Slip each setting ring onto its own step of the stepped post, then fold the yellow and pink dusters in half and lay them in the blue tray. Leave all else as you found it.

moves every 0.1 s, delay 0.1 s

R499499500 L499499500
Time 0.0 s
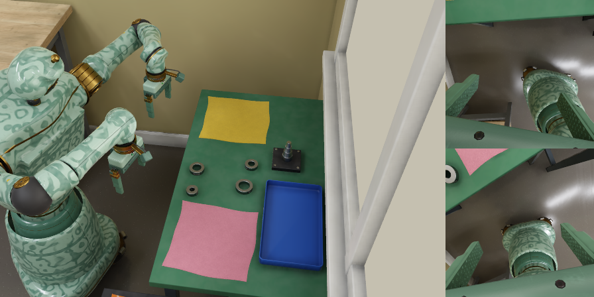C545 R433761483500600500458501409110e389712426 L445769575500600500458500409110e426733642

R499497500 L499498500
R499493500e497490502 L499493501e499496500
R499487501e494482504 L499487501500500499500e499490501
R498480501500500499500e492477506 L498481501e498483501
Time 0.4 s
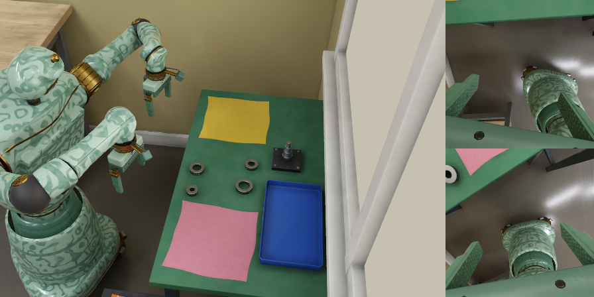C545 R433759483500600500458501409110e388710426 L445767575500600500458500409110e426732642

R498476501e491474506 L498477501e498479500
R498475500e491473507 L499474500e498478499
R499478500e492477506 L500478500e499481500
R500482500e494480505 L500482500e497483500
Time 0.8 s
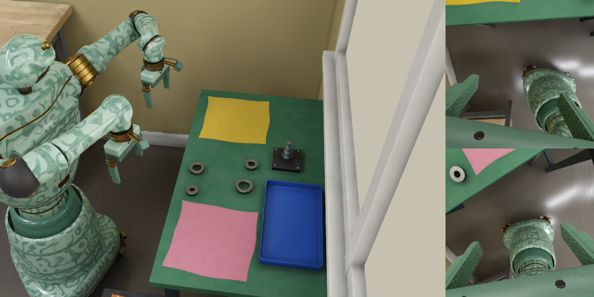C545 R432749484501600500458501409110e384699429 L445757575500600500458500409110e425724642

R500483500e495481505 L499483501e497483500
R499481500e494479506 L499480500e497480500
R499482500e495481505 L499482500e497481500
R499481500e495480505 L500481500e497481500
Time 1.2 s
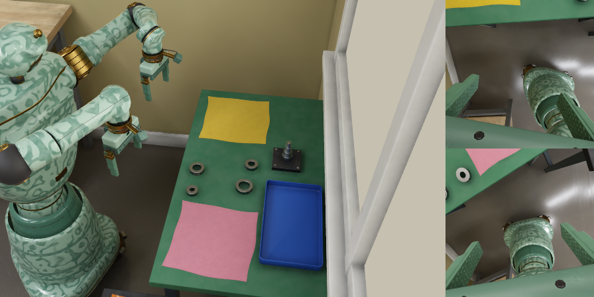C545 R432741484501600500458501409110e382690431 L445749575500600500458500409110e424716642

R500479500e494477506 L500479500e497479500
R499478500e494476507 L499478500e497477500
R499480500e495479506 L499479500e497479500
R500482500e496481505 L500481500e497481500
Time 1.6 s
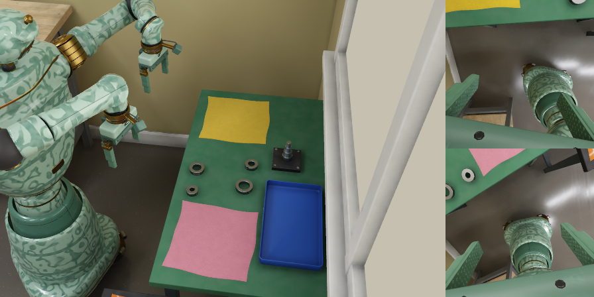C545 R432732484501600500458501409110e379681434 L445741575500600500458500409110e423707642

R500480500e495479506 L500480500e497479500
R500481500e496480505 L500482500e497481500
R499479500e496479506 L499479501e498480500
R500479500e496478506 L500479500e498479500
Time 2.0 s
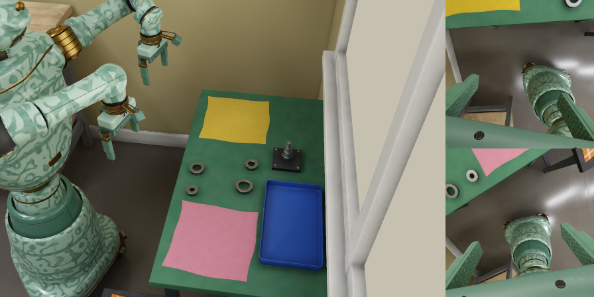C545 R432725484501600501458501409110e377673436 L445734575500600500458500409110e422699642

R500479500e496478506 L500478500e498478499
R500480499e496479506 L500479500e498479499
R500482499500500500500e497481505 L500482500e499482499
R500487500e498484504 L500487500e498484500
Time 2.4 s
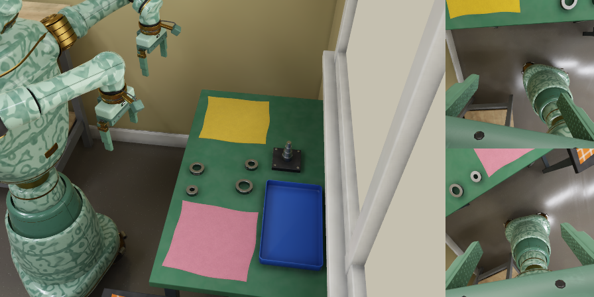C545 R432715484501600500458501409110e375663439 L445724575500600500458500409110e421689641

R500493500e499488503 L500492500e499488500
L500497500
L500500500500500501500
hold
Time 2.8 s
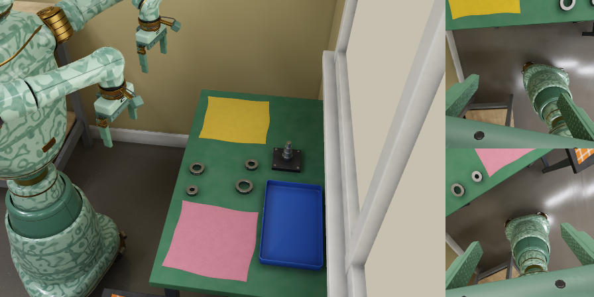C545 R432713484501600500458501409110e374658440 L445721575500600500457500409110e420685641

R500498500500500500500
hold
hold
B502502501
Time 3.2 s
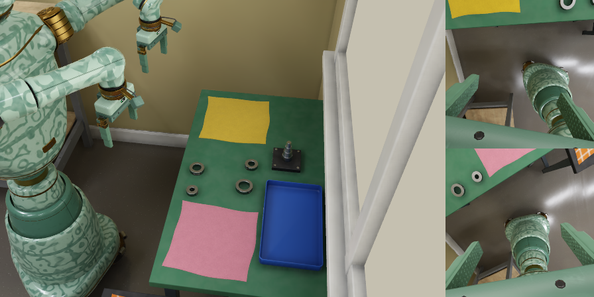C545 R433713483501600501458501409110e375658440 L445721575499600500457499410110e421685641

B504505503
B507508504
B509510505
B512513507
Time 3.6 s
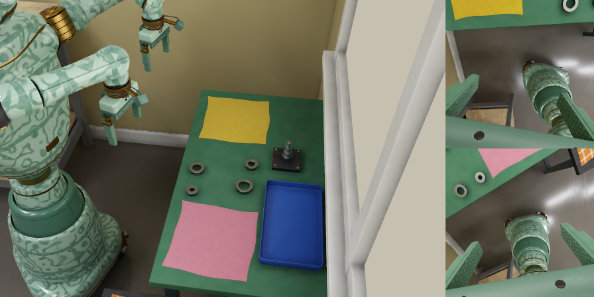C545 R435713485501600501459501409110e377658441 L447721577499600500458499409110e422685643

B514516509
B516519510
B518521511
B520522512
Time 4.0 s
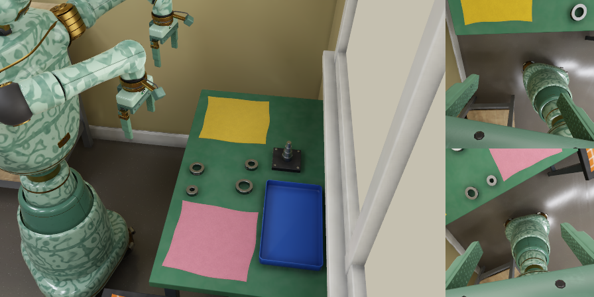C545 R446713492501600501462501408110e388658446 L455721584499600500461499408110e427685649

B522525513
B524527514
B525528516
B526529516
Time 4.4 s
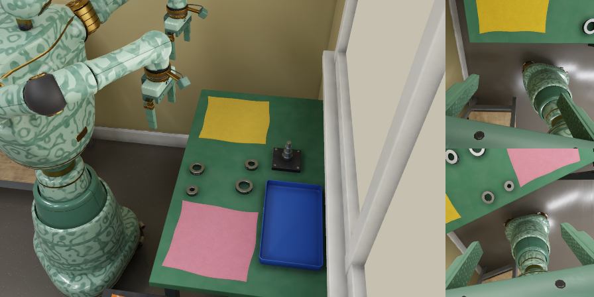C545 R461713503501600501465501406110e404658454 L467721595499600500464499407110e436685658

B527531516
B528532517
B528533518
B528532517
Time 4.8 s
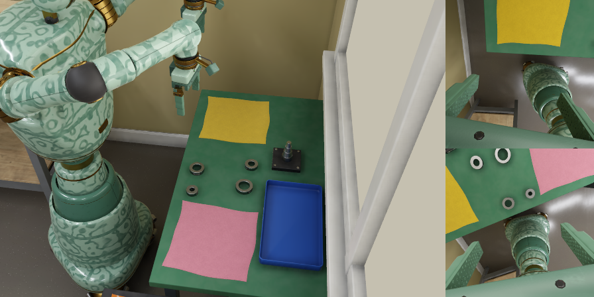C545 R479713517501600501470501405110e424658465 L480721609499600500469499405110e446685670

B529533517
B528532517
B528532517
B527531517
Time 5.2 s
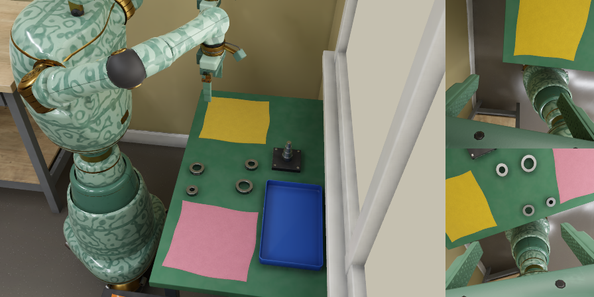C545 R496713533500600501475501403110e444658478 L493721625499600500474499403110e455685684

B526530516
B525529515
B524527515
B523526514
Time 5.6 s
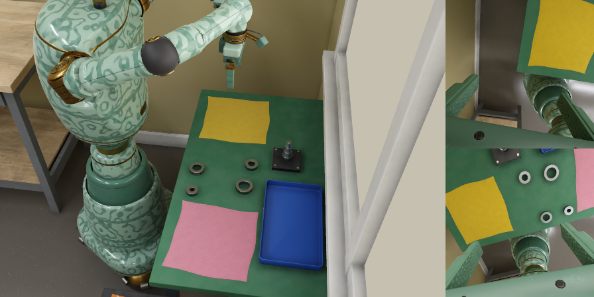C545 R512713548500600501480501402110e462658490 L503721640499600500479499402110e464685697

B521524513
B519522511
B517519510
B515517509
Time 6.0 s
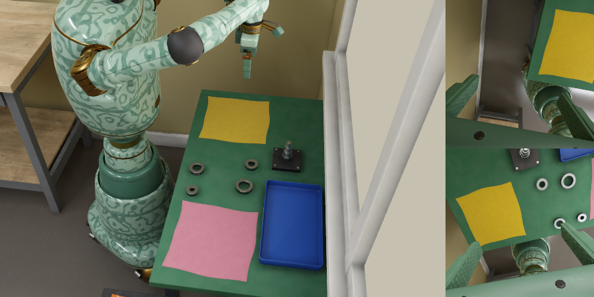C545 R523713560500600501483501401110e477658501 L512721652499600499482499402110e470685708

B512514508
B510511506
B508509505
B505506504
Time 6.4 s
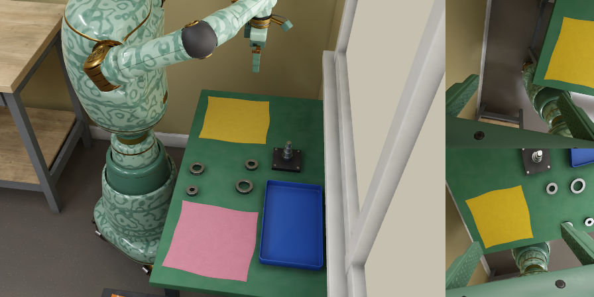C545 R530713567500600501485501401110e485658508 L516721658499600499484499401110e474685715

B503503502
hold
hold
hold
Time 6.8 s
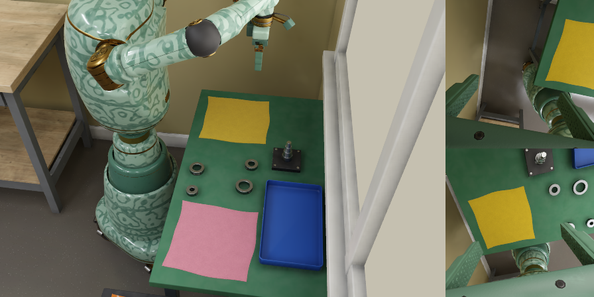C545 R531713569500600501486501401110e488658510 L517721660499600499485499401110e474685716

hold
R499501499500500500474
R498506495500501499500
R497513489499502499500
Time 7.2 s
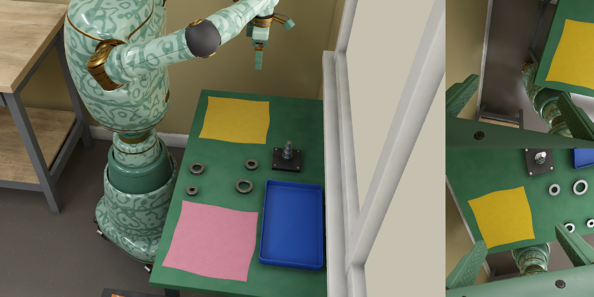C545 R531713568501600501486501401084e488658510 L517721660499600499485499401110e474685716

R495524480499504498500
R493532473499506497500
R492538467499506496500
R491540466498506496500
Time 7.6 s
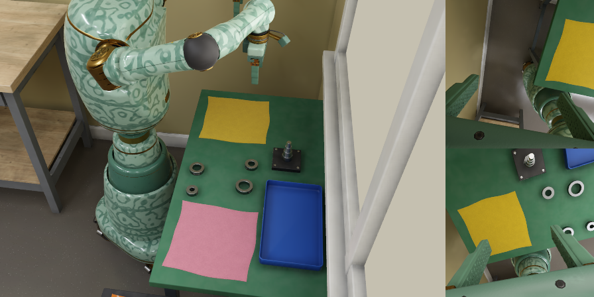C545 R529725559504600499479500402084e487663501 L517721660499600499485499401110e474685716

R491541466498507496500
R491541466498507496500
R491541466498507496500
R491540466499507496500
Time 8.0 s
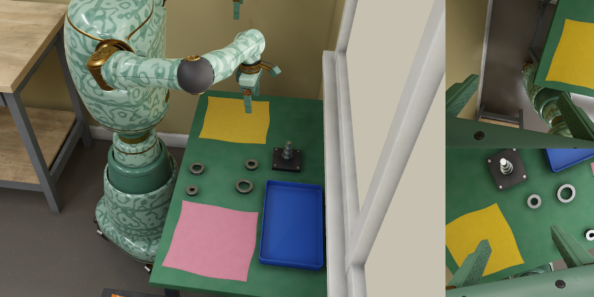C545 R525743544510599496469499405084e483671488 L517721660499600499485499401110e474685716

R492540465499507496500
R492541465498507496500
R491541466498507496500
R491541466498507496500
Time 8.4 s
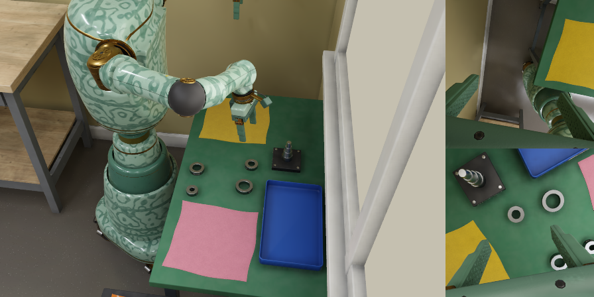C545 R522761530515599492459499409084e478680478 L517721660499600499485499401110e474685716

R491541466498507496500
R491540466498507496500
R492536470498506496500
R493530475499505497500
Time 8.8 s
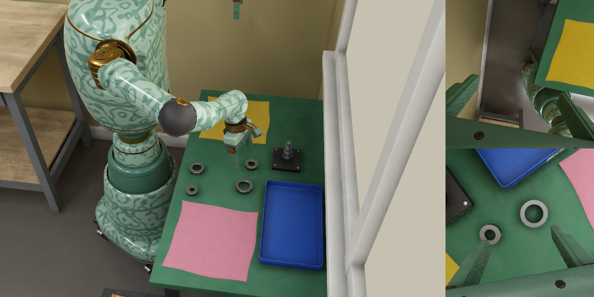C545 R518778515519597488450499413084e472689470 L517721660499600499485499401110e474685716

R495520482499503498500
R497511489499502499500
R499504496
R500501499
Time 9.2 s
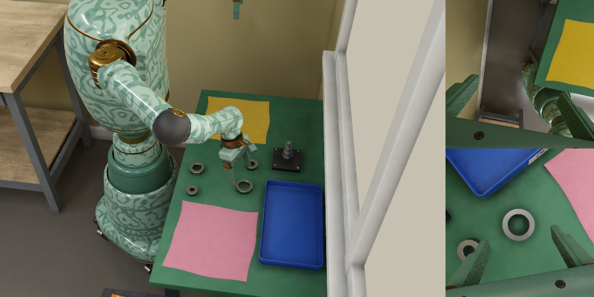C545 R517786509521597486446500416084e469695467 L517721660499600499485499401110e474685716

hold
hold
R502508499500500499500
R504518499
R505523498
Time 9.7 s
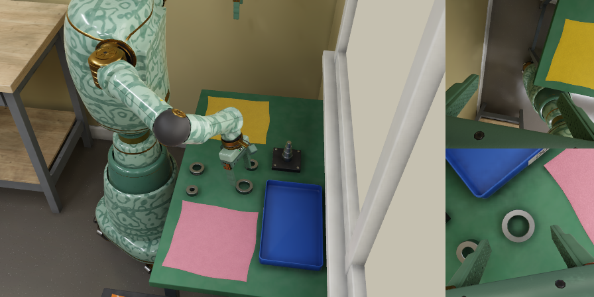C545 R517787508522597486446500416084e469696467 L517721660499600499485499401110e474685716

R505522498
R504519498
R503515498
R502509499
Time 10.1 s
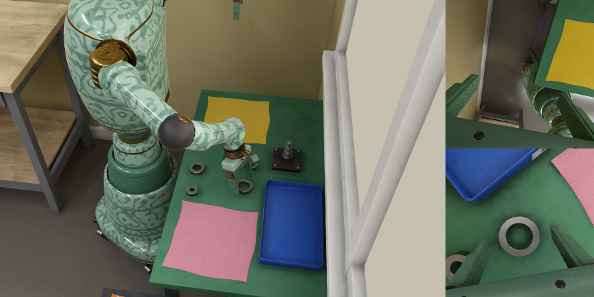C545 R519797507522597486446500416084e471702469 L517721660499600500485499401110e474685716

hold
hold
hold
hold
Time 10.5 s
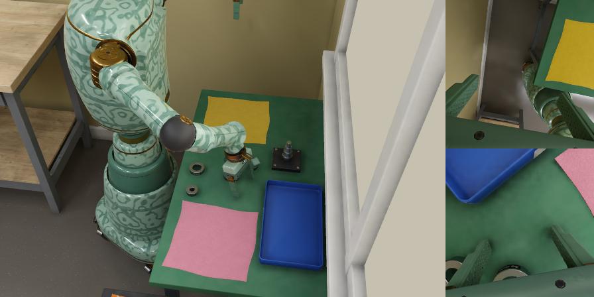C545 R520799507522597486446500416084e472703470 L517721660499600499485499401110e474685716

hold
R500490500
R498480502500499500500
R491478510500494500500
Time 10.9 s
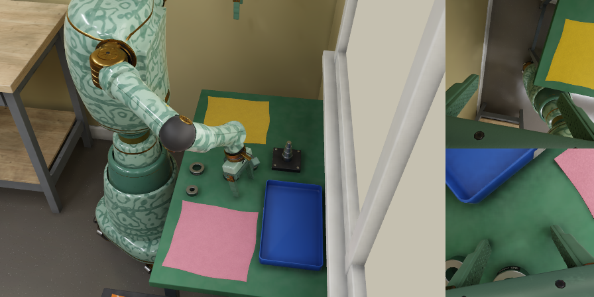C545 R520798507522597486446500416084e471702469 L517721660499600500485499401110e474685716

R483482520500489500500
R478488526500487500500
R476495527500486500500
R480499522500488501500
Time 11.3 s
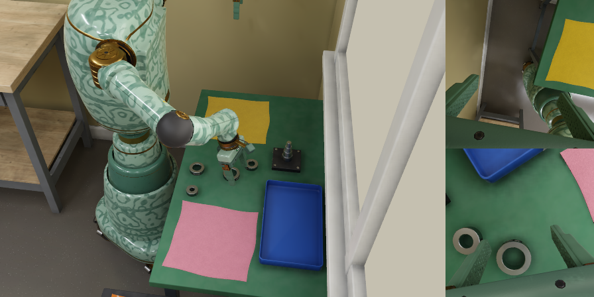C545 R514790514524596489458500409084e470698468 L517721660499600500485499401110e474685716

R487500516501492501500
R493500509501496500500
hold
hold
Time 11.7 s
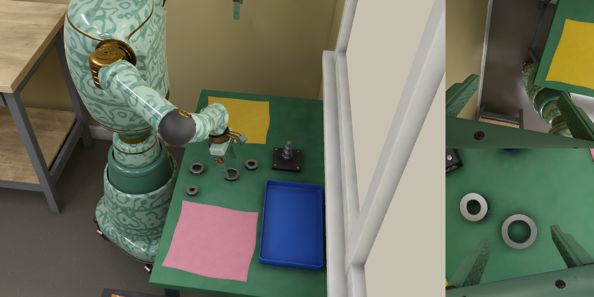C545 R508790522525597493470501405084e472698469 L517721660499600500485499401110e474685716

hold
R501509500499500501500
R502519500
R503522499
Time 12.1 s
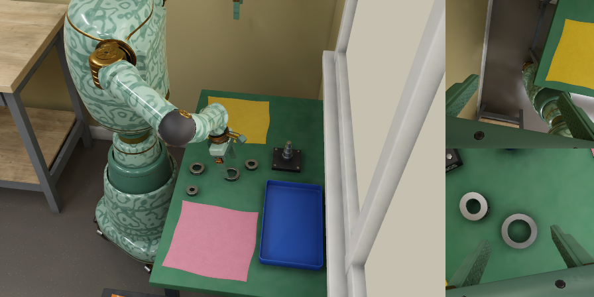C545 R508791522525597492470500405084e472699470 L517721660499600500485499401110e474685716

R504519499
R502511499
hold
hold
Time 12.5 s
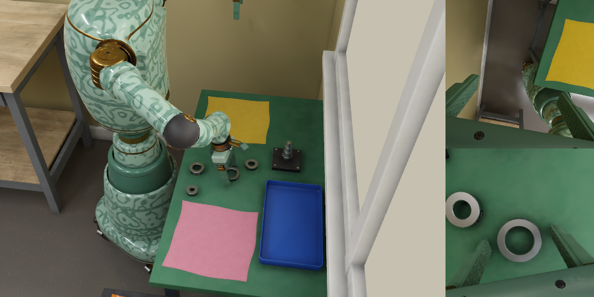C545 R509799521524597492470500405084e474704472 L517721660499600500485499401110e474685716

R500500500
R500500500500500500460
R500500500500500500460
R499499500500500500460
R499499500500500500490
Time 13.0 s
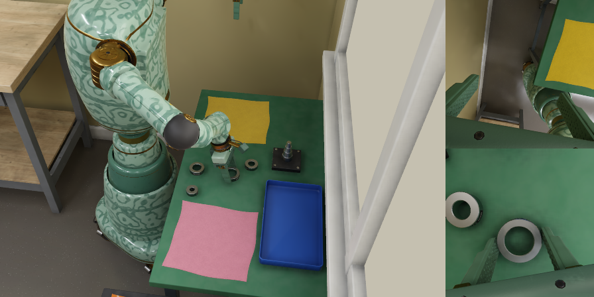C545 R510800521524597492470500405057e474704472 L517721660499600499485499401110e474685716

R500498500500500500490
R501488501500500500490
R504478503500501500500
R515471511500503500500
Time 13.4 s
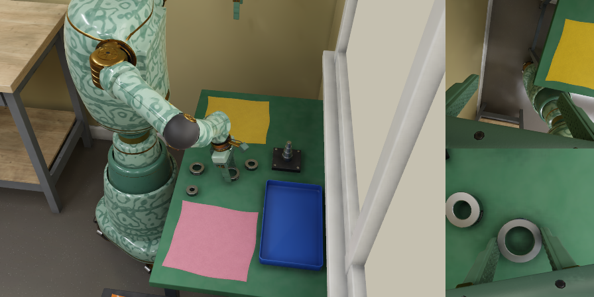C545 R510798521524597492470500405057e474703472 L517721660499600500485499401110e474685716

R526468519500505500500
R534469524500506500500
R537471524500507499500
R541474520500507499500
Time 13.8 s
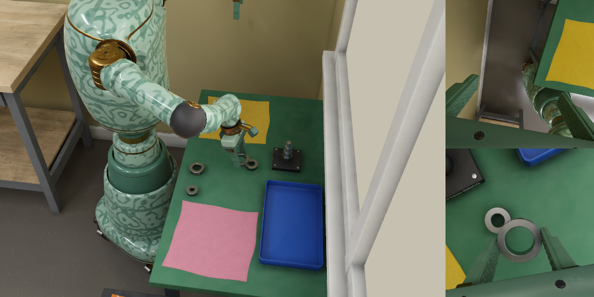C545 R519785528523597490464499407057e479696477 L517721660499600500485499401110e474685716

R544476516500507499500
R547480512500506499500
R548482509500506499500
R546485506500506499500
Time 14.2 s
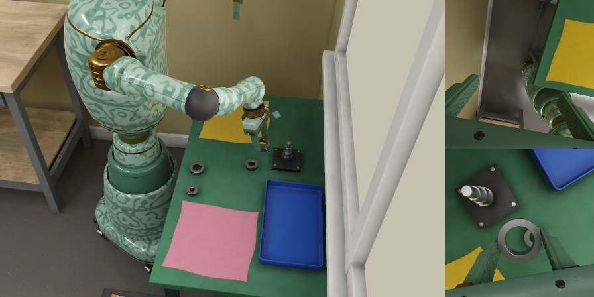C545 R538776535523597488454500411057e488692488 L517721660499600500485500401110e474685716

R543486505500506499500
R532490503500504499500
R522493501500503499500
R511496500
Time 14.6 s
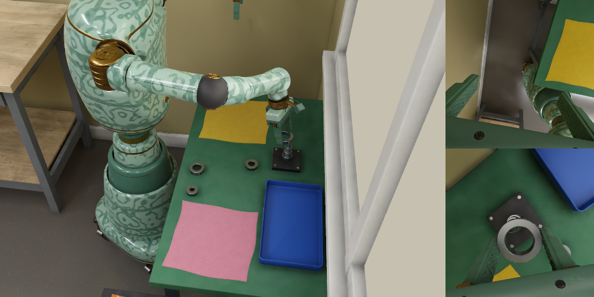C545 R555770538521597487447500415057e493692500 L517721660499600500485499401110e474685716

hold
hold
hold
R501508500
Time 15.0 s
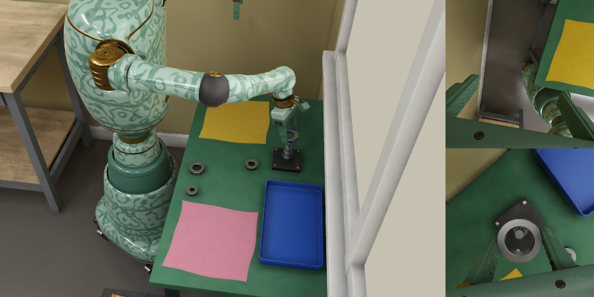C545 R558769538522597486446500416057e494693502 L517721660499600500485499401110e474685716

R502517500
R501527501
R500531500
R499533500
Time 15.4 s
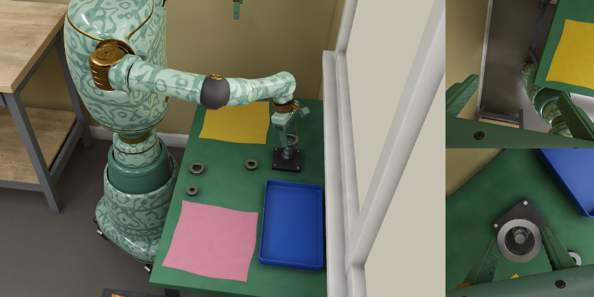C545 R559776538522597486446500416057e494697504 L517721660499600500485499401110e474685716

R499530500
R499522500
R499514500
R499510500
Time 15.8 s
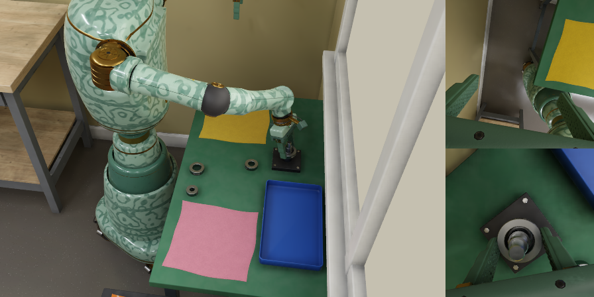C545 R559789538522597486446500416057e495705506 L517721660499600500485499401110e474685716

R499510500
R499511500
R499510500
R499506500
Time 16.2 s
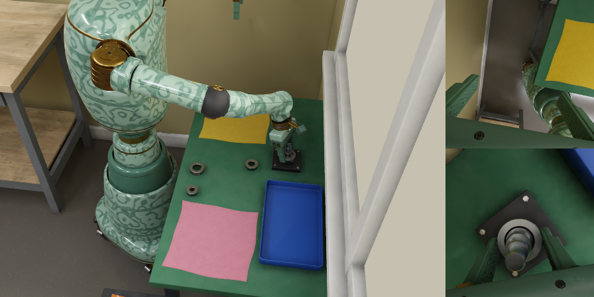C545 R559794538522597486446500416057e494709508 L517721660499600499485499401110e474685716

hold
hold
hold
R500499500
hold
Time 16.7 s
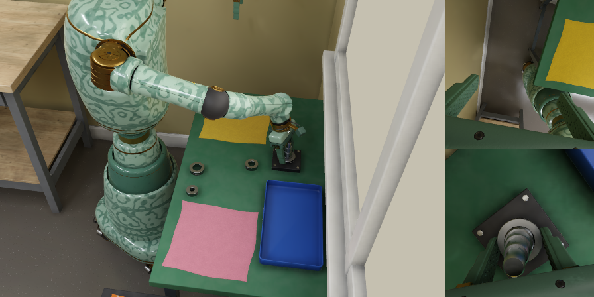C545 R559795538522597486446500416056e494710508 L517721660499600499485499401110e474685716

hold
hold
R499500500500500500515
hold
R499501500
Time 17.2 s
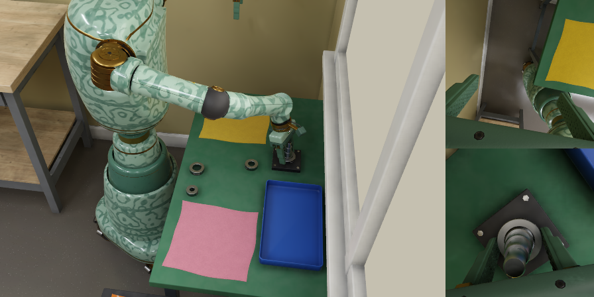C545 R559795538522597486446500416057e494710508 L517721660499600499485499401110e474685716

hold
R500500500
R500491500
R500480500
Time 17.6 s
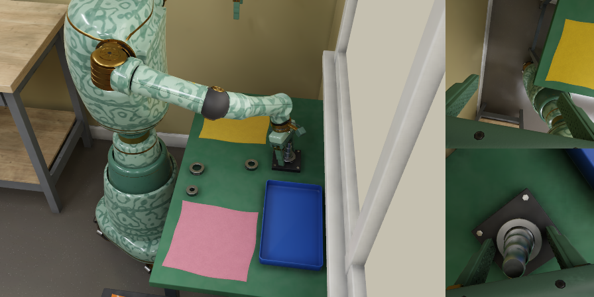C545 R559796538522597486446500416071e494710508 L517721660499600499485499401110e474685716

R500465499
R499455499500500500506
R486458499500503500500
R467473497500507500500
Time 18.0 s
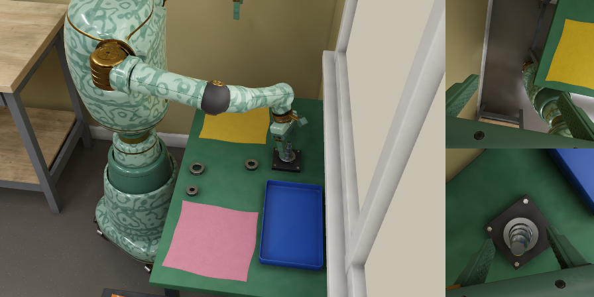C545 R559783538522596486446500416078e495701505 L517721660499600499485499401110e474685716

R453490495500510501500
R446501493500512501500
R445507494500512501500
R444509494500512501500
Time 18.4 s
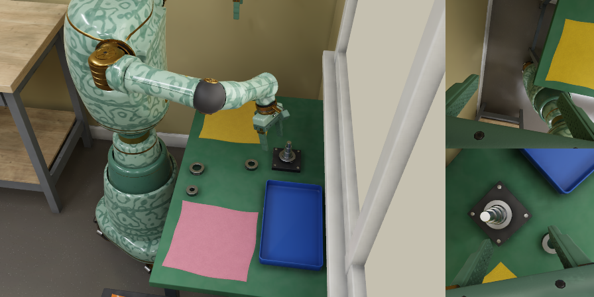C545 R545776537521596484438500422077e490693493 L517721660499600499485499401110e474685716

R443509494500513501500
R443509494500513500500
R443509495500512500500
R443509495500512501500e490511486
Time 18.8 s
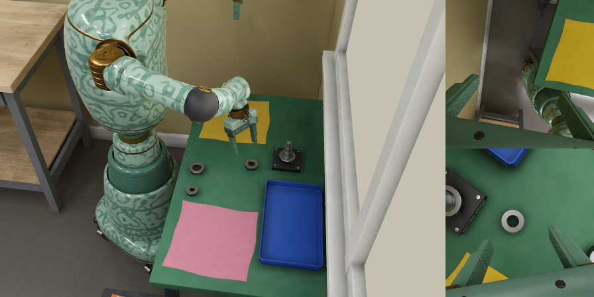C545 R518780534517597480423501436077e486693485 L517721660499600499485499401110e474685716

R444509495500512501500
R444509494500512501500
R447508495500512501500
R452507496500511500500
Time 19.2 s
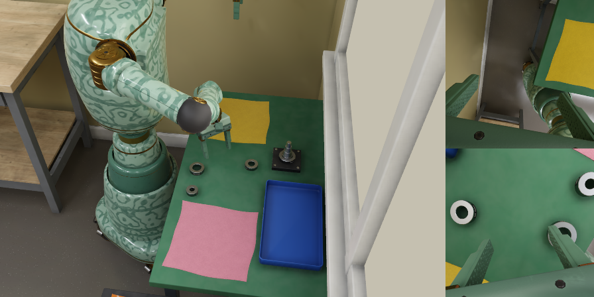C545 R494784531513597478413500451077e482697480 L517721660499600499485499401110e474685716

R464505497500508500500
R478503498500504501500
R488502499500502501500
hold
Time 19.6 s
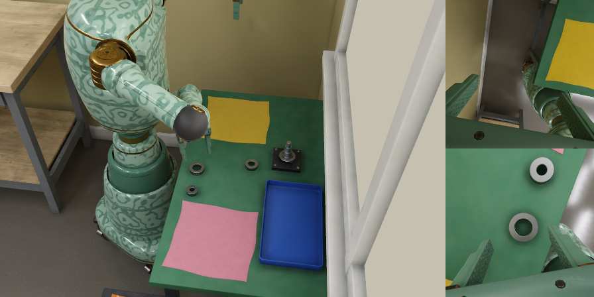C545 R479786530510597477408500461077e480702478 L517721660499600499485499401110e474685716

hold
R501509498
R502518497499500500500
R502522496
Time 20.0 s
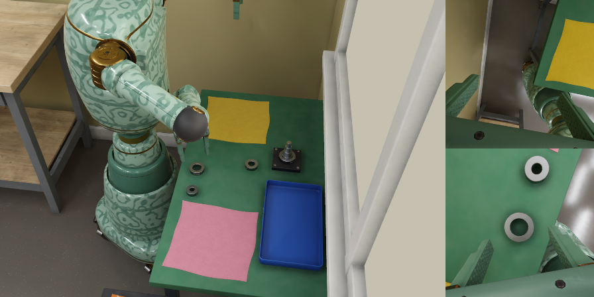C545 R478788530510597476407500462077e480703478 L517721660499600499485499401110e474685716

R502522496
R501520496
R501516497500499500500
R500509498
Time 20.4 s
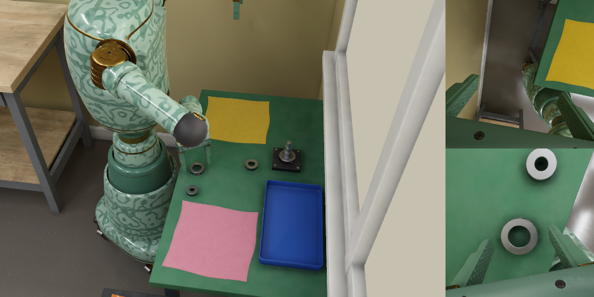C545 R479797528510596476407500462077e479709479 L517721660499600499485499401110e474685716

R500503499
hold
R500499500
hold
hold
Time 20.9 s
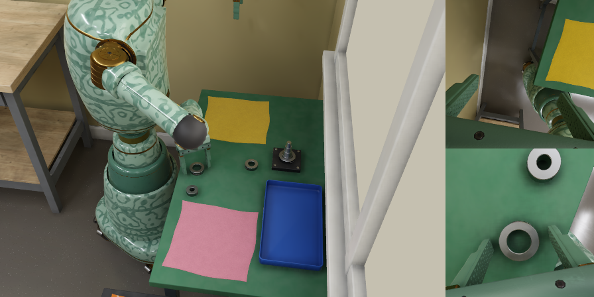C545 R479800527510596476408500462077e479710479 L517721660499600499485499401110e474685716

R500499500500500500460
R500500500500500500460
R499500500500500500460
R499500500500500500460
R499500500500500500490
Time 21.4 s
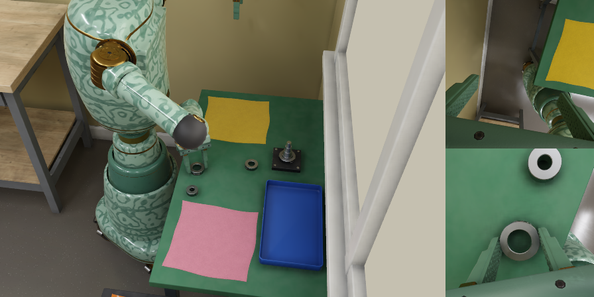C545 R480800527510596476408500462051e479710479 L517721660499600499485499401110e474685716

R500500500500500500490
R501494500500500500490
R503484500
R513477503500498500500
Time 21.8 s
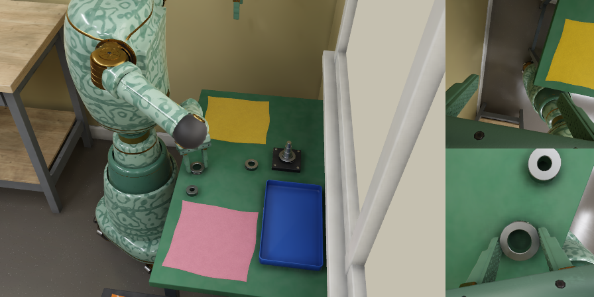C545 R480799527510596476408500461051e479709479 L517721660499600500485499401110e474685716

R530476506500495500500
R544478509500493500500
R549481509500493500500
R551482510500492500500
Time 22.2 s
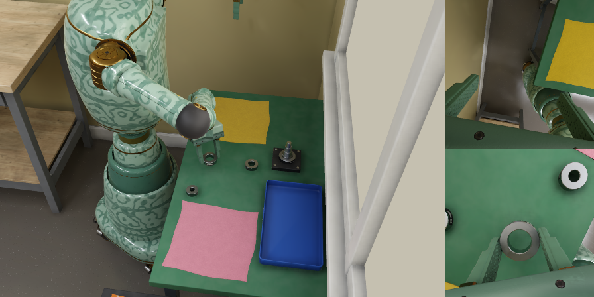C545 R493789530511597476411499455051e481701480 L517721660499600500485499401110e474685716

R550482510500492500500
R550482510500492499500
R550482510500492499500
R550482509501492499500
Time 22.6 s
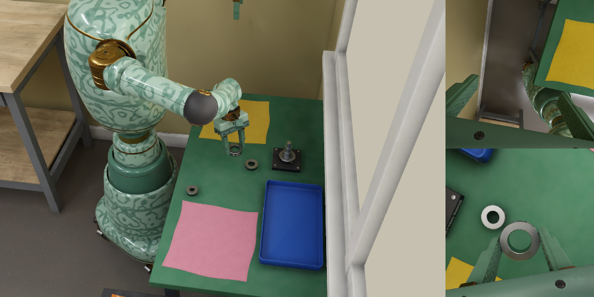C545 R515781534514597478417499445051e486695485 L517721660499600500485499401110e474685716

R550482509501492500500
R550483509500492499500
R551484508500492499500
R550488505500492499500
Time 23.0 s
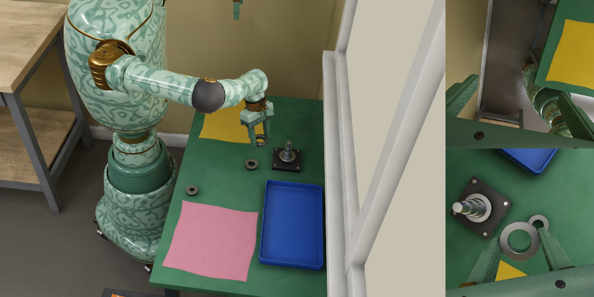C545 R537774538516597480424500435051e490691493 L517721660499600500485500401110e474685716

R549492501500493499500
R542495498500494499500
R531498497500495499500
R518499497
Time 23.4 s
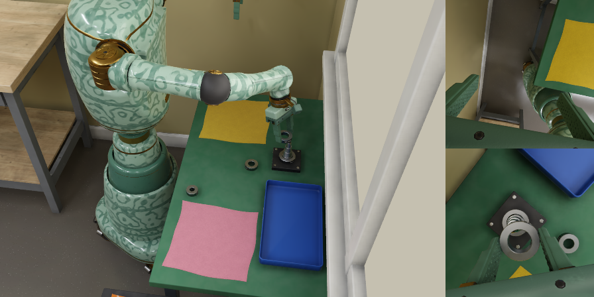C545 R556771539518597482431500428051e494692503 L517721660499600500485499401110e474685716

hold
hold
hold
hold
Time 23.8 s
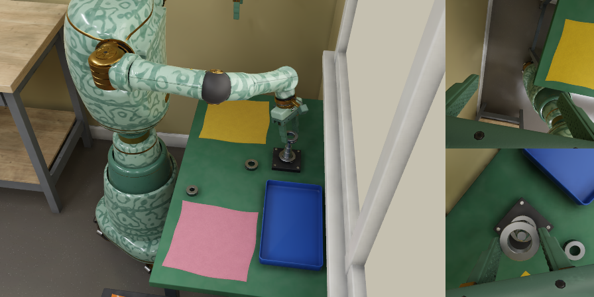C545 R559771538519597483432500427051e495693506 L517721660499600500485499401110e474685716

hold
R499509499
R499520499
R499527499500499500500
R500528500
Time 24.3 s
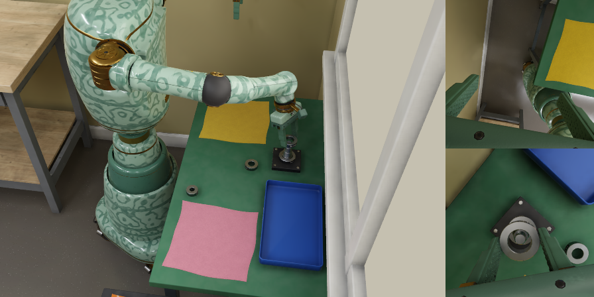C545 R559777538519597483432500427051e495696506 L517721660499600499485499401110e474685716

R499522500500500500500
R499514500
R499510500
R499510500
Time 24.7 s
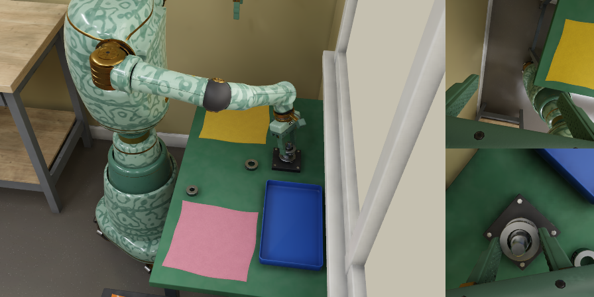C545 R559786538519597483432500427051e495703508 L517721660499600499485499401110e474685716

R500511500
R500510500
R499506500
hold
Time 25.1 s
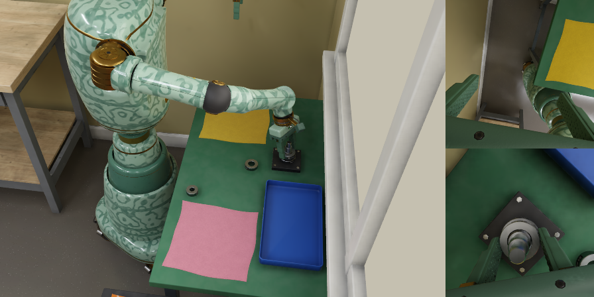C545 R559790538519597483432500427051e495706510 L517721660499600499485499401110e474685716

hold
R500499500
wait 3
R500500500500500500515
hold
R499501500
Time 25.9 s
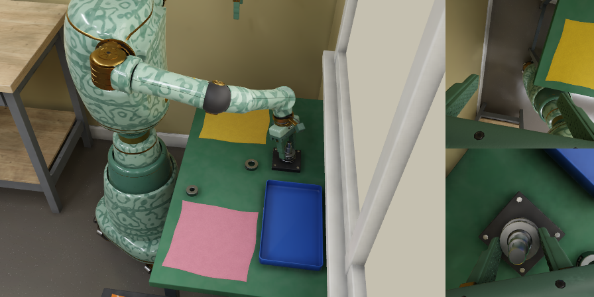C545 R559790538519597483432500427053e495706510 L517721660499600499485499401110e474685716

R499501500
hold
hold
hold
R500490500
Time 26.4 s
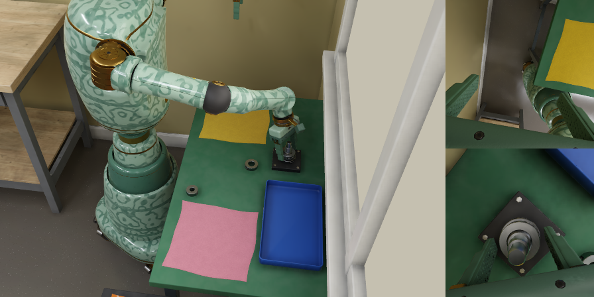C545 R559791538519597483432500427066e495706510 L517721660499600499485499401110e474685716

R499479500500500500505
R497466500
R492458500500499500500
R478469500500497500500
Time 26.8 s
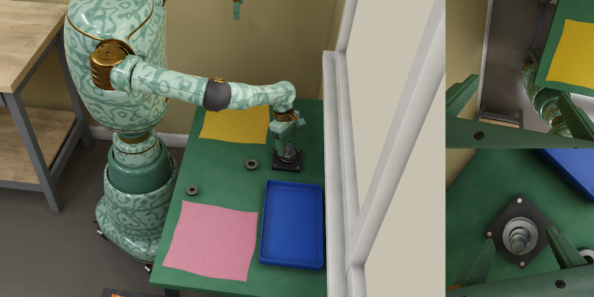C545 R559783538519597483432500427071e495701508 L517721660499600499485499401110e474685716

R460491500500495500500
R451509497500493501500
R450517493500493501500
R453521491500493501500
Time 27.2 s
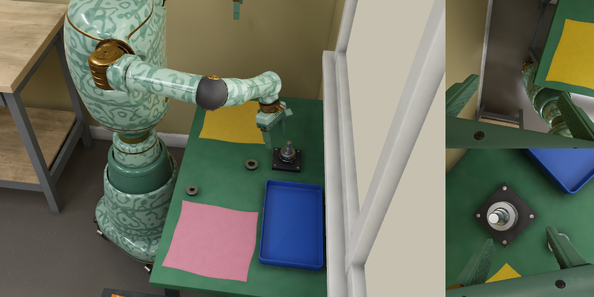C545 R545777538521597484437500422071e492692496 L517721660499600499485499401110e474685716

R456521491500494501500
R466517493500495501500
R476512495500496500500
R486507497
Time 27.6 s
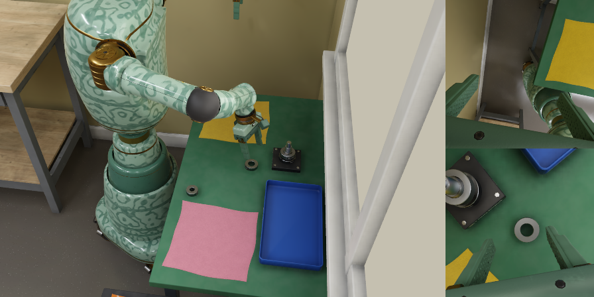C545 R527785534522597486445500417071e487694487 L517721660499600499485499401110e474685716

hold
hold
hold
R503508499
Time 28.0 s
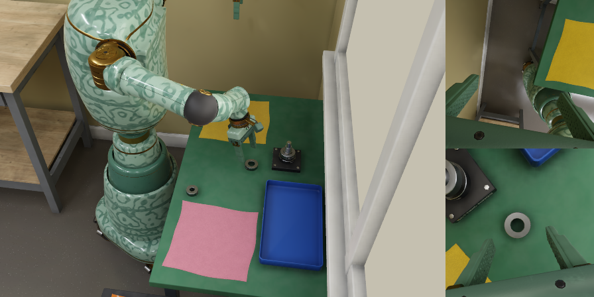C545 R524787533522597486446500416071e486695486 L517721660499600499485499401110e474685716

R505517499500500501500
R506522498
R506522498
R505519498
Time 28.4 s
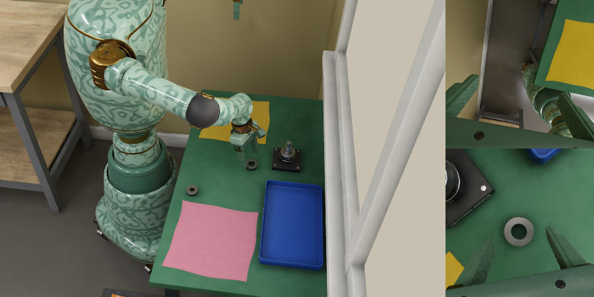C545 R526793533521597486446500416071e487699487 L517721660499600500485499401110e474685716

R503515498
R501509498
hold
hold
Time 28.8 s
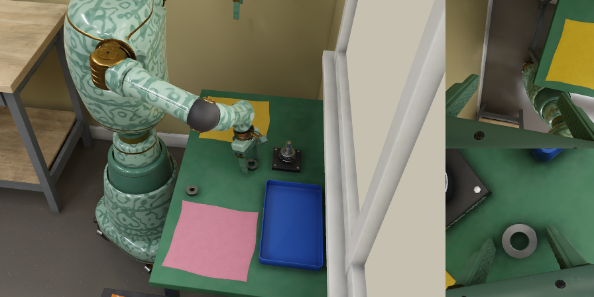C545 R527799532521597486446500416071e487704489 L517721660499600500485499401110e474685716

R500499500
R500499500500500500460
R500499500500500500460
R499499500500500500460
R499500500500500500460
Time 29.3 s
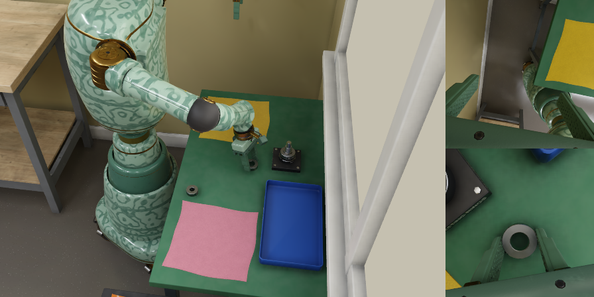C545 R528799532521597486446500416045e487704489 L517721660499600499485499401110e474685716

R500498500500500500490
R500490500500500500490
R503480501500500500490
R510470505
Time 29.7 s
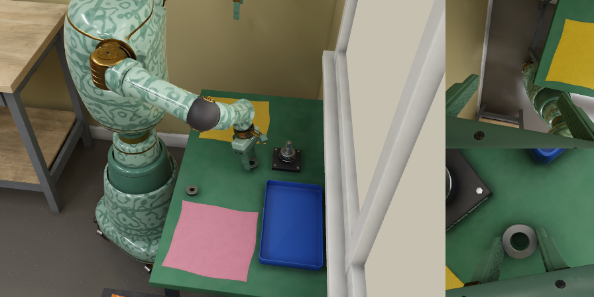C545 R528797532521597486446500416045e487703488 L517721660499600500485499401110e474685716

R518464509
R525462512
R529463512
R533466511500500499500
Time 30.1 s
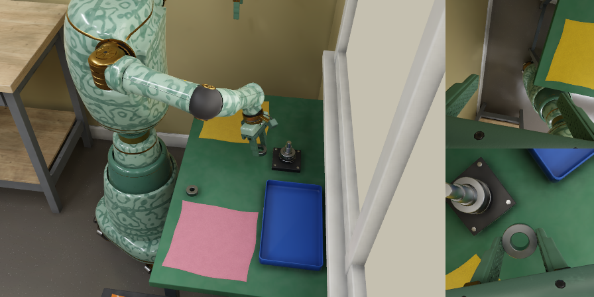C545 R536782536521597486446500416045e489694491 L517721660499600500485499401110e474685716

R535470509
R538480504
R538489500
R531496498
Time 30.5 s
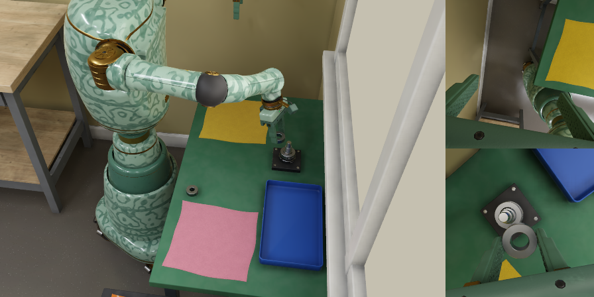C545 R551772539521597486446500416045e492690498 L517721660499600500485499401110e474685716

R522498497
R510499498499500499500
hold
hold
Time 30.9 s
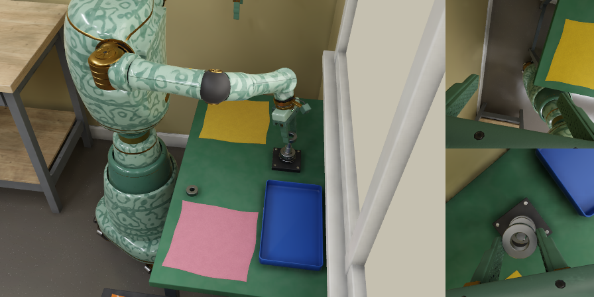C545 R559771538521597486446500416045e495692504 L517721660499600500485499401110e474685716

hold
R500508499
R500516500
R499519500
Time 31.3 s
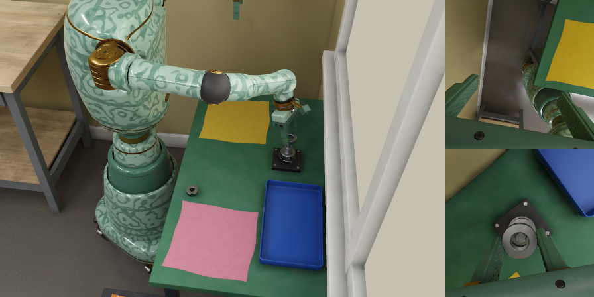C545 R559774538522597485446499416045e495692504 L517721660499600499485499401110e474685716

R499517500
R499512500
R499509500
R500508500
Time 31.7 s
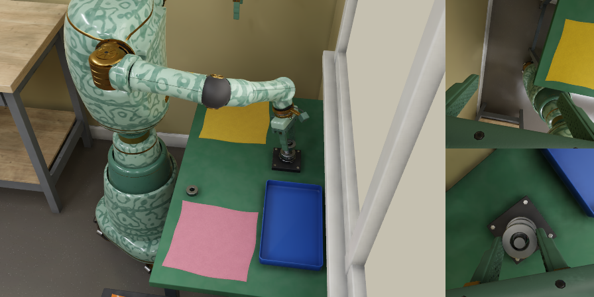C545 R559780538522597485446499416045e495697506 L517721660499600500485499401110e474685716

R500509500
R500510500
R500509500
R499506499
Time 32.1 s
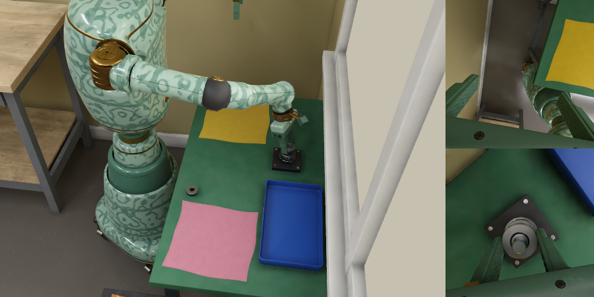C545 R559785538522597486446499416045e495700507 L517721660499600499485499401110e474685716

hold
hold
hold
R500499500
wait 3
R500500500500500499515
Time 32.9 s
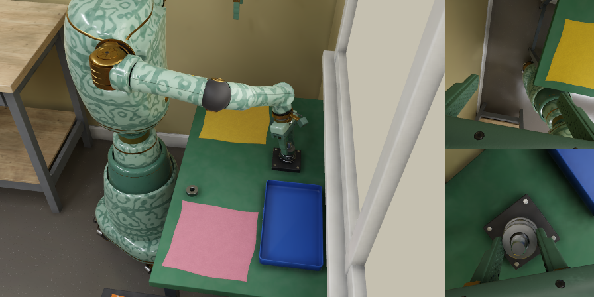C545 R559785538522597486446499416045e495701507 L517721660499600499485499401110e474685716

R500501499
R500501499500500500500
hold
R499500501
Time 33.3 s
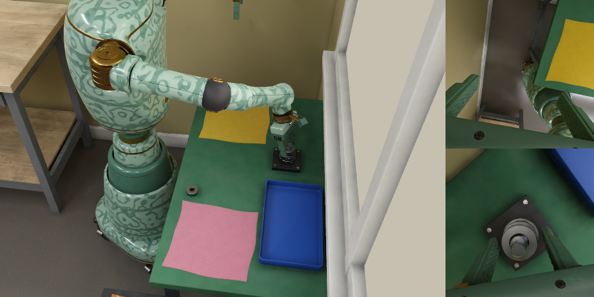C545 R559786538522596485446500416060e495701507 L517721660499600500485499401110e474685716

hold
R499495500
R499485500
R497475497500500500506
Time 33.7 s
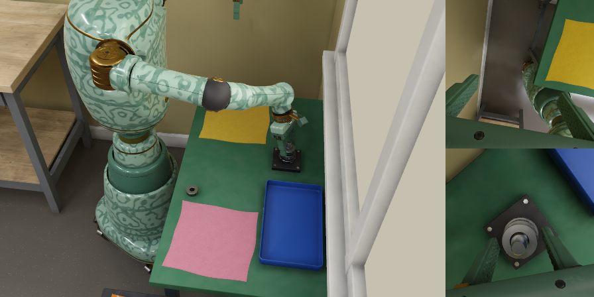C545 R559784538522596485446500416060e495701507 L517721660499600499485499401110e474685716

R490467492
R479468486501500501500
R466482481
R457496478501500502500
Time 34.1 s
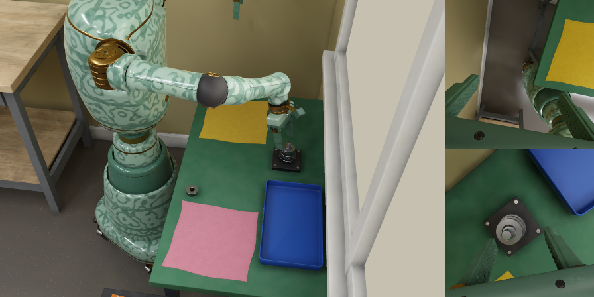C545 R553772534522597486446500416066e493691499 L517721660499600499485499401110e474685716

R453505478
R451508480501501502500
R451510481501501502500
R451510482501500502500
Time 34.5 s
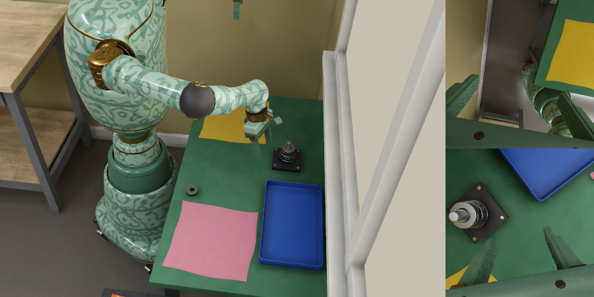C545 R533774525520597487446500416066e484687483 L517721660499600499485499401110e474685716

R450510481501500502500
R451510481501500502500
R451511482500500502500
R451511482500500502500
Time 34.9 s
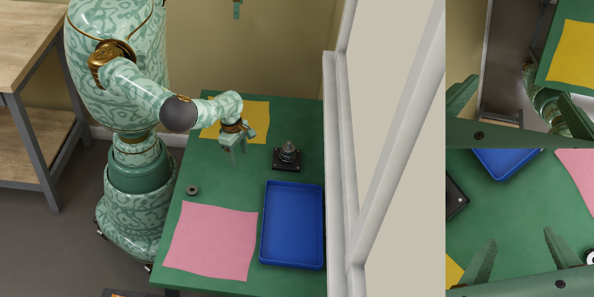C545 R513778517519598489446501416066e473687471 L517721660499600499485499401110e474685716

R451510482501500502500e465512474
R451510482501500502500e458518472
R451510482501500502500e453522475
R454509483e451521479
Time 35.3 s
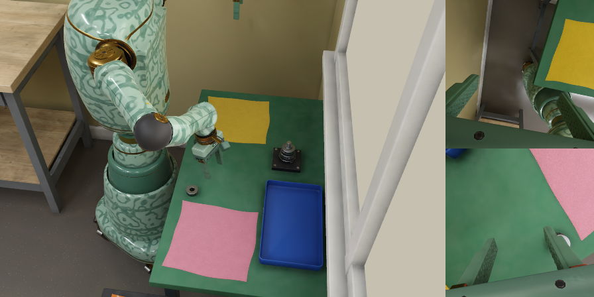C545 R492783510517598490446501416066e458692460 L517721660499600499485499401110e474685716

R459508485500501502500e455517484
R468507488e463512489
R479504492500500501500e474507494
R487502496e484504497
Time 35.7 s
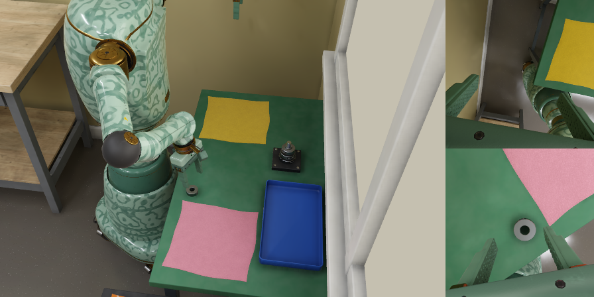C545 R477786504515598490446500416066e439700452 L517721660499600499485499401110e474685716

hold
hold
R500500499
hold
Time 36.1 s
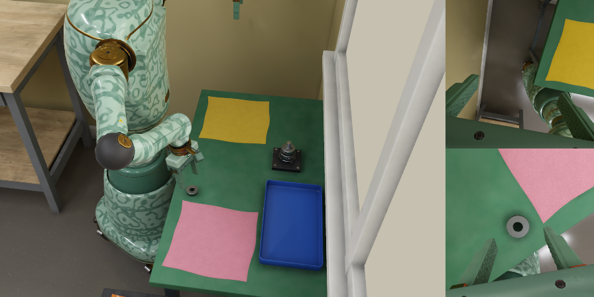C545 R474786503515598491446500416066e435701451 L517721660499600499485499401110e474685716

hold
R501509500
R503518501
R504523501
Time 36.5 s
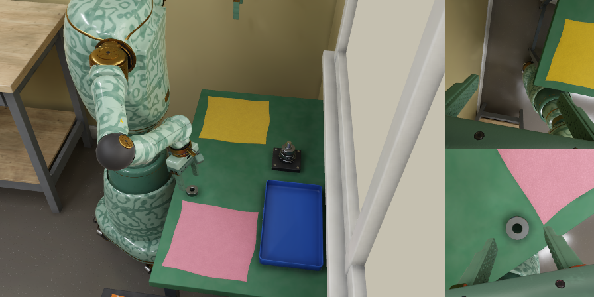C545 R475789503514598490446500416066e435701452 L517721660499600499485499401110e474685716

R503522500
R502520499
R502516498
R502509499
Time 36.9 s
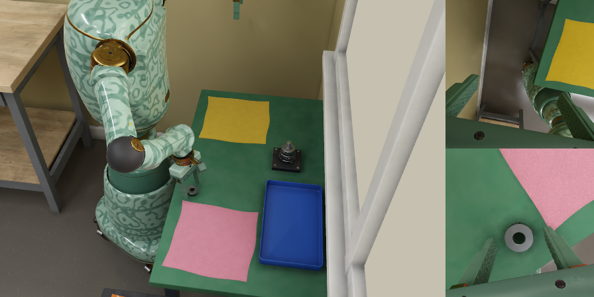C545 R476798503514599490446500416066e440705453 L517721660499600500485499401110e474685716

hold
hold
hold
hold
R499500500500500500460
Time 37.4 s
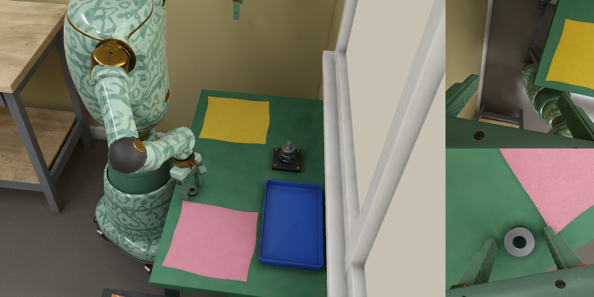C545 R477800502514599490446500416066e441706454 L517721660499600499485499401110e474685716

R499500500500500500460
R500500500500500500460
R500500499500500500490
R500498500500500500490
R502489500500500500490
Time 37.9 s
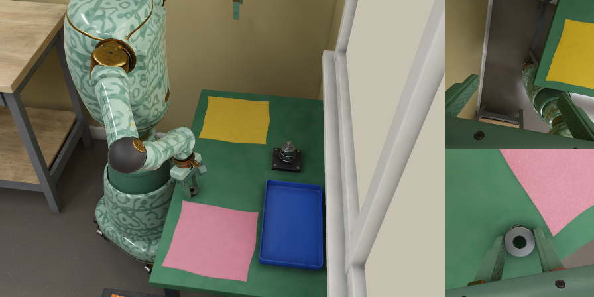C545 R477800502514599490446500416039e441706454 L517721660499600499485499401110e474685716

R506479502
R520477508
R536479514
R545483517
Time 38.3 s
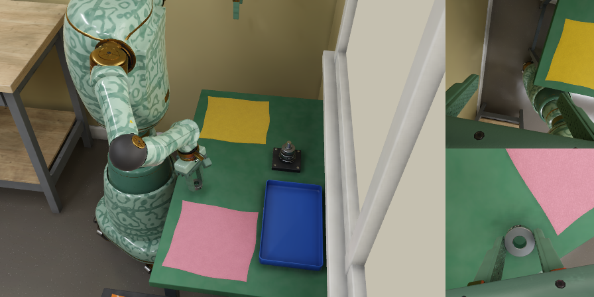C545 R482792505514599491446500416039e442704454 L517721660499600500485499401110e474685716

R547484518
R546484518e538491518
R547484517
R548484517
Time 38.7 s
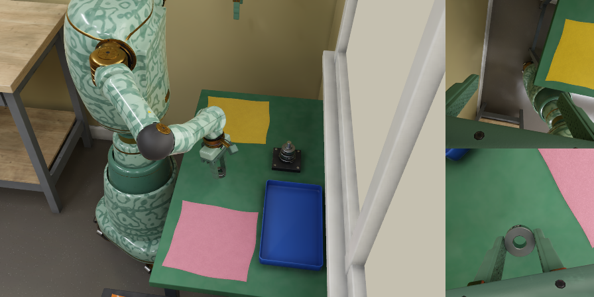C545 R502785512514599490446499416039e459701460 L517721660499600500485500401110e474685716

R547485518
R547485518
R547484518
R546484517
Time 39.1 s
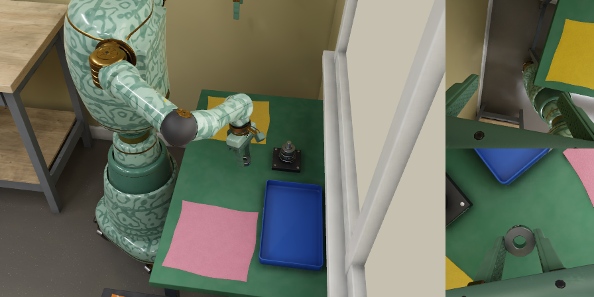C545 R523779520514599491446499416039e473698470 L517721660499600500485500401110e474685716

R546485518
R547486519
R546487521
R543491523500499498500
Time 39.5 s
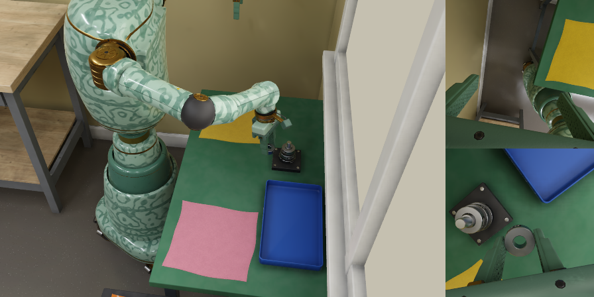C545 R543773527513599491446499416039e484696483 L517721660499600500485500401110e474685716

R539494524
R529497520500500499500
R519499514
R510500506
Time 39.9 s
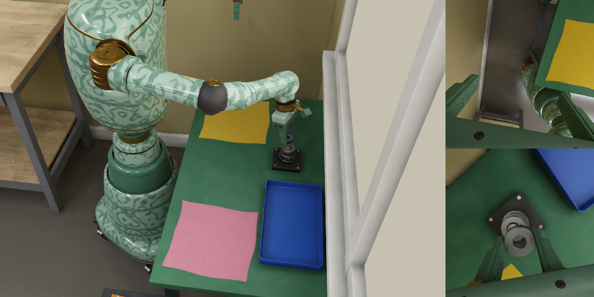C545 R557771536514599491446500416039e493697499 L517721660499600500485499401110e474685716

hold
hold
hold
hold
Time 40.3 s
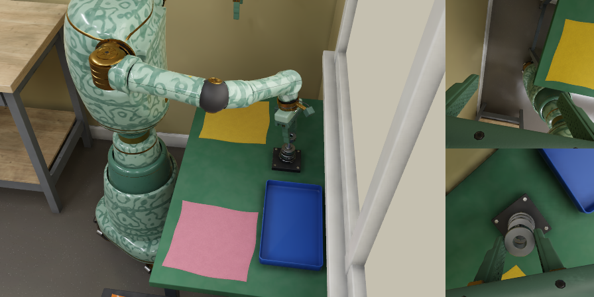C545 R559771538515599491446500416039e494698502 L517721660499600500485499401110e474685716

R499506500
R499511501
R499511501
R499509500
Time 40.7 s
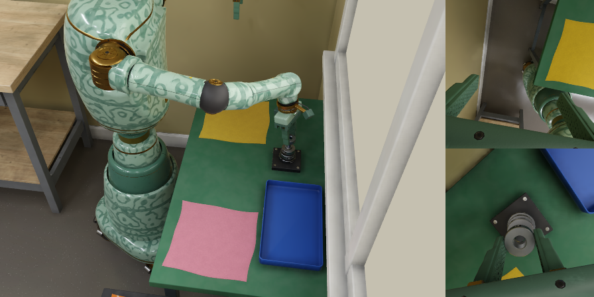C545 R559774538515599491446500416039e494700503 L517721660499600500485499401110e474685716

R499508500
R500509500
R500510500
R499510500
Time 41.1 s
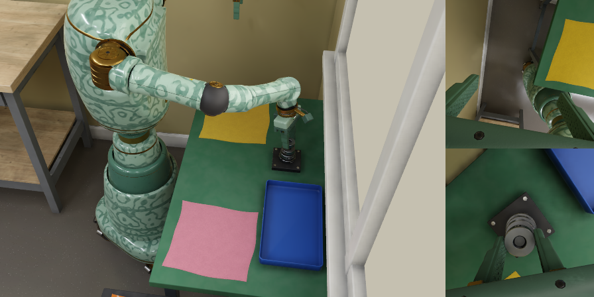C545 R559779538514599491446500416039e494702504 L517721660499600499485499401110e474685716

R499505500
hold
hold
R500501500500500500515 L500504497500503500460
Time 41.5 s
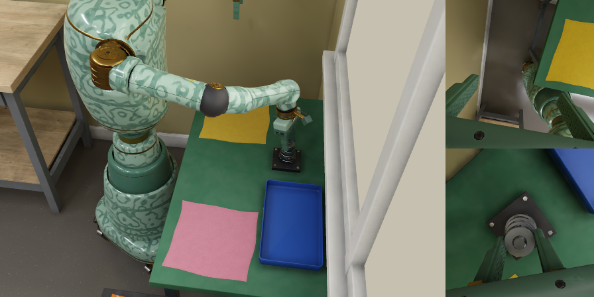C545 R559780538515598491446500416039e494704504 L517721660499600499485499401110e474685716

L500509494500507500460
L500516490500511500460
R499498500 L500520488500515500481
R497488501500501500500 L500523486500517500500
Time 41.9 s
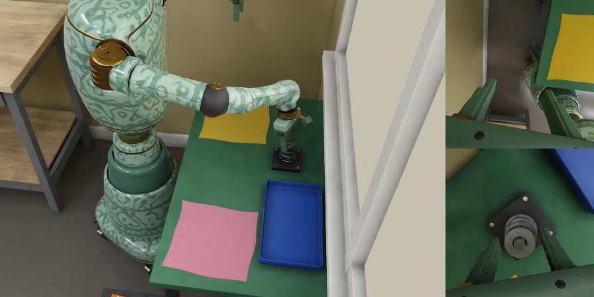C545 R559781538515598491446500416054e494704505 L517727657499600500473499404055e476686716

R495479502500503500500 L500524485500518500500
R486483507501509501500 L500524485500519499500
R476493511503515502500 L501523486500519499500
R472499513503518501500 L501523486500518500500
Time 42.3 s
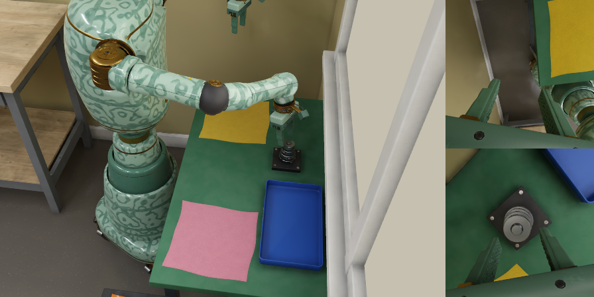C545 R555775540513599491439501421054e494700502 L517737651499600500448500415055e480689713

R472503514503519501500 L500523486500518500500
R472504514503519502500 L500523486499519500500
R472504514503518502500 L500523486499519500500
R472504514502518501500 L500523486500518499500
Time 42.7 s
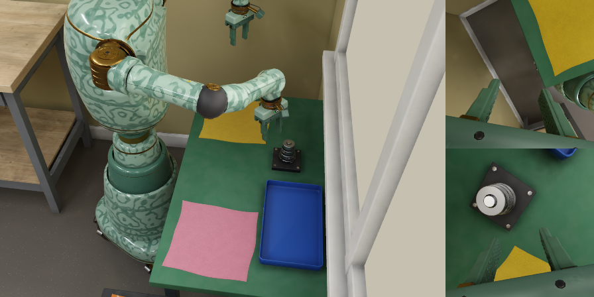C545 R545776545510599492422503438054e492700499 L518746645499600500429499430055e485694710

R472504514503519502500 L500522486500518499500
R473504514503519502500e497511496 L500522486500518500500
R473504514503518502500 L501523487500518500500
R473504514503518501500 L501523486500519500500
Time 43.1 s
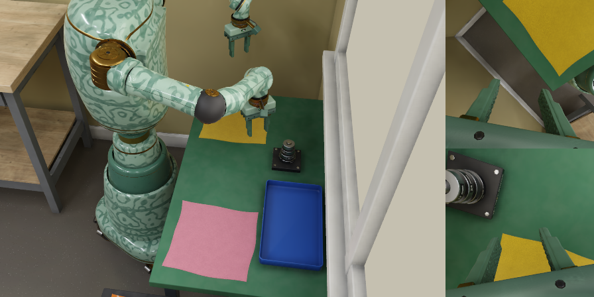C545 R533778551505600494408503462054e491703497 L518756639499600500413499451055e490700706

R472503514503519501500 L500523486500519499500
R472503514502518501500 L500523486500518499500
R473504514502518502500 L500523486500518500500
R474504514503517502500 L501524485500518500500
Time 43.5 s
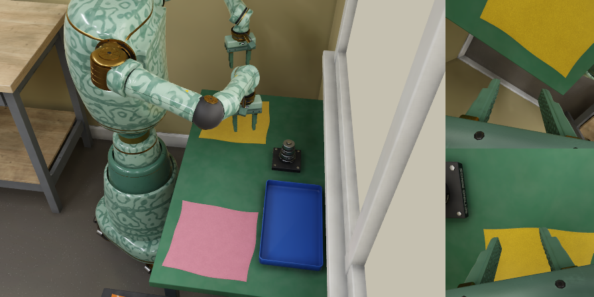C545 R520779558502600497400502492054e490707495 L518768632500600501402500481055e493707701

R477503512503515501500 L501524485499518500500
R483502509502511501500 L500522487499516500500
R489501505501507501500 L500519489500514499500
R494501503 L500514492500510499500
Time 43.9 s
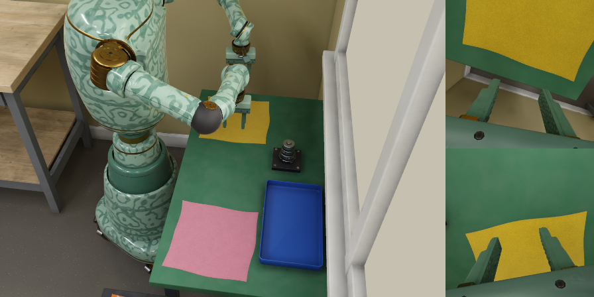C545 R511781562500600500401500512054e489712495 L519778627499600500400499506055e496714696

L500508495500506500500
R499500500500500500500
hold
R500499500 L499499500
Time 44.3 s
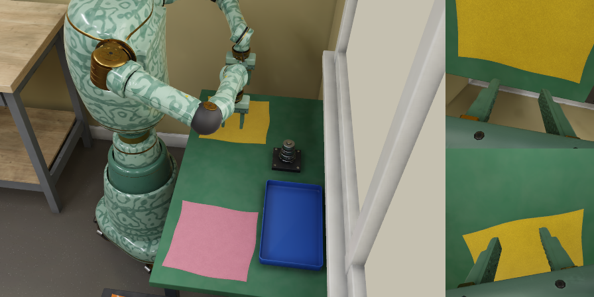C545 R511781563500600500401500513054e489712495 L519781625500600500401500513055e497717694

hold
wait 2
R500507503 L498507496
R500515507500499500500 L497515492500499500500
R500523511 L496523488
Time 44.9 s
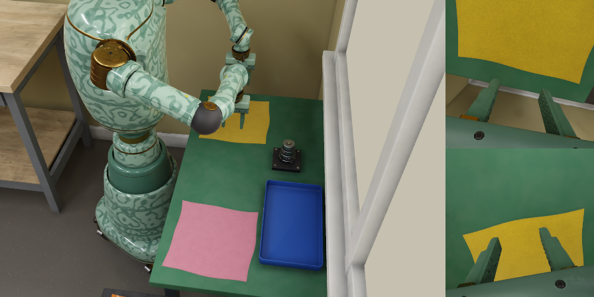C545 R511782563500600500401500513054e489713496 L519782624500600500401500513055e497717693

R501527512500499499500 L496527486500499499500
R500526510500499499500 L496525488499499499500
R500522507500499500500 L497521492
R500518504 L498518496
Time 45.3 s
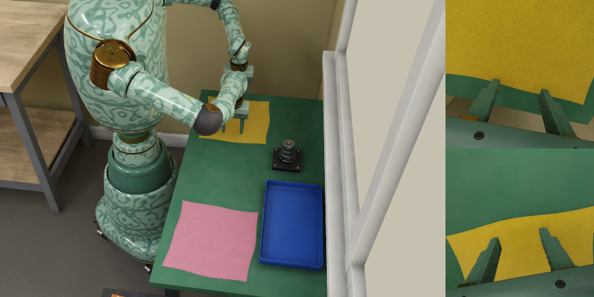C545 R511793568500600500401500512054e489719501 L517792619500600500401500512055e498724688

R500514502 L499514498
R500508500 L499508499
hold
hold
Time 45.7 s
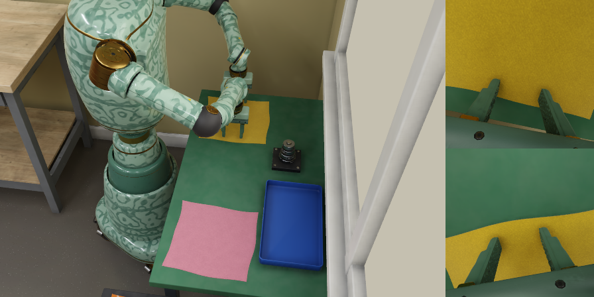C545 R511799569500600500401500511054e489723504 L517799618500600500401500511055e497728686

hold
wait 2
R499500500 L500501500
R499502500 L500502500
R500503500 L500502500
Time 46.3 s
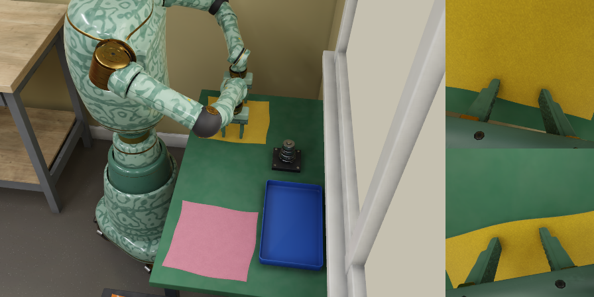C545 R511799569500600500401500511054e488723503 L517799618500600499401500511055e497728686

R500502500 L499502500
R500502500 L499502500
R500502500 L500503500
R500503500 L500503500
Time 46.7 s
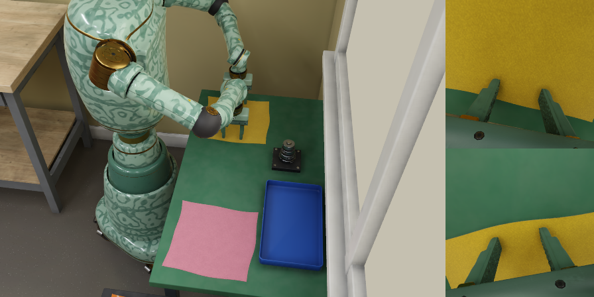C545 R511800569500600500401500511054e488724504 L517800618500600499401500511055e497728686

R500503500500500500495 L500502500500499500495
L500503500
hold
hold
R499502500500500500494 L501502500500500500494
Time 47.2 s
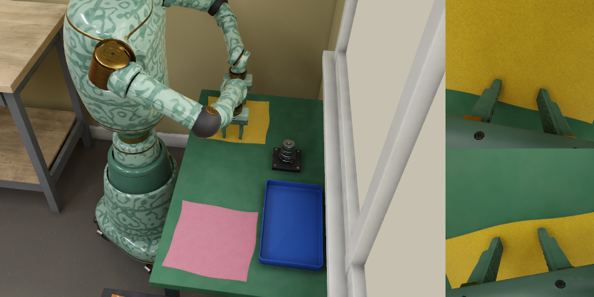C545 R511800569500600500401500511050e488724504 L517801618500600500401500511050e497729686

hold
R500502500500500500497 L500502500500500499497
R500503500
R500503500500500500494 L500502501500500500494
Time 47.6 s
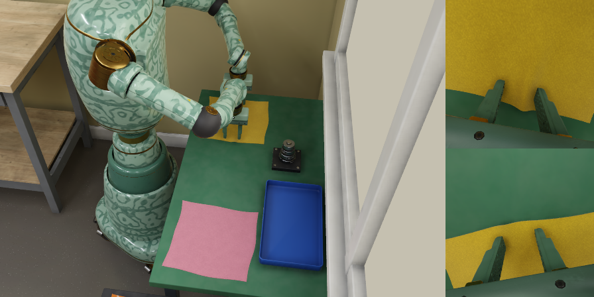C545 R511800569500600500401500511042e488724504 L517801618500600500401500511043e497729686

R500502500
R500502499500500500497 L501502500500500500496
hold
R500503499500500500494 L501502500500500499494
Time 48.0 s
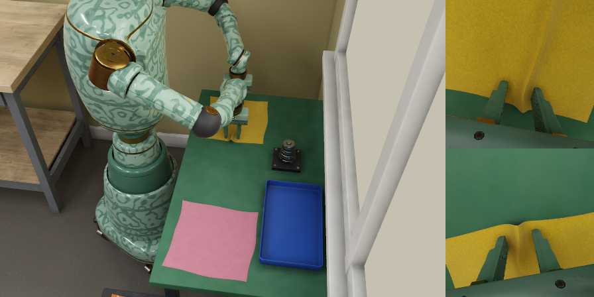C545 R511800569500600500401500511034e488724504 L516801618500600500401500511034e497729686

hold
R500503500500500500495 L501502501500500500496
hold
R500502499500500500494 L501502500500500500494
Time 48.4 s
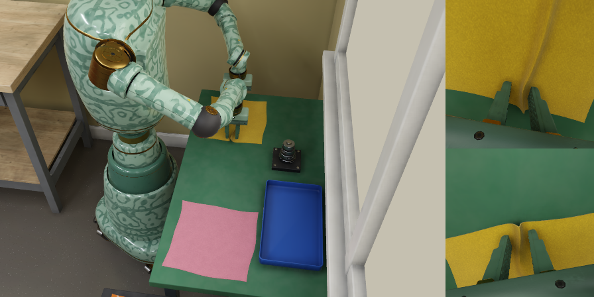C545 R511800569500600500401500511025e488724504 L516801618500600500401500511025e497729686

hold
R501503499500500500494 L500502500500500499494
hold
R500503499500500500495 L500503501500500500495
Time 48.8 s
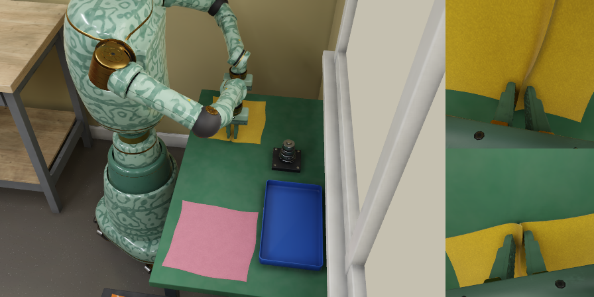C545 R511800569500600500401500511014e488724504 L517801618500600500401500511014e497729686

hold
R500502500500500500497 L501502501500500500497
hold
R501503499500500500497 L502502500500500500497
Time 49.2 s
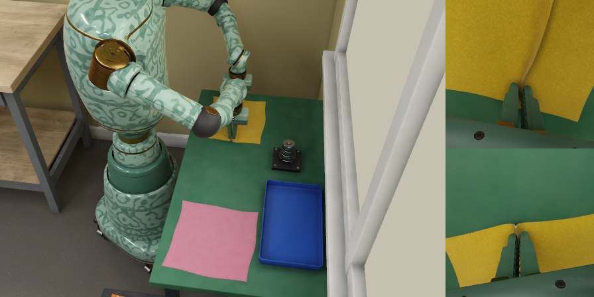C545 R511800569500600500401500511004e488724504 L516801618500600499401500511005e497729686

hold
hold
hold
R501493499 L502492501
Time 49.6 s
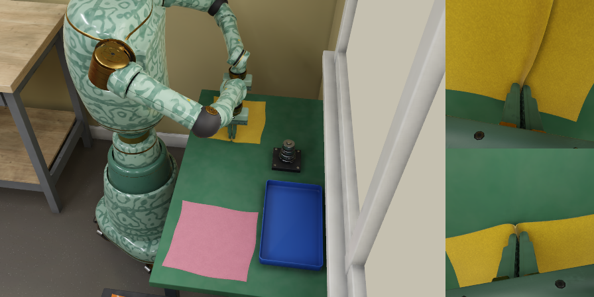C545 R511800569500600500401500511002e488724504 L516801618499600500401500511002e497729686

R501481499500500500504 L502480500500500499504
R500467500 L501467500
R499459500 L500459500
R500456500 L500456500
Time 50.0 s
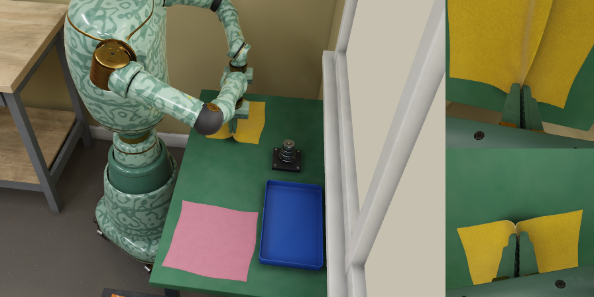C545 R511790569500600500401500511002e490719502 L517791618501600499401501511003e498725688

R500456500 L500456500
R500456500 L500456500
R500459500 L499458500
R499467500 L499467500
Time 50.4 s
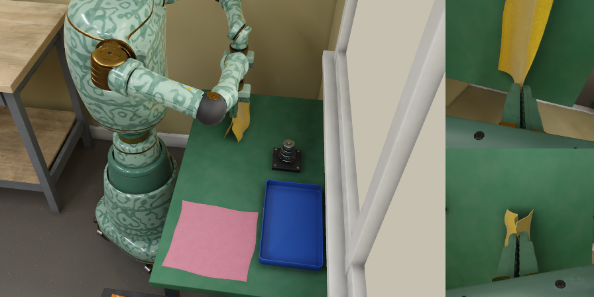C545 R511772569500600500401500511002e492708500 L517772618501600499401501512003e501714689

R499478500 L500477500
R500489500 L500488500
L500496500500499500500
hold
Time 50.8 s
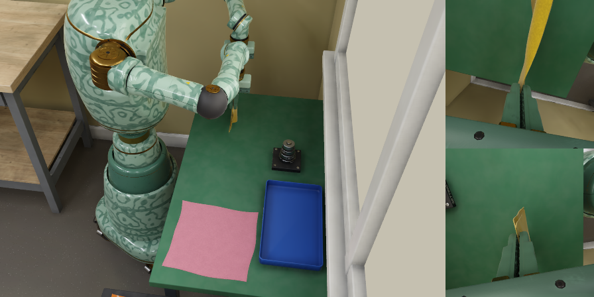C545 R511764569500600500401500511002e493701499 L517764618500600500401500511003e503707690

hold
hold
B501495500
B502486501
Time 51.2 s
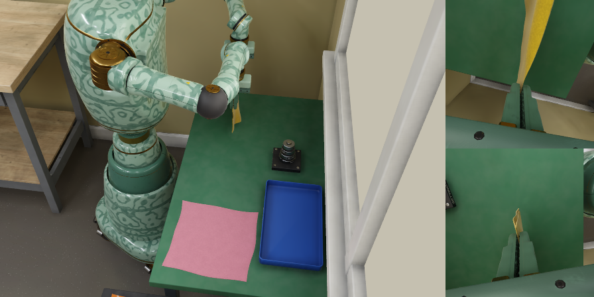C545 R511764569500600500401500511002e493701499 L517764618500600500401500511003e503707690

B503477501
B504468501
B505459501
B506451502
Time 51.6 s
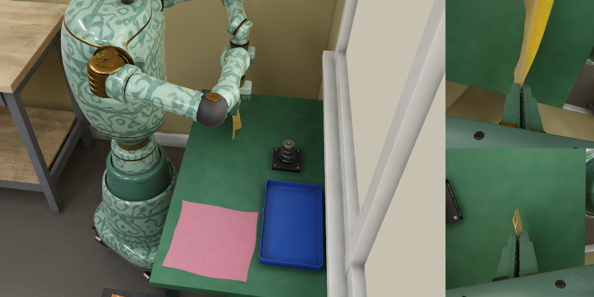C545 R511764558500600500401500510002e493701490 L517764607500600499401500510003e502707681

B507444502
B507439502
B508435502
B508433502
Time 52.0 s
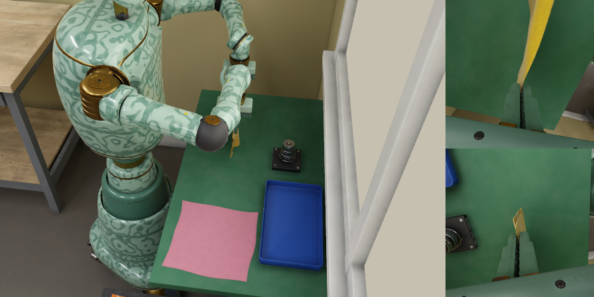C545 R511764537500600500400500510002e493701468 L516764586500600499400500510003e501707658

R500499500 B508432502
B508433503
B509434503
B508438502
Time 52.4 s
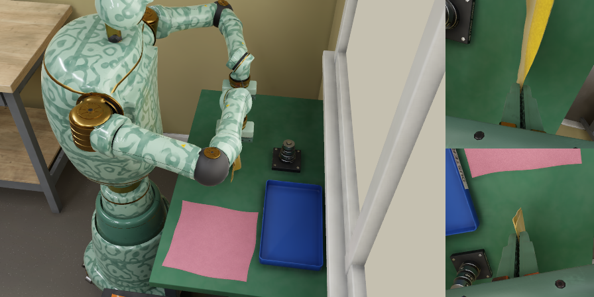C545 R510764509500600500400500509002e493701439 L515764558500600500400500509003e500707630

B507443502
B506450501
B505457501
B504466501
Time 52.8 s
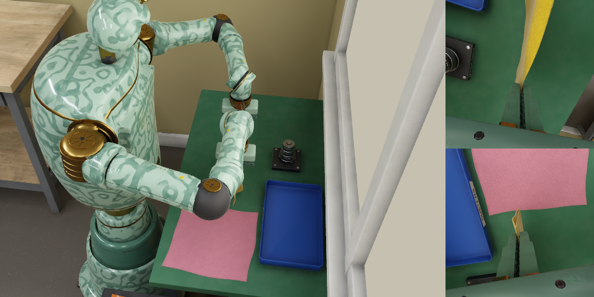C545 R510764482500600500400500509002e493701415 L515764531500600500400500509003e499707605

B503474501
B502484501
hold
hold
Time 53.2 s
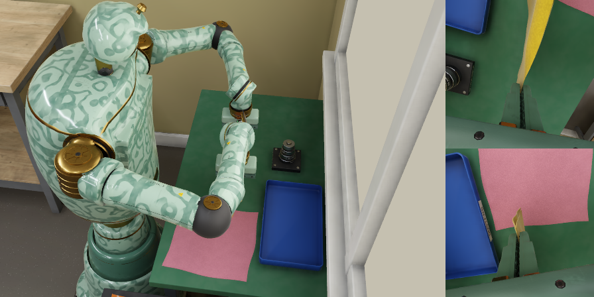C545 R510764473500600500400500508002e493701404 L515764522500600500400500508003e499707594

hold
hold
hold
hold
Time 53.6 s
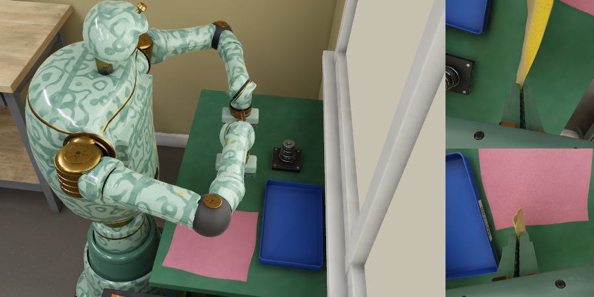C545 R510764473500600500400500508002e493701404 L515764522500600500400500508003e499707594

hold
R500500499 L500500499
R503500491500501499500 L504500491500500499500
R507499482500501497500 L508499481500501497500
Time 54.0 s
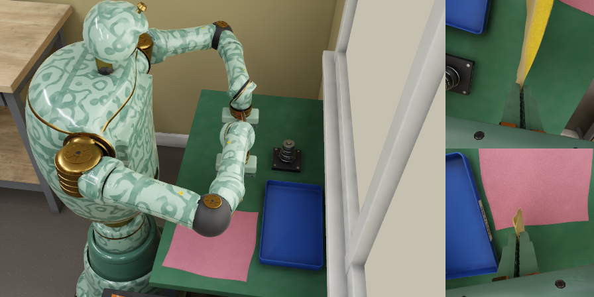C545 R510764473500600500400500508002e493701403 L515764522501600500400501508003e499707594

R511499470500502495500 L514499470500502495500
R514500463499502494500 L518500462499502494500
R515500460499502494500 L519500459499502494500
R515499463499502494500 L518499462499503493500
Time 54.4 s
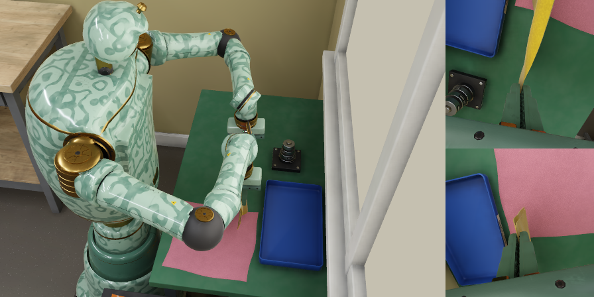C545 R516764460507600499401507511002e489700394 L521764509507600499401507511003e505708583

R511499471499502495500 L514499471499502494500
R507499481499501496500 L509499480499501496500
R503499491 L505499490
hold
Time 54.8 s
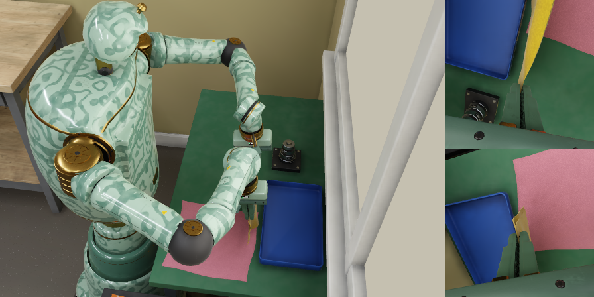C545 R520764449514599498402514513002e484698385 L527764497513599498402513513003e509709571

hold
hold
R510502498500501498500 L510501498500501497500
R521506496499501496500 L522505496500501495500
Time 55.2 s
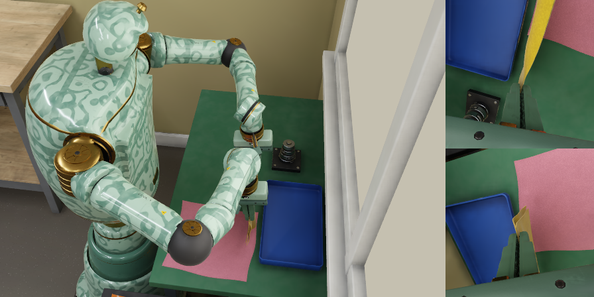C545 R521764449514599498402514513002e483698384 L527764497514599498402514513003e509709571

R526513496499501494500 L527513496499500494500
R526520496499500493500 L526520497499500494500
R525524497500500494500 L525523497499501494500
R524524497500500495500 L524524496499501495500
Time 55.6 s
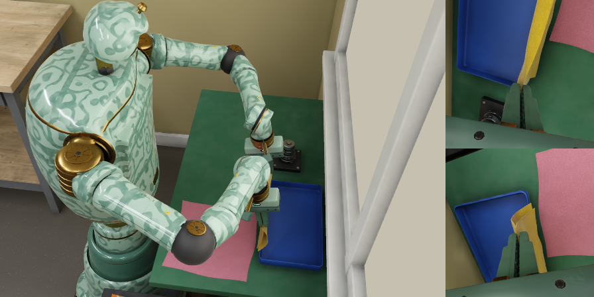C545 R532770447522598497403522514002e484701387 L538770495522598497403522514003e509714568

R525523496499500496500 L525524497499500496500
R525522496499500496500 L525523497499500496500
R526522496500500496500 L526522497499500496500
R526522496500499496500 L526522496500500496500
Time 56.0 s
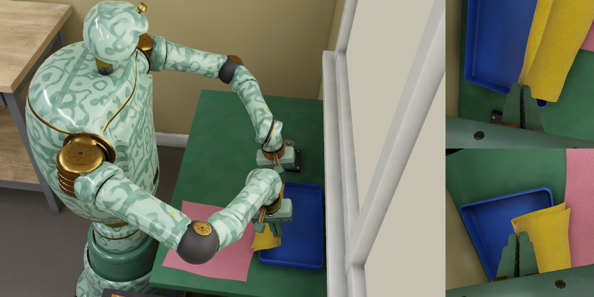C545 R543780445526596496405527514002e486707391 L549781494527596496405527514003e508720564

R526522496 L526522496500500496500
R526522497500500497500 L526522497
R526522497500500496500 L526522497499500497500
R525521496499500496500 L525521497499500496500
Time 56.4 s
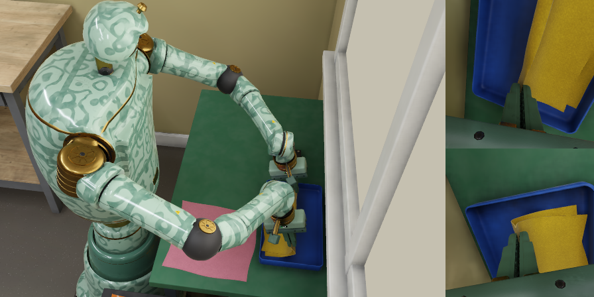C545 R553789444529596496405530514002e488714397 L559789492530595496406530514003e507725557

R521517497499500497500 L521517497
R515512498500500497500 L515513498499500497500
R508506499 L508507500
L502501500500500499500
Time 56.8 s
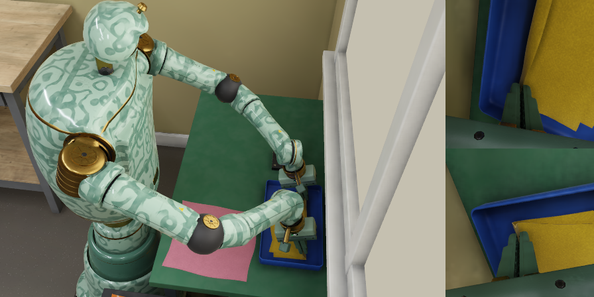C545 R562797442534594495407534514002e489719404 L569797491534594495407534513003e506728549

hold
hold
R499501500500500501523 L500500500500500500523
hold
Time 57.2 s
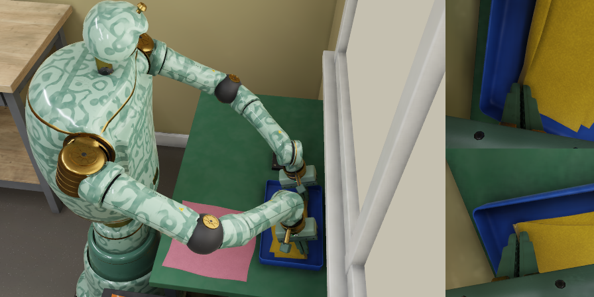C545 R562797442534594495407534514005e489720405 L569797491534594495407534513003e506728548

hold
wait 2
L500499500
R499498500 L500497500
R500490500 L500490500
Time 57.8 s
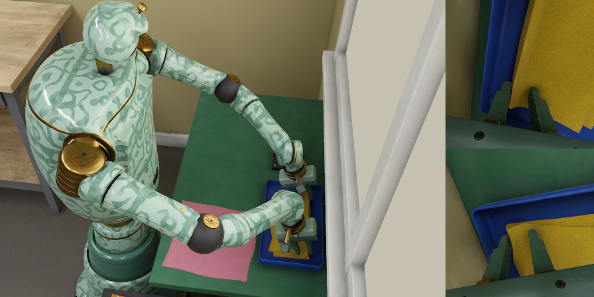C545 R562797442533594495407534514025e489720405 L569797491534594495407534513026e506728548

R500481500 L500482500
R494474501 L494474501
R485471501500500500529 L484470502500500500529
R472469500500501501500 L472469502500500501500
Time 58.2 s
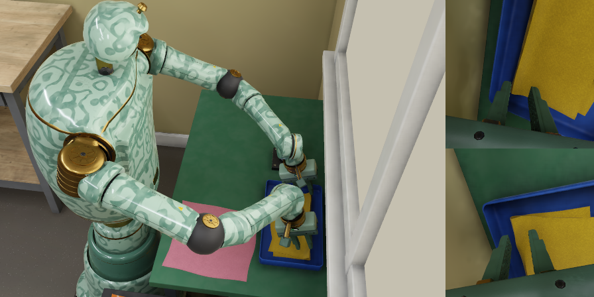C545 R561789443534594495407534514025e490715402 L568789491534594495407534513026e507725551

R459471497500501503500 L462471500500500503500
R450481491501501506500 L454481498501501506500
R445492486502501508500 L450492496502501508500
R444500484502502509500e478499469 L449500494502501509500
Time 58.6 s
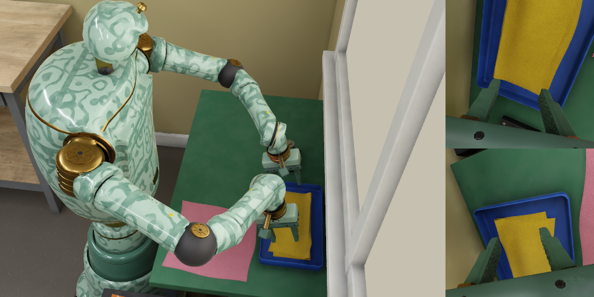C545 R543779440529596496406529515054e485707389 L551779491529596495406530515055e507722561

R444503483501502510500 L449502493502501509500
R443503483501501510500 L448503494502502510500
R442502483501501510500 L448503494501502510500
R443503483501502510500 L449503494501501510500
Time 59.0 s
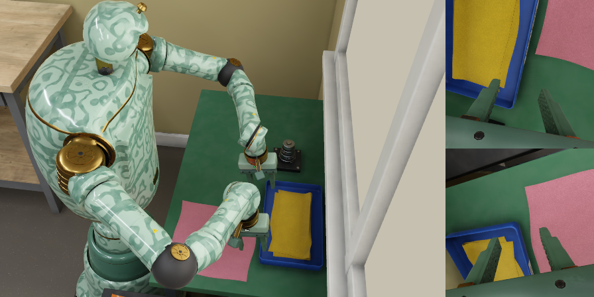C545 R523779434519598497403519517054e475706376 L532779489519598497403519517055e507722562

R444503483501502510500 L449502494502501509500
R447502484502501509500 L452502494502501509500
R452502486501501508500 L456502495501501508500
R464502490501501506500 L468501496501501506500
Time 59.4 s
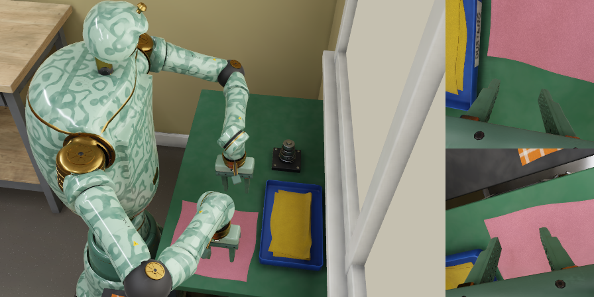C545 R497780426505600500402505519054e463706366 L509780486505600499402505519055e507722560

R477501494500501505500 L480501498501501504500
R489500497 L490501499
hold
hold
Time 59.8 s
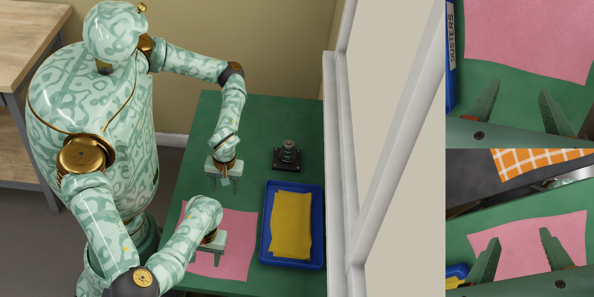C545 R489781424500600500402500520054e457706363 L502781486501600500402501520055e508722558

hold
R499508504 L497507497
R499516508501499500500 L494515493500499501500
R498523512 L491523490500498501500
R498527513500498499500 L490527488
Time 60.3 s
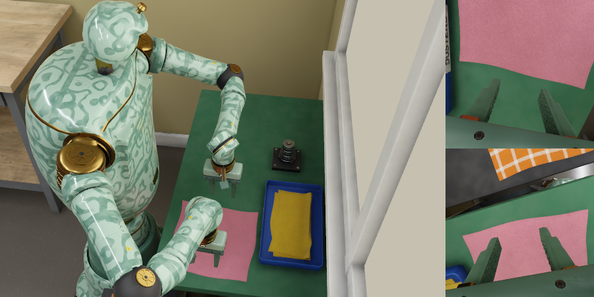C545 R489784426499600500402499519054e459708364 L500784484500600500402500519055e507725557

R498526512 L490527490500499500500
R499522509 L493523493
R499518505 L496518496499499499500
R499515501 L498514498
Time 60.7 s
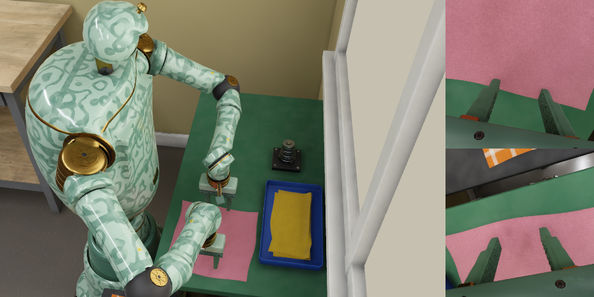C545 R488794430500600500402500518054e463714368 L497794480499600501402499518055e503732552

R499508500501499500500 L499509500
R500502500 L500503501500500500500
hold
hold
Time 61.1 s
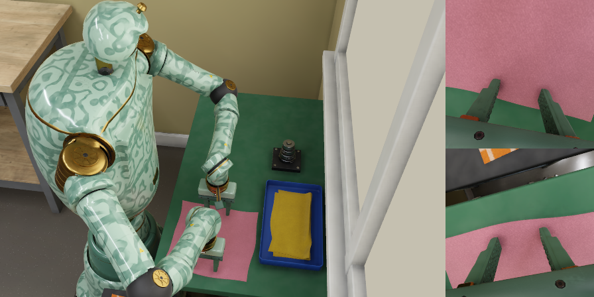C545 R488799431500600501401499517054e463717369 L496799479500600500401500517055e502735552

hold
hold
L499499499
R499499500
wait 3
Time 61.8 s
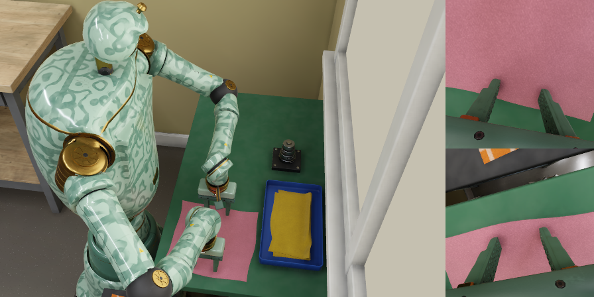C545 R488799431500600501401499517054e462717369 L496799479500600500401500517055e502735552

hold
R500501500 L500501500
R500502500 L500502500
R499503501 L499503500
R499502501 L499503500
R500502500 L500503501
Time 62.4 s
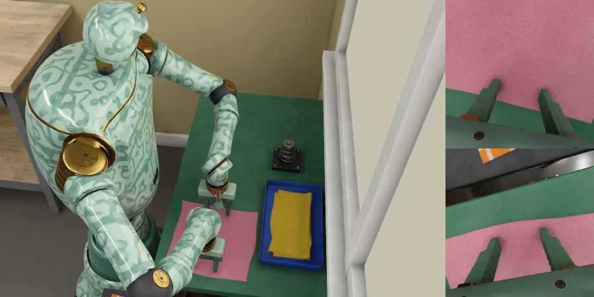C545 R488800431500600501401499517054e462717369 L496800479500600500401500517055e502735551

R500502500 L500502501
R500503500 L500503501
R500503500500500500495 L500503500500500500495
hold
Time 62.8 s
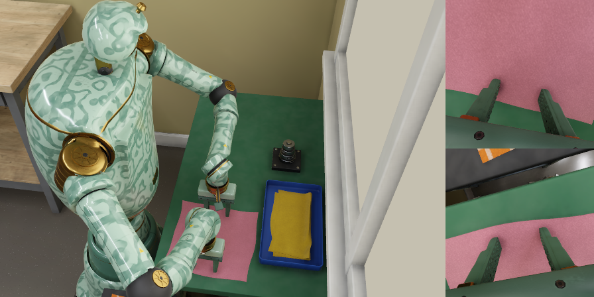C545 R488800431500600501401500517054e462717369 L496801479500600500401500517053e502735552

R500502500
L501502501
R499502500500500500494 L500502501500500500494
hold
R499502500500500500497 L500502500500500500497
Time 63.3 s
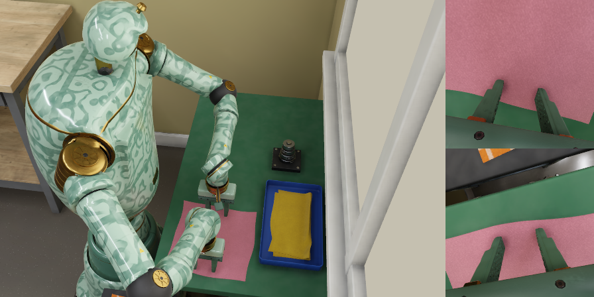C545 R488800431500600500401500517045e463717369 L496801479500600500401500517045e502735552

hold
R500502499500500500494 L500502500500500500494
hold
R500502499500500500496 L500502501500500500496
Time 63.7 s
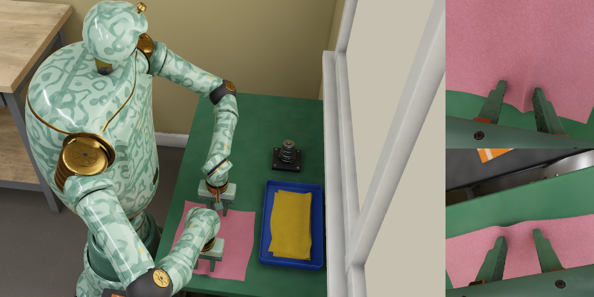C545 R488800431500600500401500517037e463717369 L496801479500600500401500517038e502735551

hold
hold
hold
R500502500500500500494 L500502501500500500494
hold
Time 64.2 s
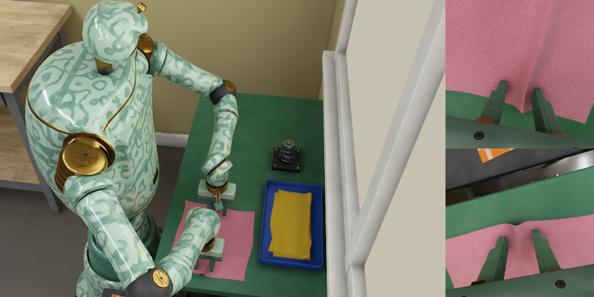C545 R488800431500600501401500517034e462717369 L496801479500600500401500517034e502735552

R500503499500500500496 L501503500501500500496
R500502499
L501502501
hold
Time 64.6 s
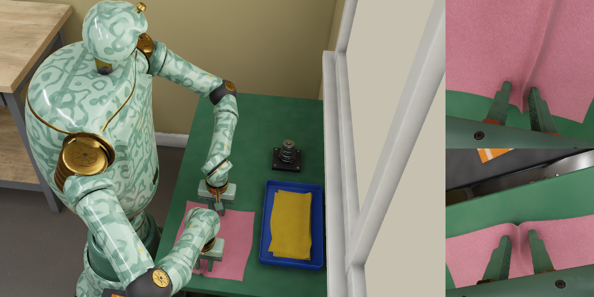C545 R488800431500600501401500517025e462717369 L496801479499600500402499517025e502735551

R500502500500500500494 L500502501500500500494
hold
R500502499500500500494 L500503500500500500494
hold
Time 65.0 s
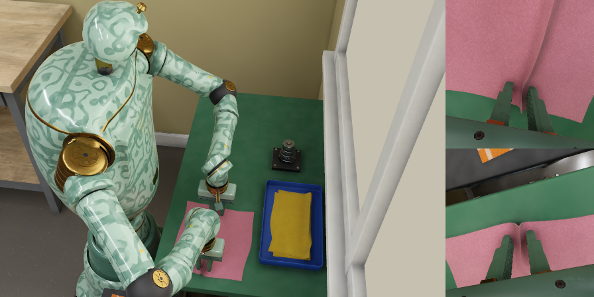C545 R488800431500600501401500517014e462717369 L496801479500600500402500517015e502735551

R500502499500500500495 L500502501500499500495
hold
R500503500500501500497 L501502501500500500497
L501503501
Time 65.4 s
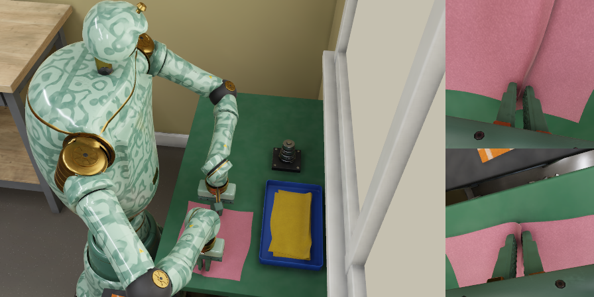C545 R488800431500600501401500517005e462717369 L496801479499600500401499517007e502735551

R500502499500500500497 L502503500500500500497
hold
L502502501
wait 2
R500502499499500500504
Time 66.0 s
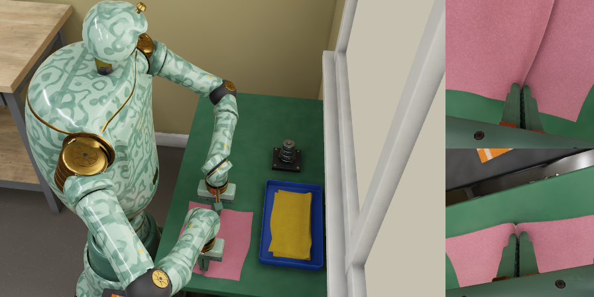C545 R488800431500600501401500517002e462717369 L496801479499600500401499517003e502735551

hold
hold
hold
hold
R500492499 L502492501
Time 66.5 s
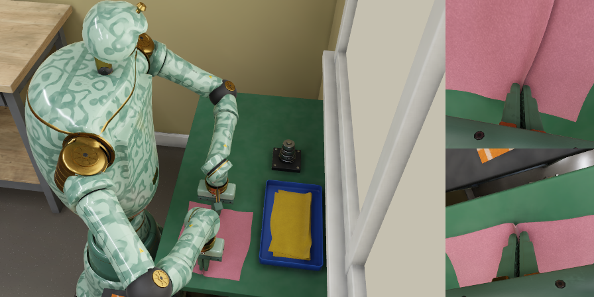C545 R488800431500600500401500517002e462717369 L496801479499600500401499517003e502735551

R501481499 L502481500
R501469500 L501468500500500499497
R500460500 L500459500
R499456500500500501500 L500456500
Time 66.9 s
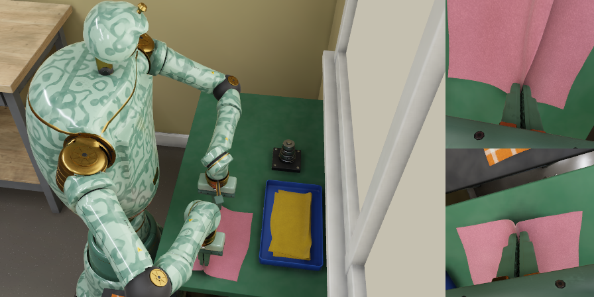C545 R488791431501600500401500517002e462714368 L496791479500600500401500517002e504731552

R500456501 L501456500500500501504
R503458502500500500500 L503457502
R509459505 L508459505500500499500
R520467512499500498500 L519467511500499497500e506477512
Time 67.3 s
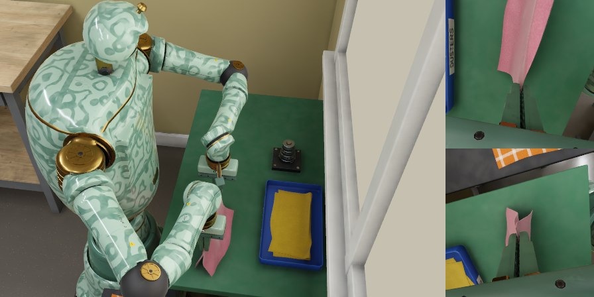C545 R489772431501600501401501517002e462704365 L497772480500600499401500517002e510717552

R531476518499499496500 L530476518500499496500e502485520
R539488523499499495500 L537487523500499495500
R542496524499499495500 L540496525500499494500
R541499524499499494500 L540499525500499494500
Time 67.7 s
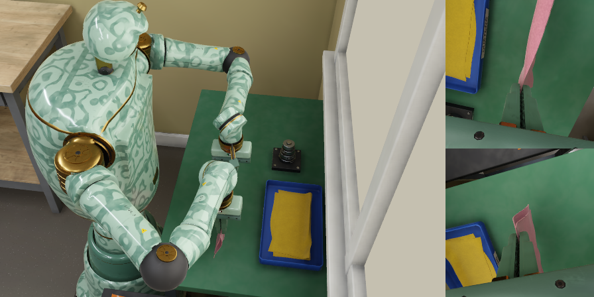C545 R500764438505600499401505516002e471699372 L508764486505600499401505516002e511710560

R538500522499499494500 L536500523500499494500
R529500517499499495500 L528500518500499495500
R520500511500499496500 L518500512500499497500
R510500505 L509499506
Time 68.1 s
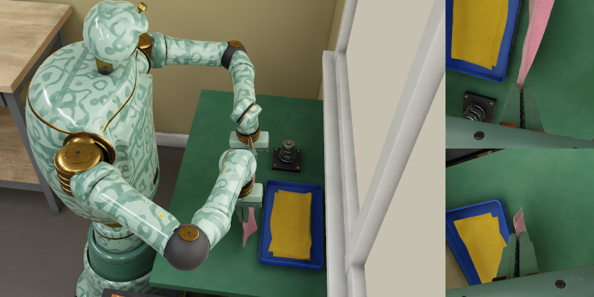C545 R516764447511599498402512515002e481699382 L524764496513599499402513515002e509710569

hold
L500499500500500499500
hold
L499500500
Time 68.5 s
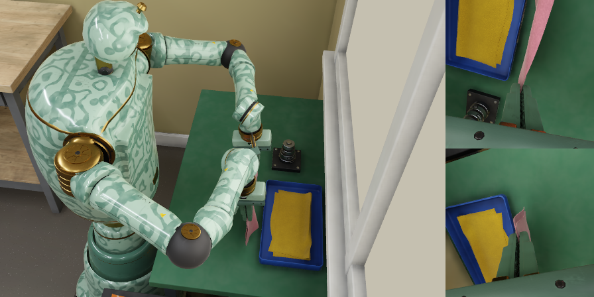C545 R519764448514599498402514514002e482699384 L526764497514599498402514514002e509710570

hold
R506501499499500499500 L505501499500500499500
R517502498499500497500 L516502498499500497500
R525507497499500495500 L524507497499500496500
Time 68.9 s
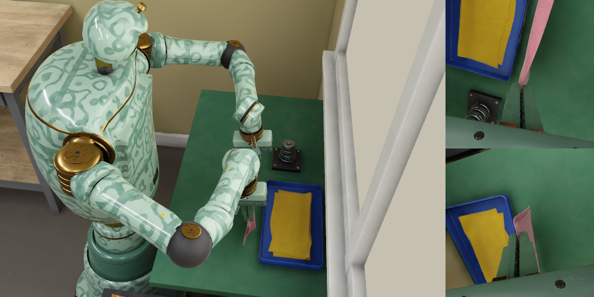C545 R521764448514599498402515514002e483699384 L528764497515599498402516514002e509711570

R528514497499500494500 L528514496499500494500e497517494
R528520496499500493500 L528520496499500494500
R527522496499500494500 L526522496499500494500
R526523496499500495500 L526523497499500495500
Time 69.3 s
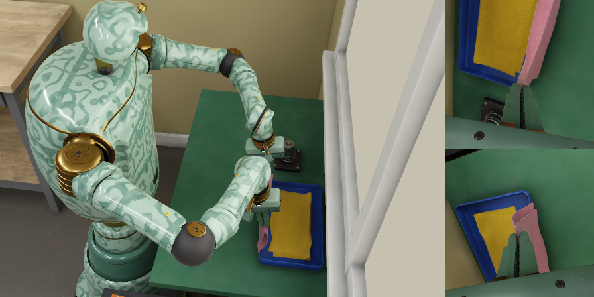C545 R532771447522597496404522514002e484702387 L540771495522597497403522514002e508716567

R526522496500500496500 L526523497499500496500
R526523496500499496500 L526523497499500496500
R526522496500499496500 L526522497500500496500
R526522497499500496500 L526522496500500496500
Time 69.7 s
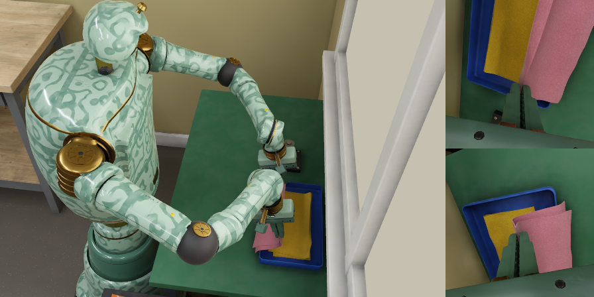C545 R542779445526596496405527514002e486708391 L549779494526596496405527513002e507723563

R526522496 L526523496499500496500
R526522496500500497500 L527522497499500496500
R526522497500500496500 L526522497
R523520497500500496500 L523519497500500497500
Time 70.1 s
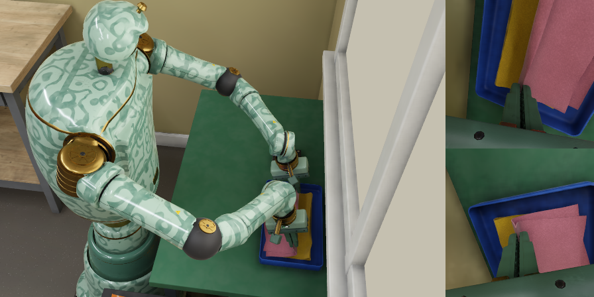C545 R555790443530595495406531514002e488715398 L562790492531595496406531513002e506727556

R519515497499500497500 L518515498
R512509498 L511509499499500497500
L505504500
L501501501500500499500
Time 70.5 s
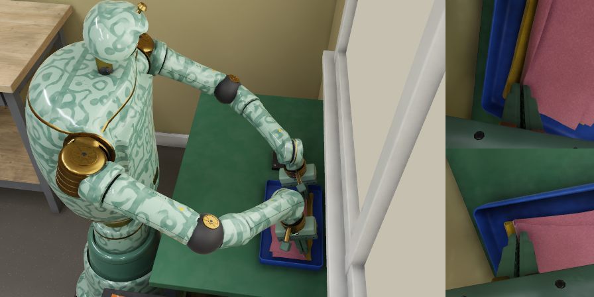C545 R562796442533594494407533513002e489719405 L569796491533594495407534513002e505728549

hold
hold
R500500500500500500523 L500499500500500500523
hold
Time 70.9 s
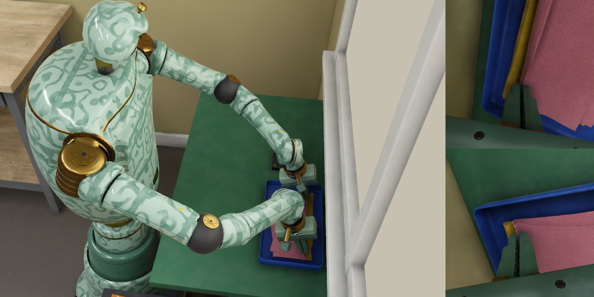C545 R562796442533594494407534513002e489719405 L569796491534594495407534513002e505729549

hold
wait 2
L499499500
R500494500 L500494500
R501486500 L501487500
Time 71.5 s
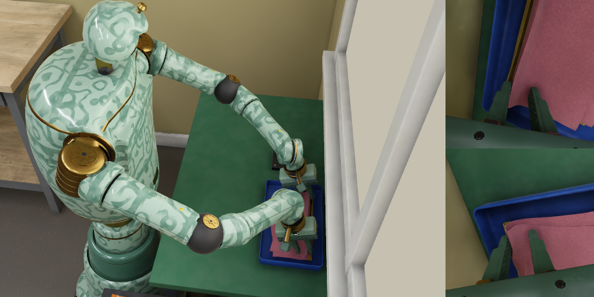C545 R562796442533594494407534513025e489719405 L569796491534594495407534513025e505729549

R498480500 L498480500
R493477500 L493476501
R485472501 L485472503
R475467502 L475468505500500501500
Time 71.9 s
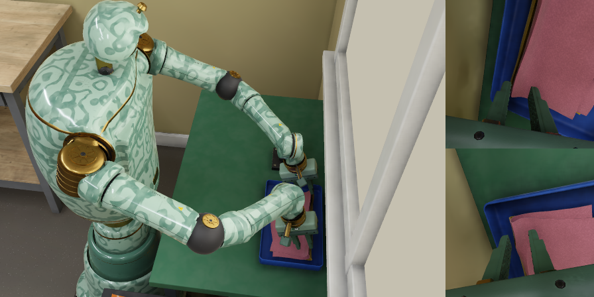C545 R561789442533594494407534513025e490715401 L568788491534594495407535513025e506726552

R465468500501500502529 L466468509501500503529
R457474497501500505500 L460474514501500505500e501487529
R453481495501500508500 L456481517501500508500
R451485493502500509500 L454485520502500509500
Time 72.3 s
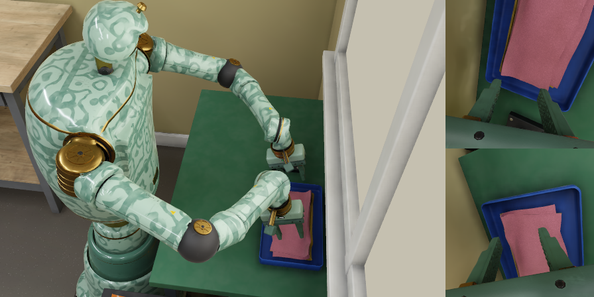C545 R550777443532595495406533513052e486707390 L557777494532595495406533513052e507722563

R450487492502500509500 L453487521502500510500
R448487492501500509500 L452487522502500510500
R451487493501500509500 L455488521501500509500
R454488493501500509500 L458489519501500509500
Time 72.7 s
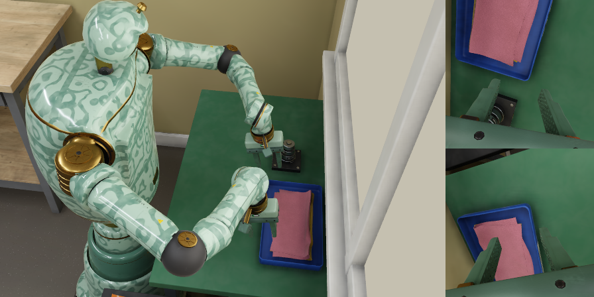C545 R526770439520598498403520514054e479702380 L536770503520598497403520514054e505717576

R463491494501500507500 L466491515502500508500
R474494496501500505500 L476493511502500506500
R485496498501500504500 L486496507
L494499503
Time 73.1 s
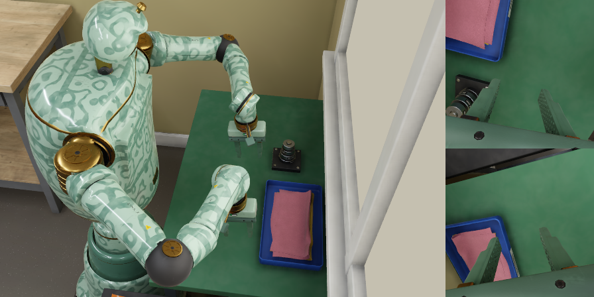C545 R511766437511599499402511514054e473699373 L521766510510599499402510514054e504713583

R498500500 L498500501500500501500
hold
hold
hold
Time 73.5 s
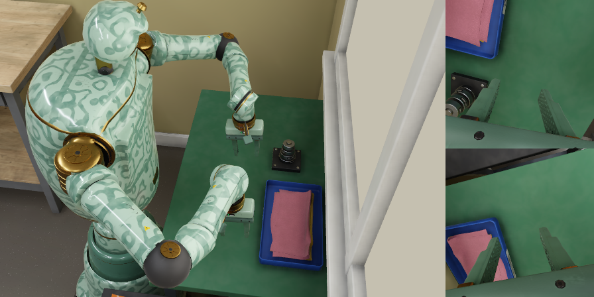C545 R509766437509600500401509514054e473699373 L520766511509600499401509514054e504712584

hold
hold
hold
hold
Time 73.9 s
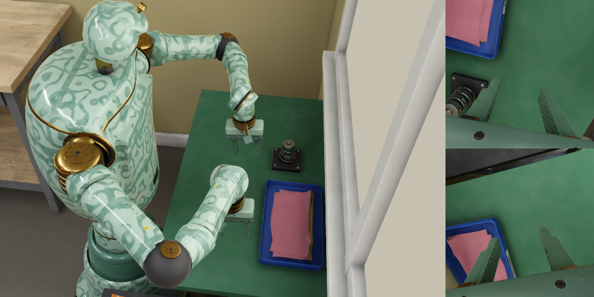C545 R509766437509600500401509514054e473699373 L520766511509600499401509514054e504712584

hold
hold
hold
hold
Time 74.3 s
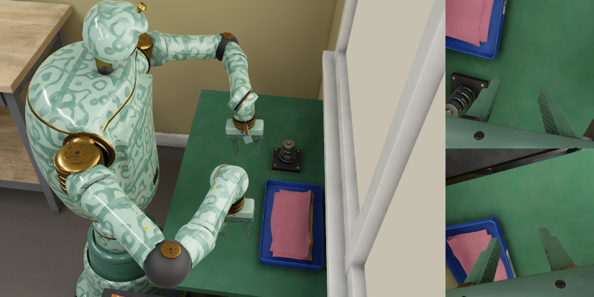C545 R509766437509600500401509514054e473699373 L520766511509600499401509514054e504712584

done
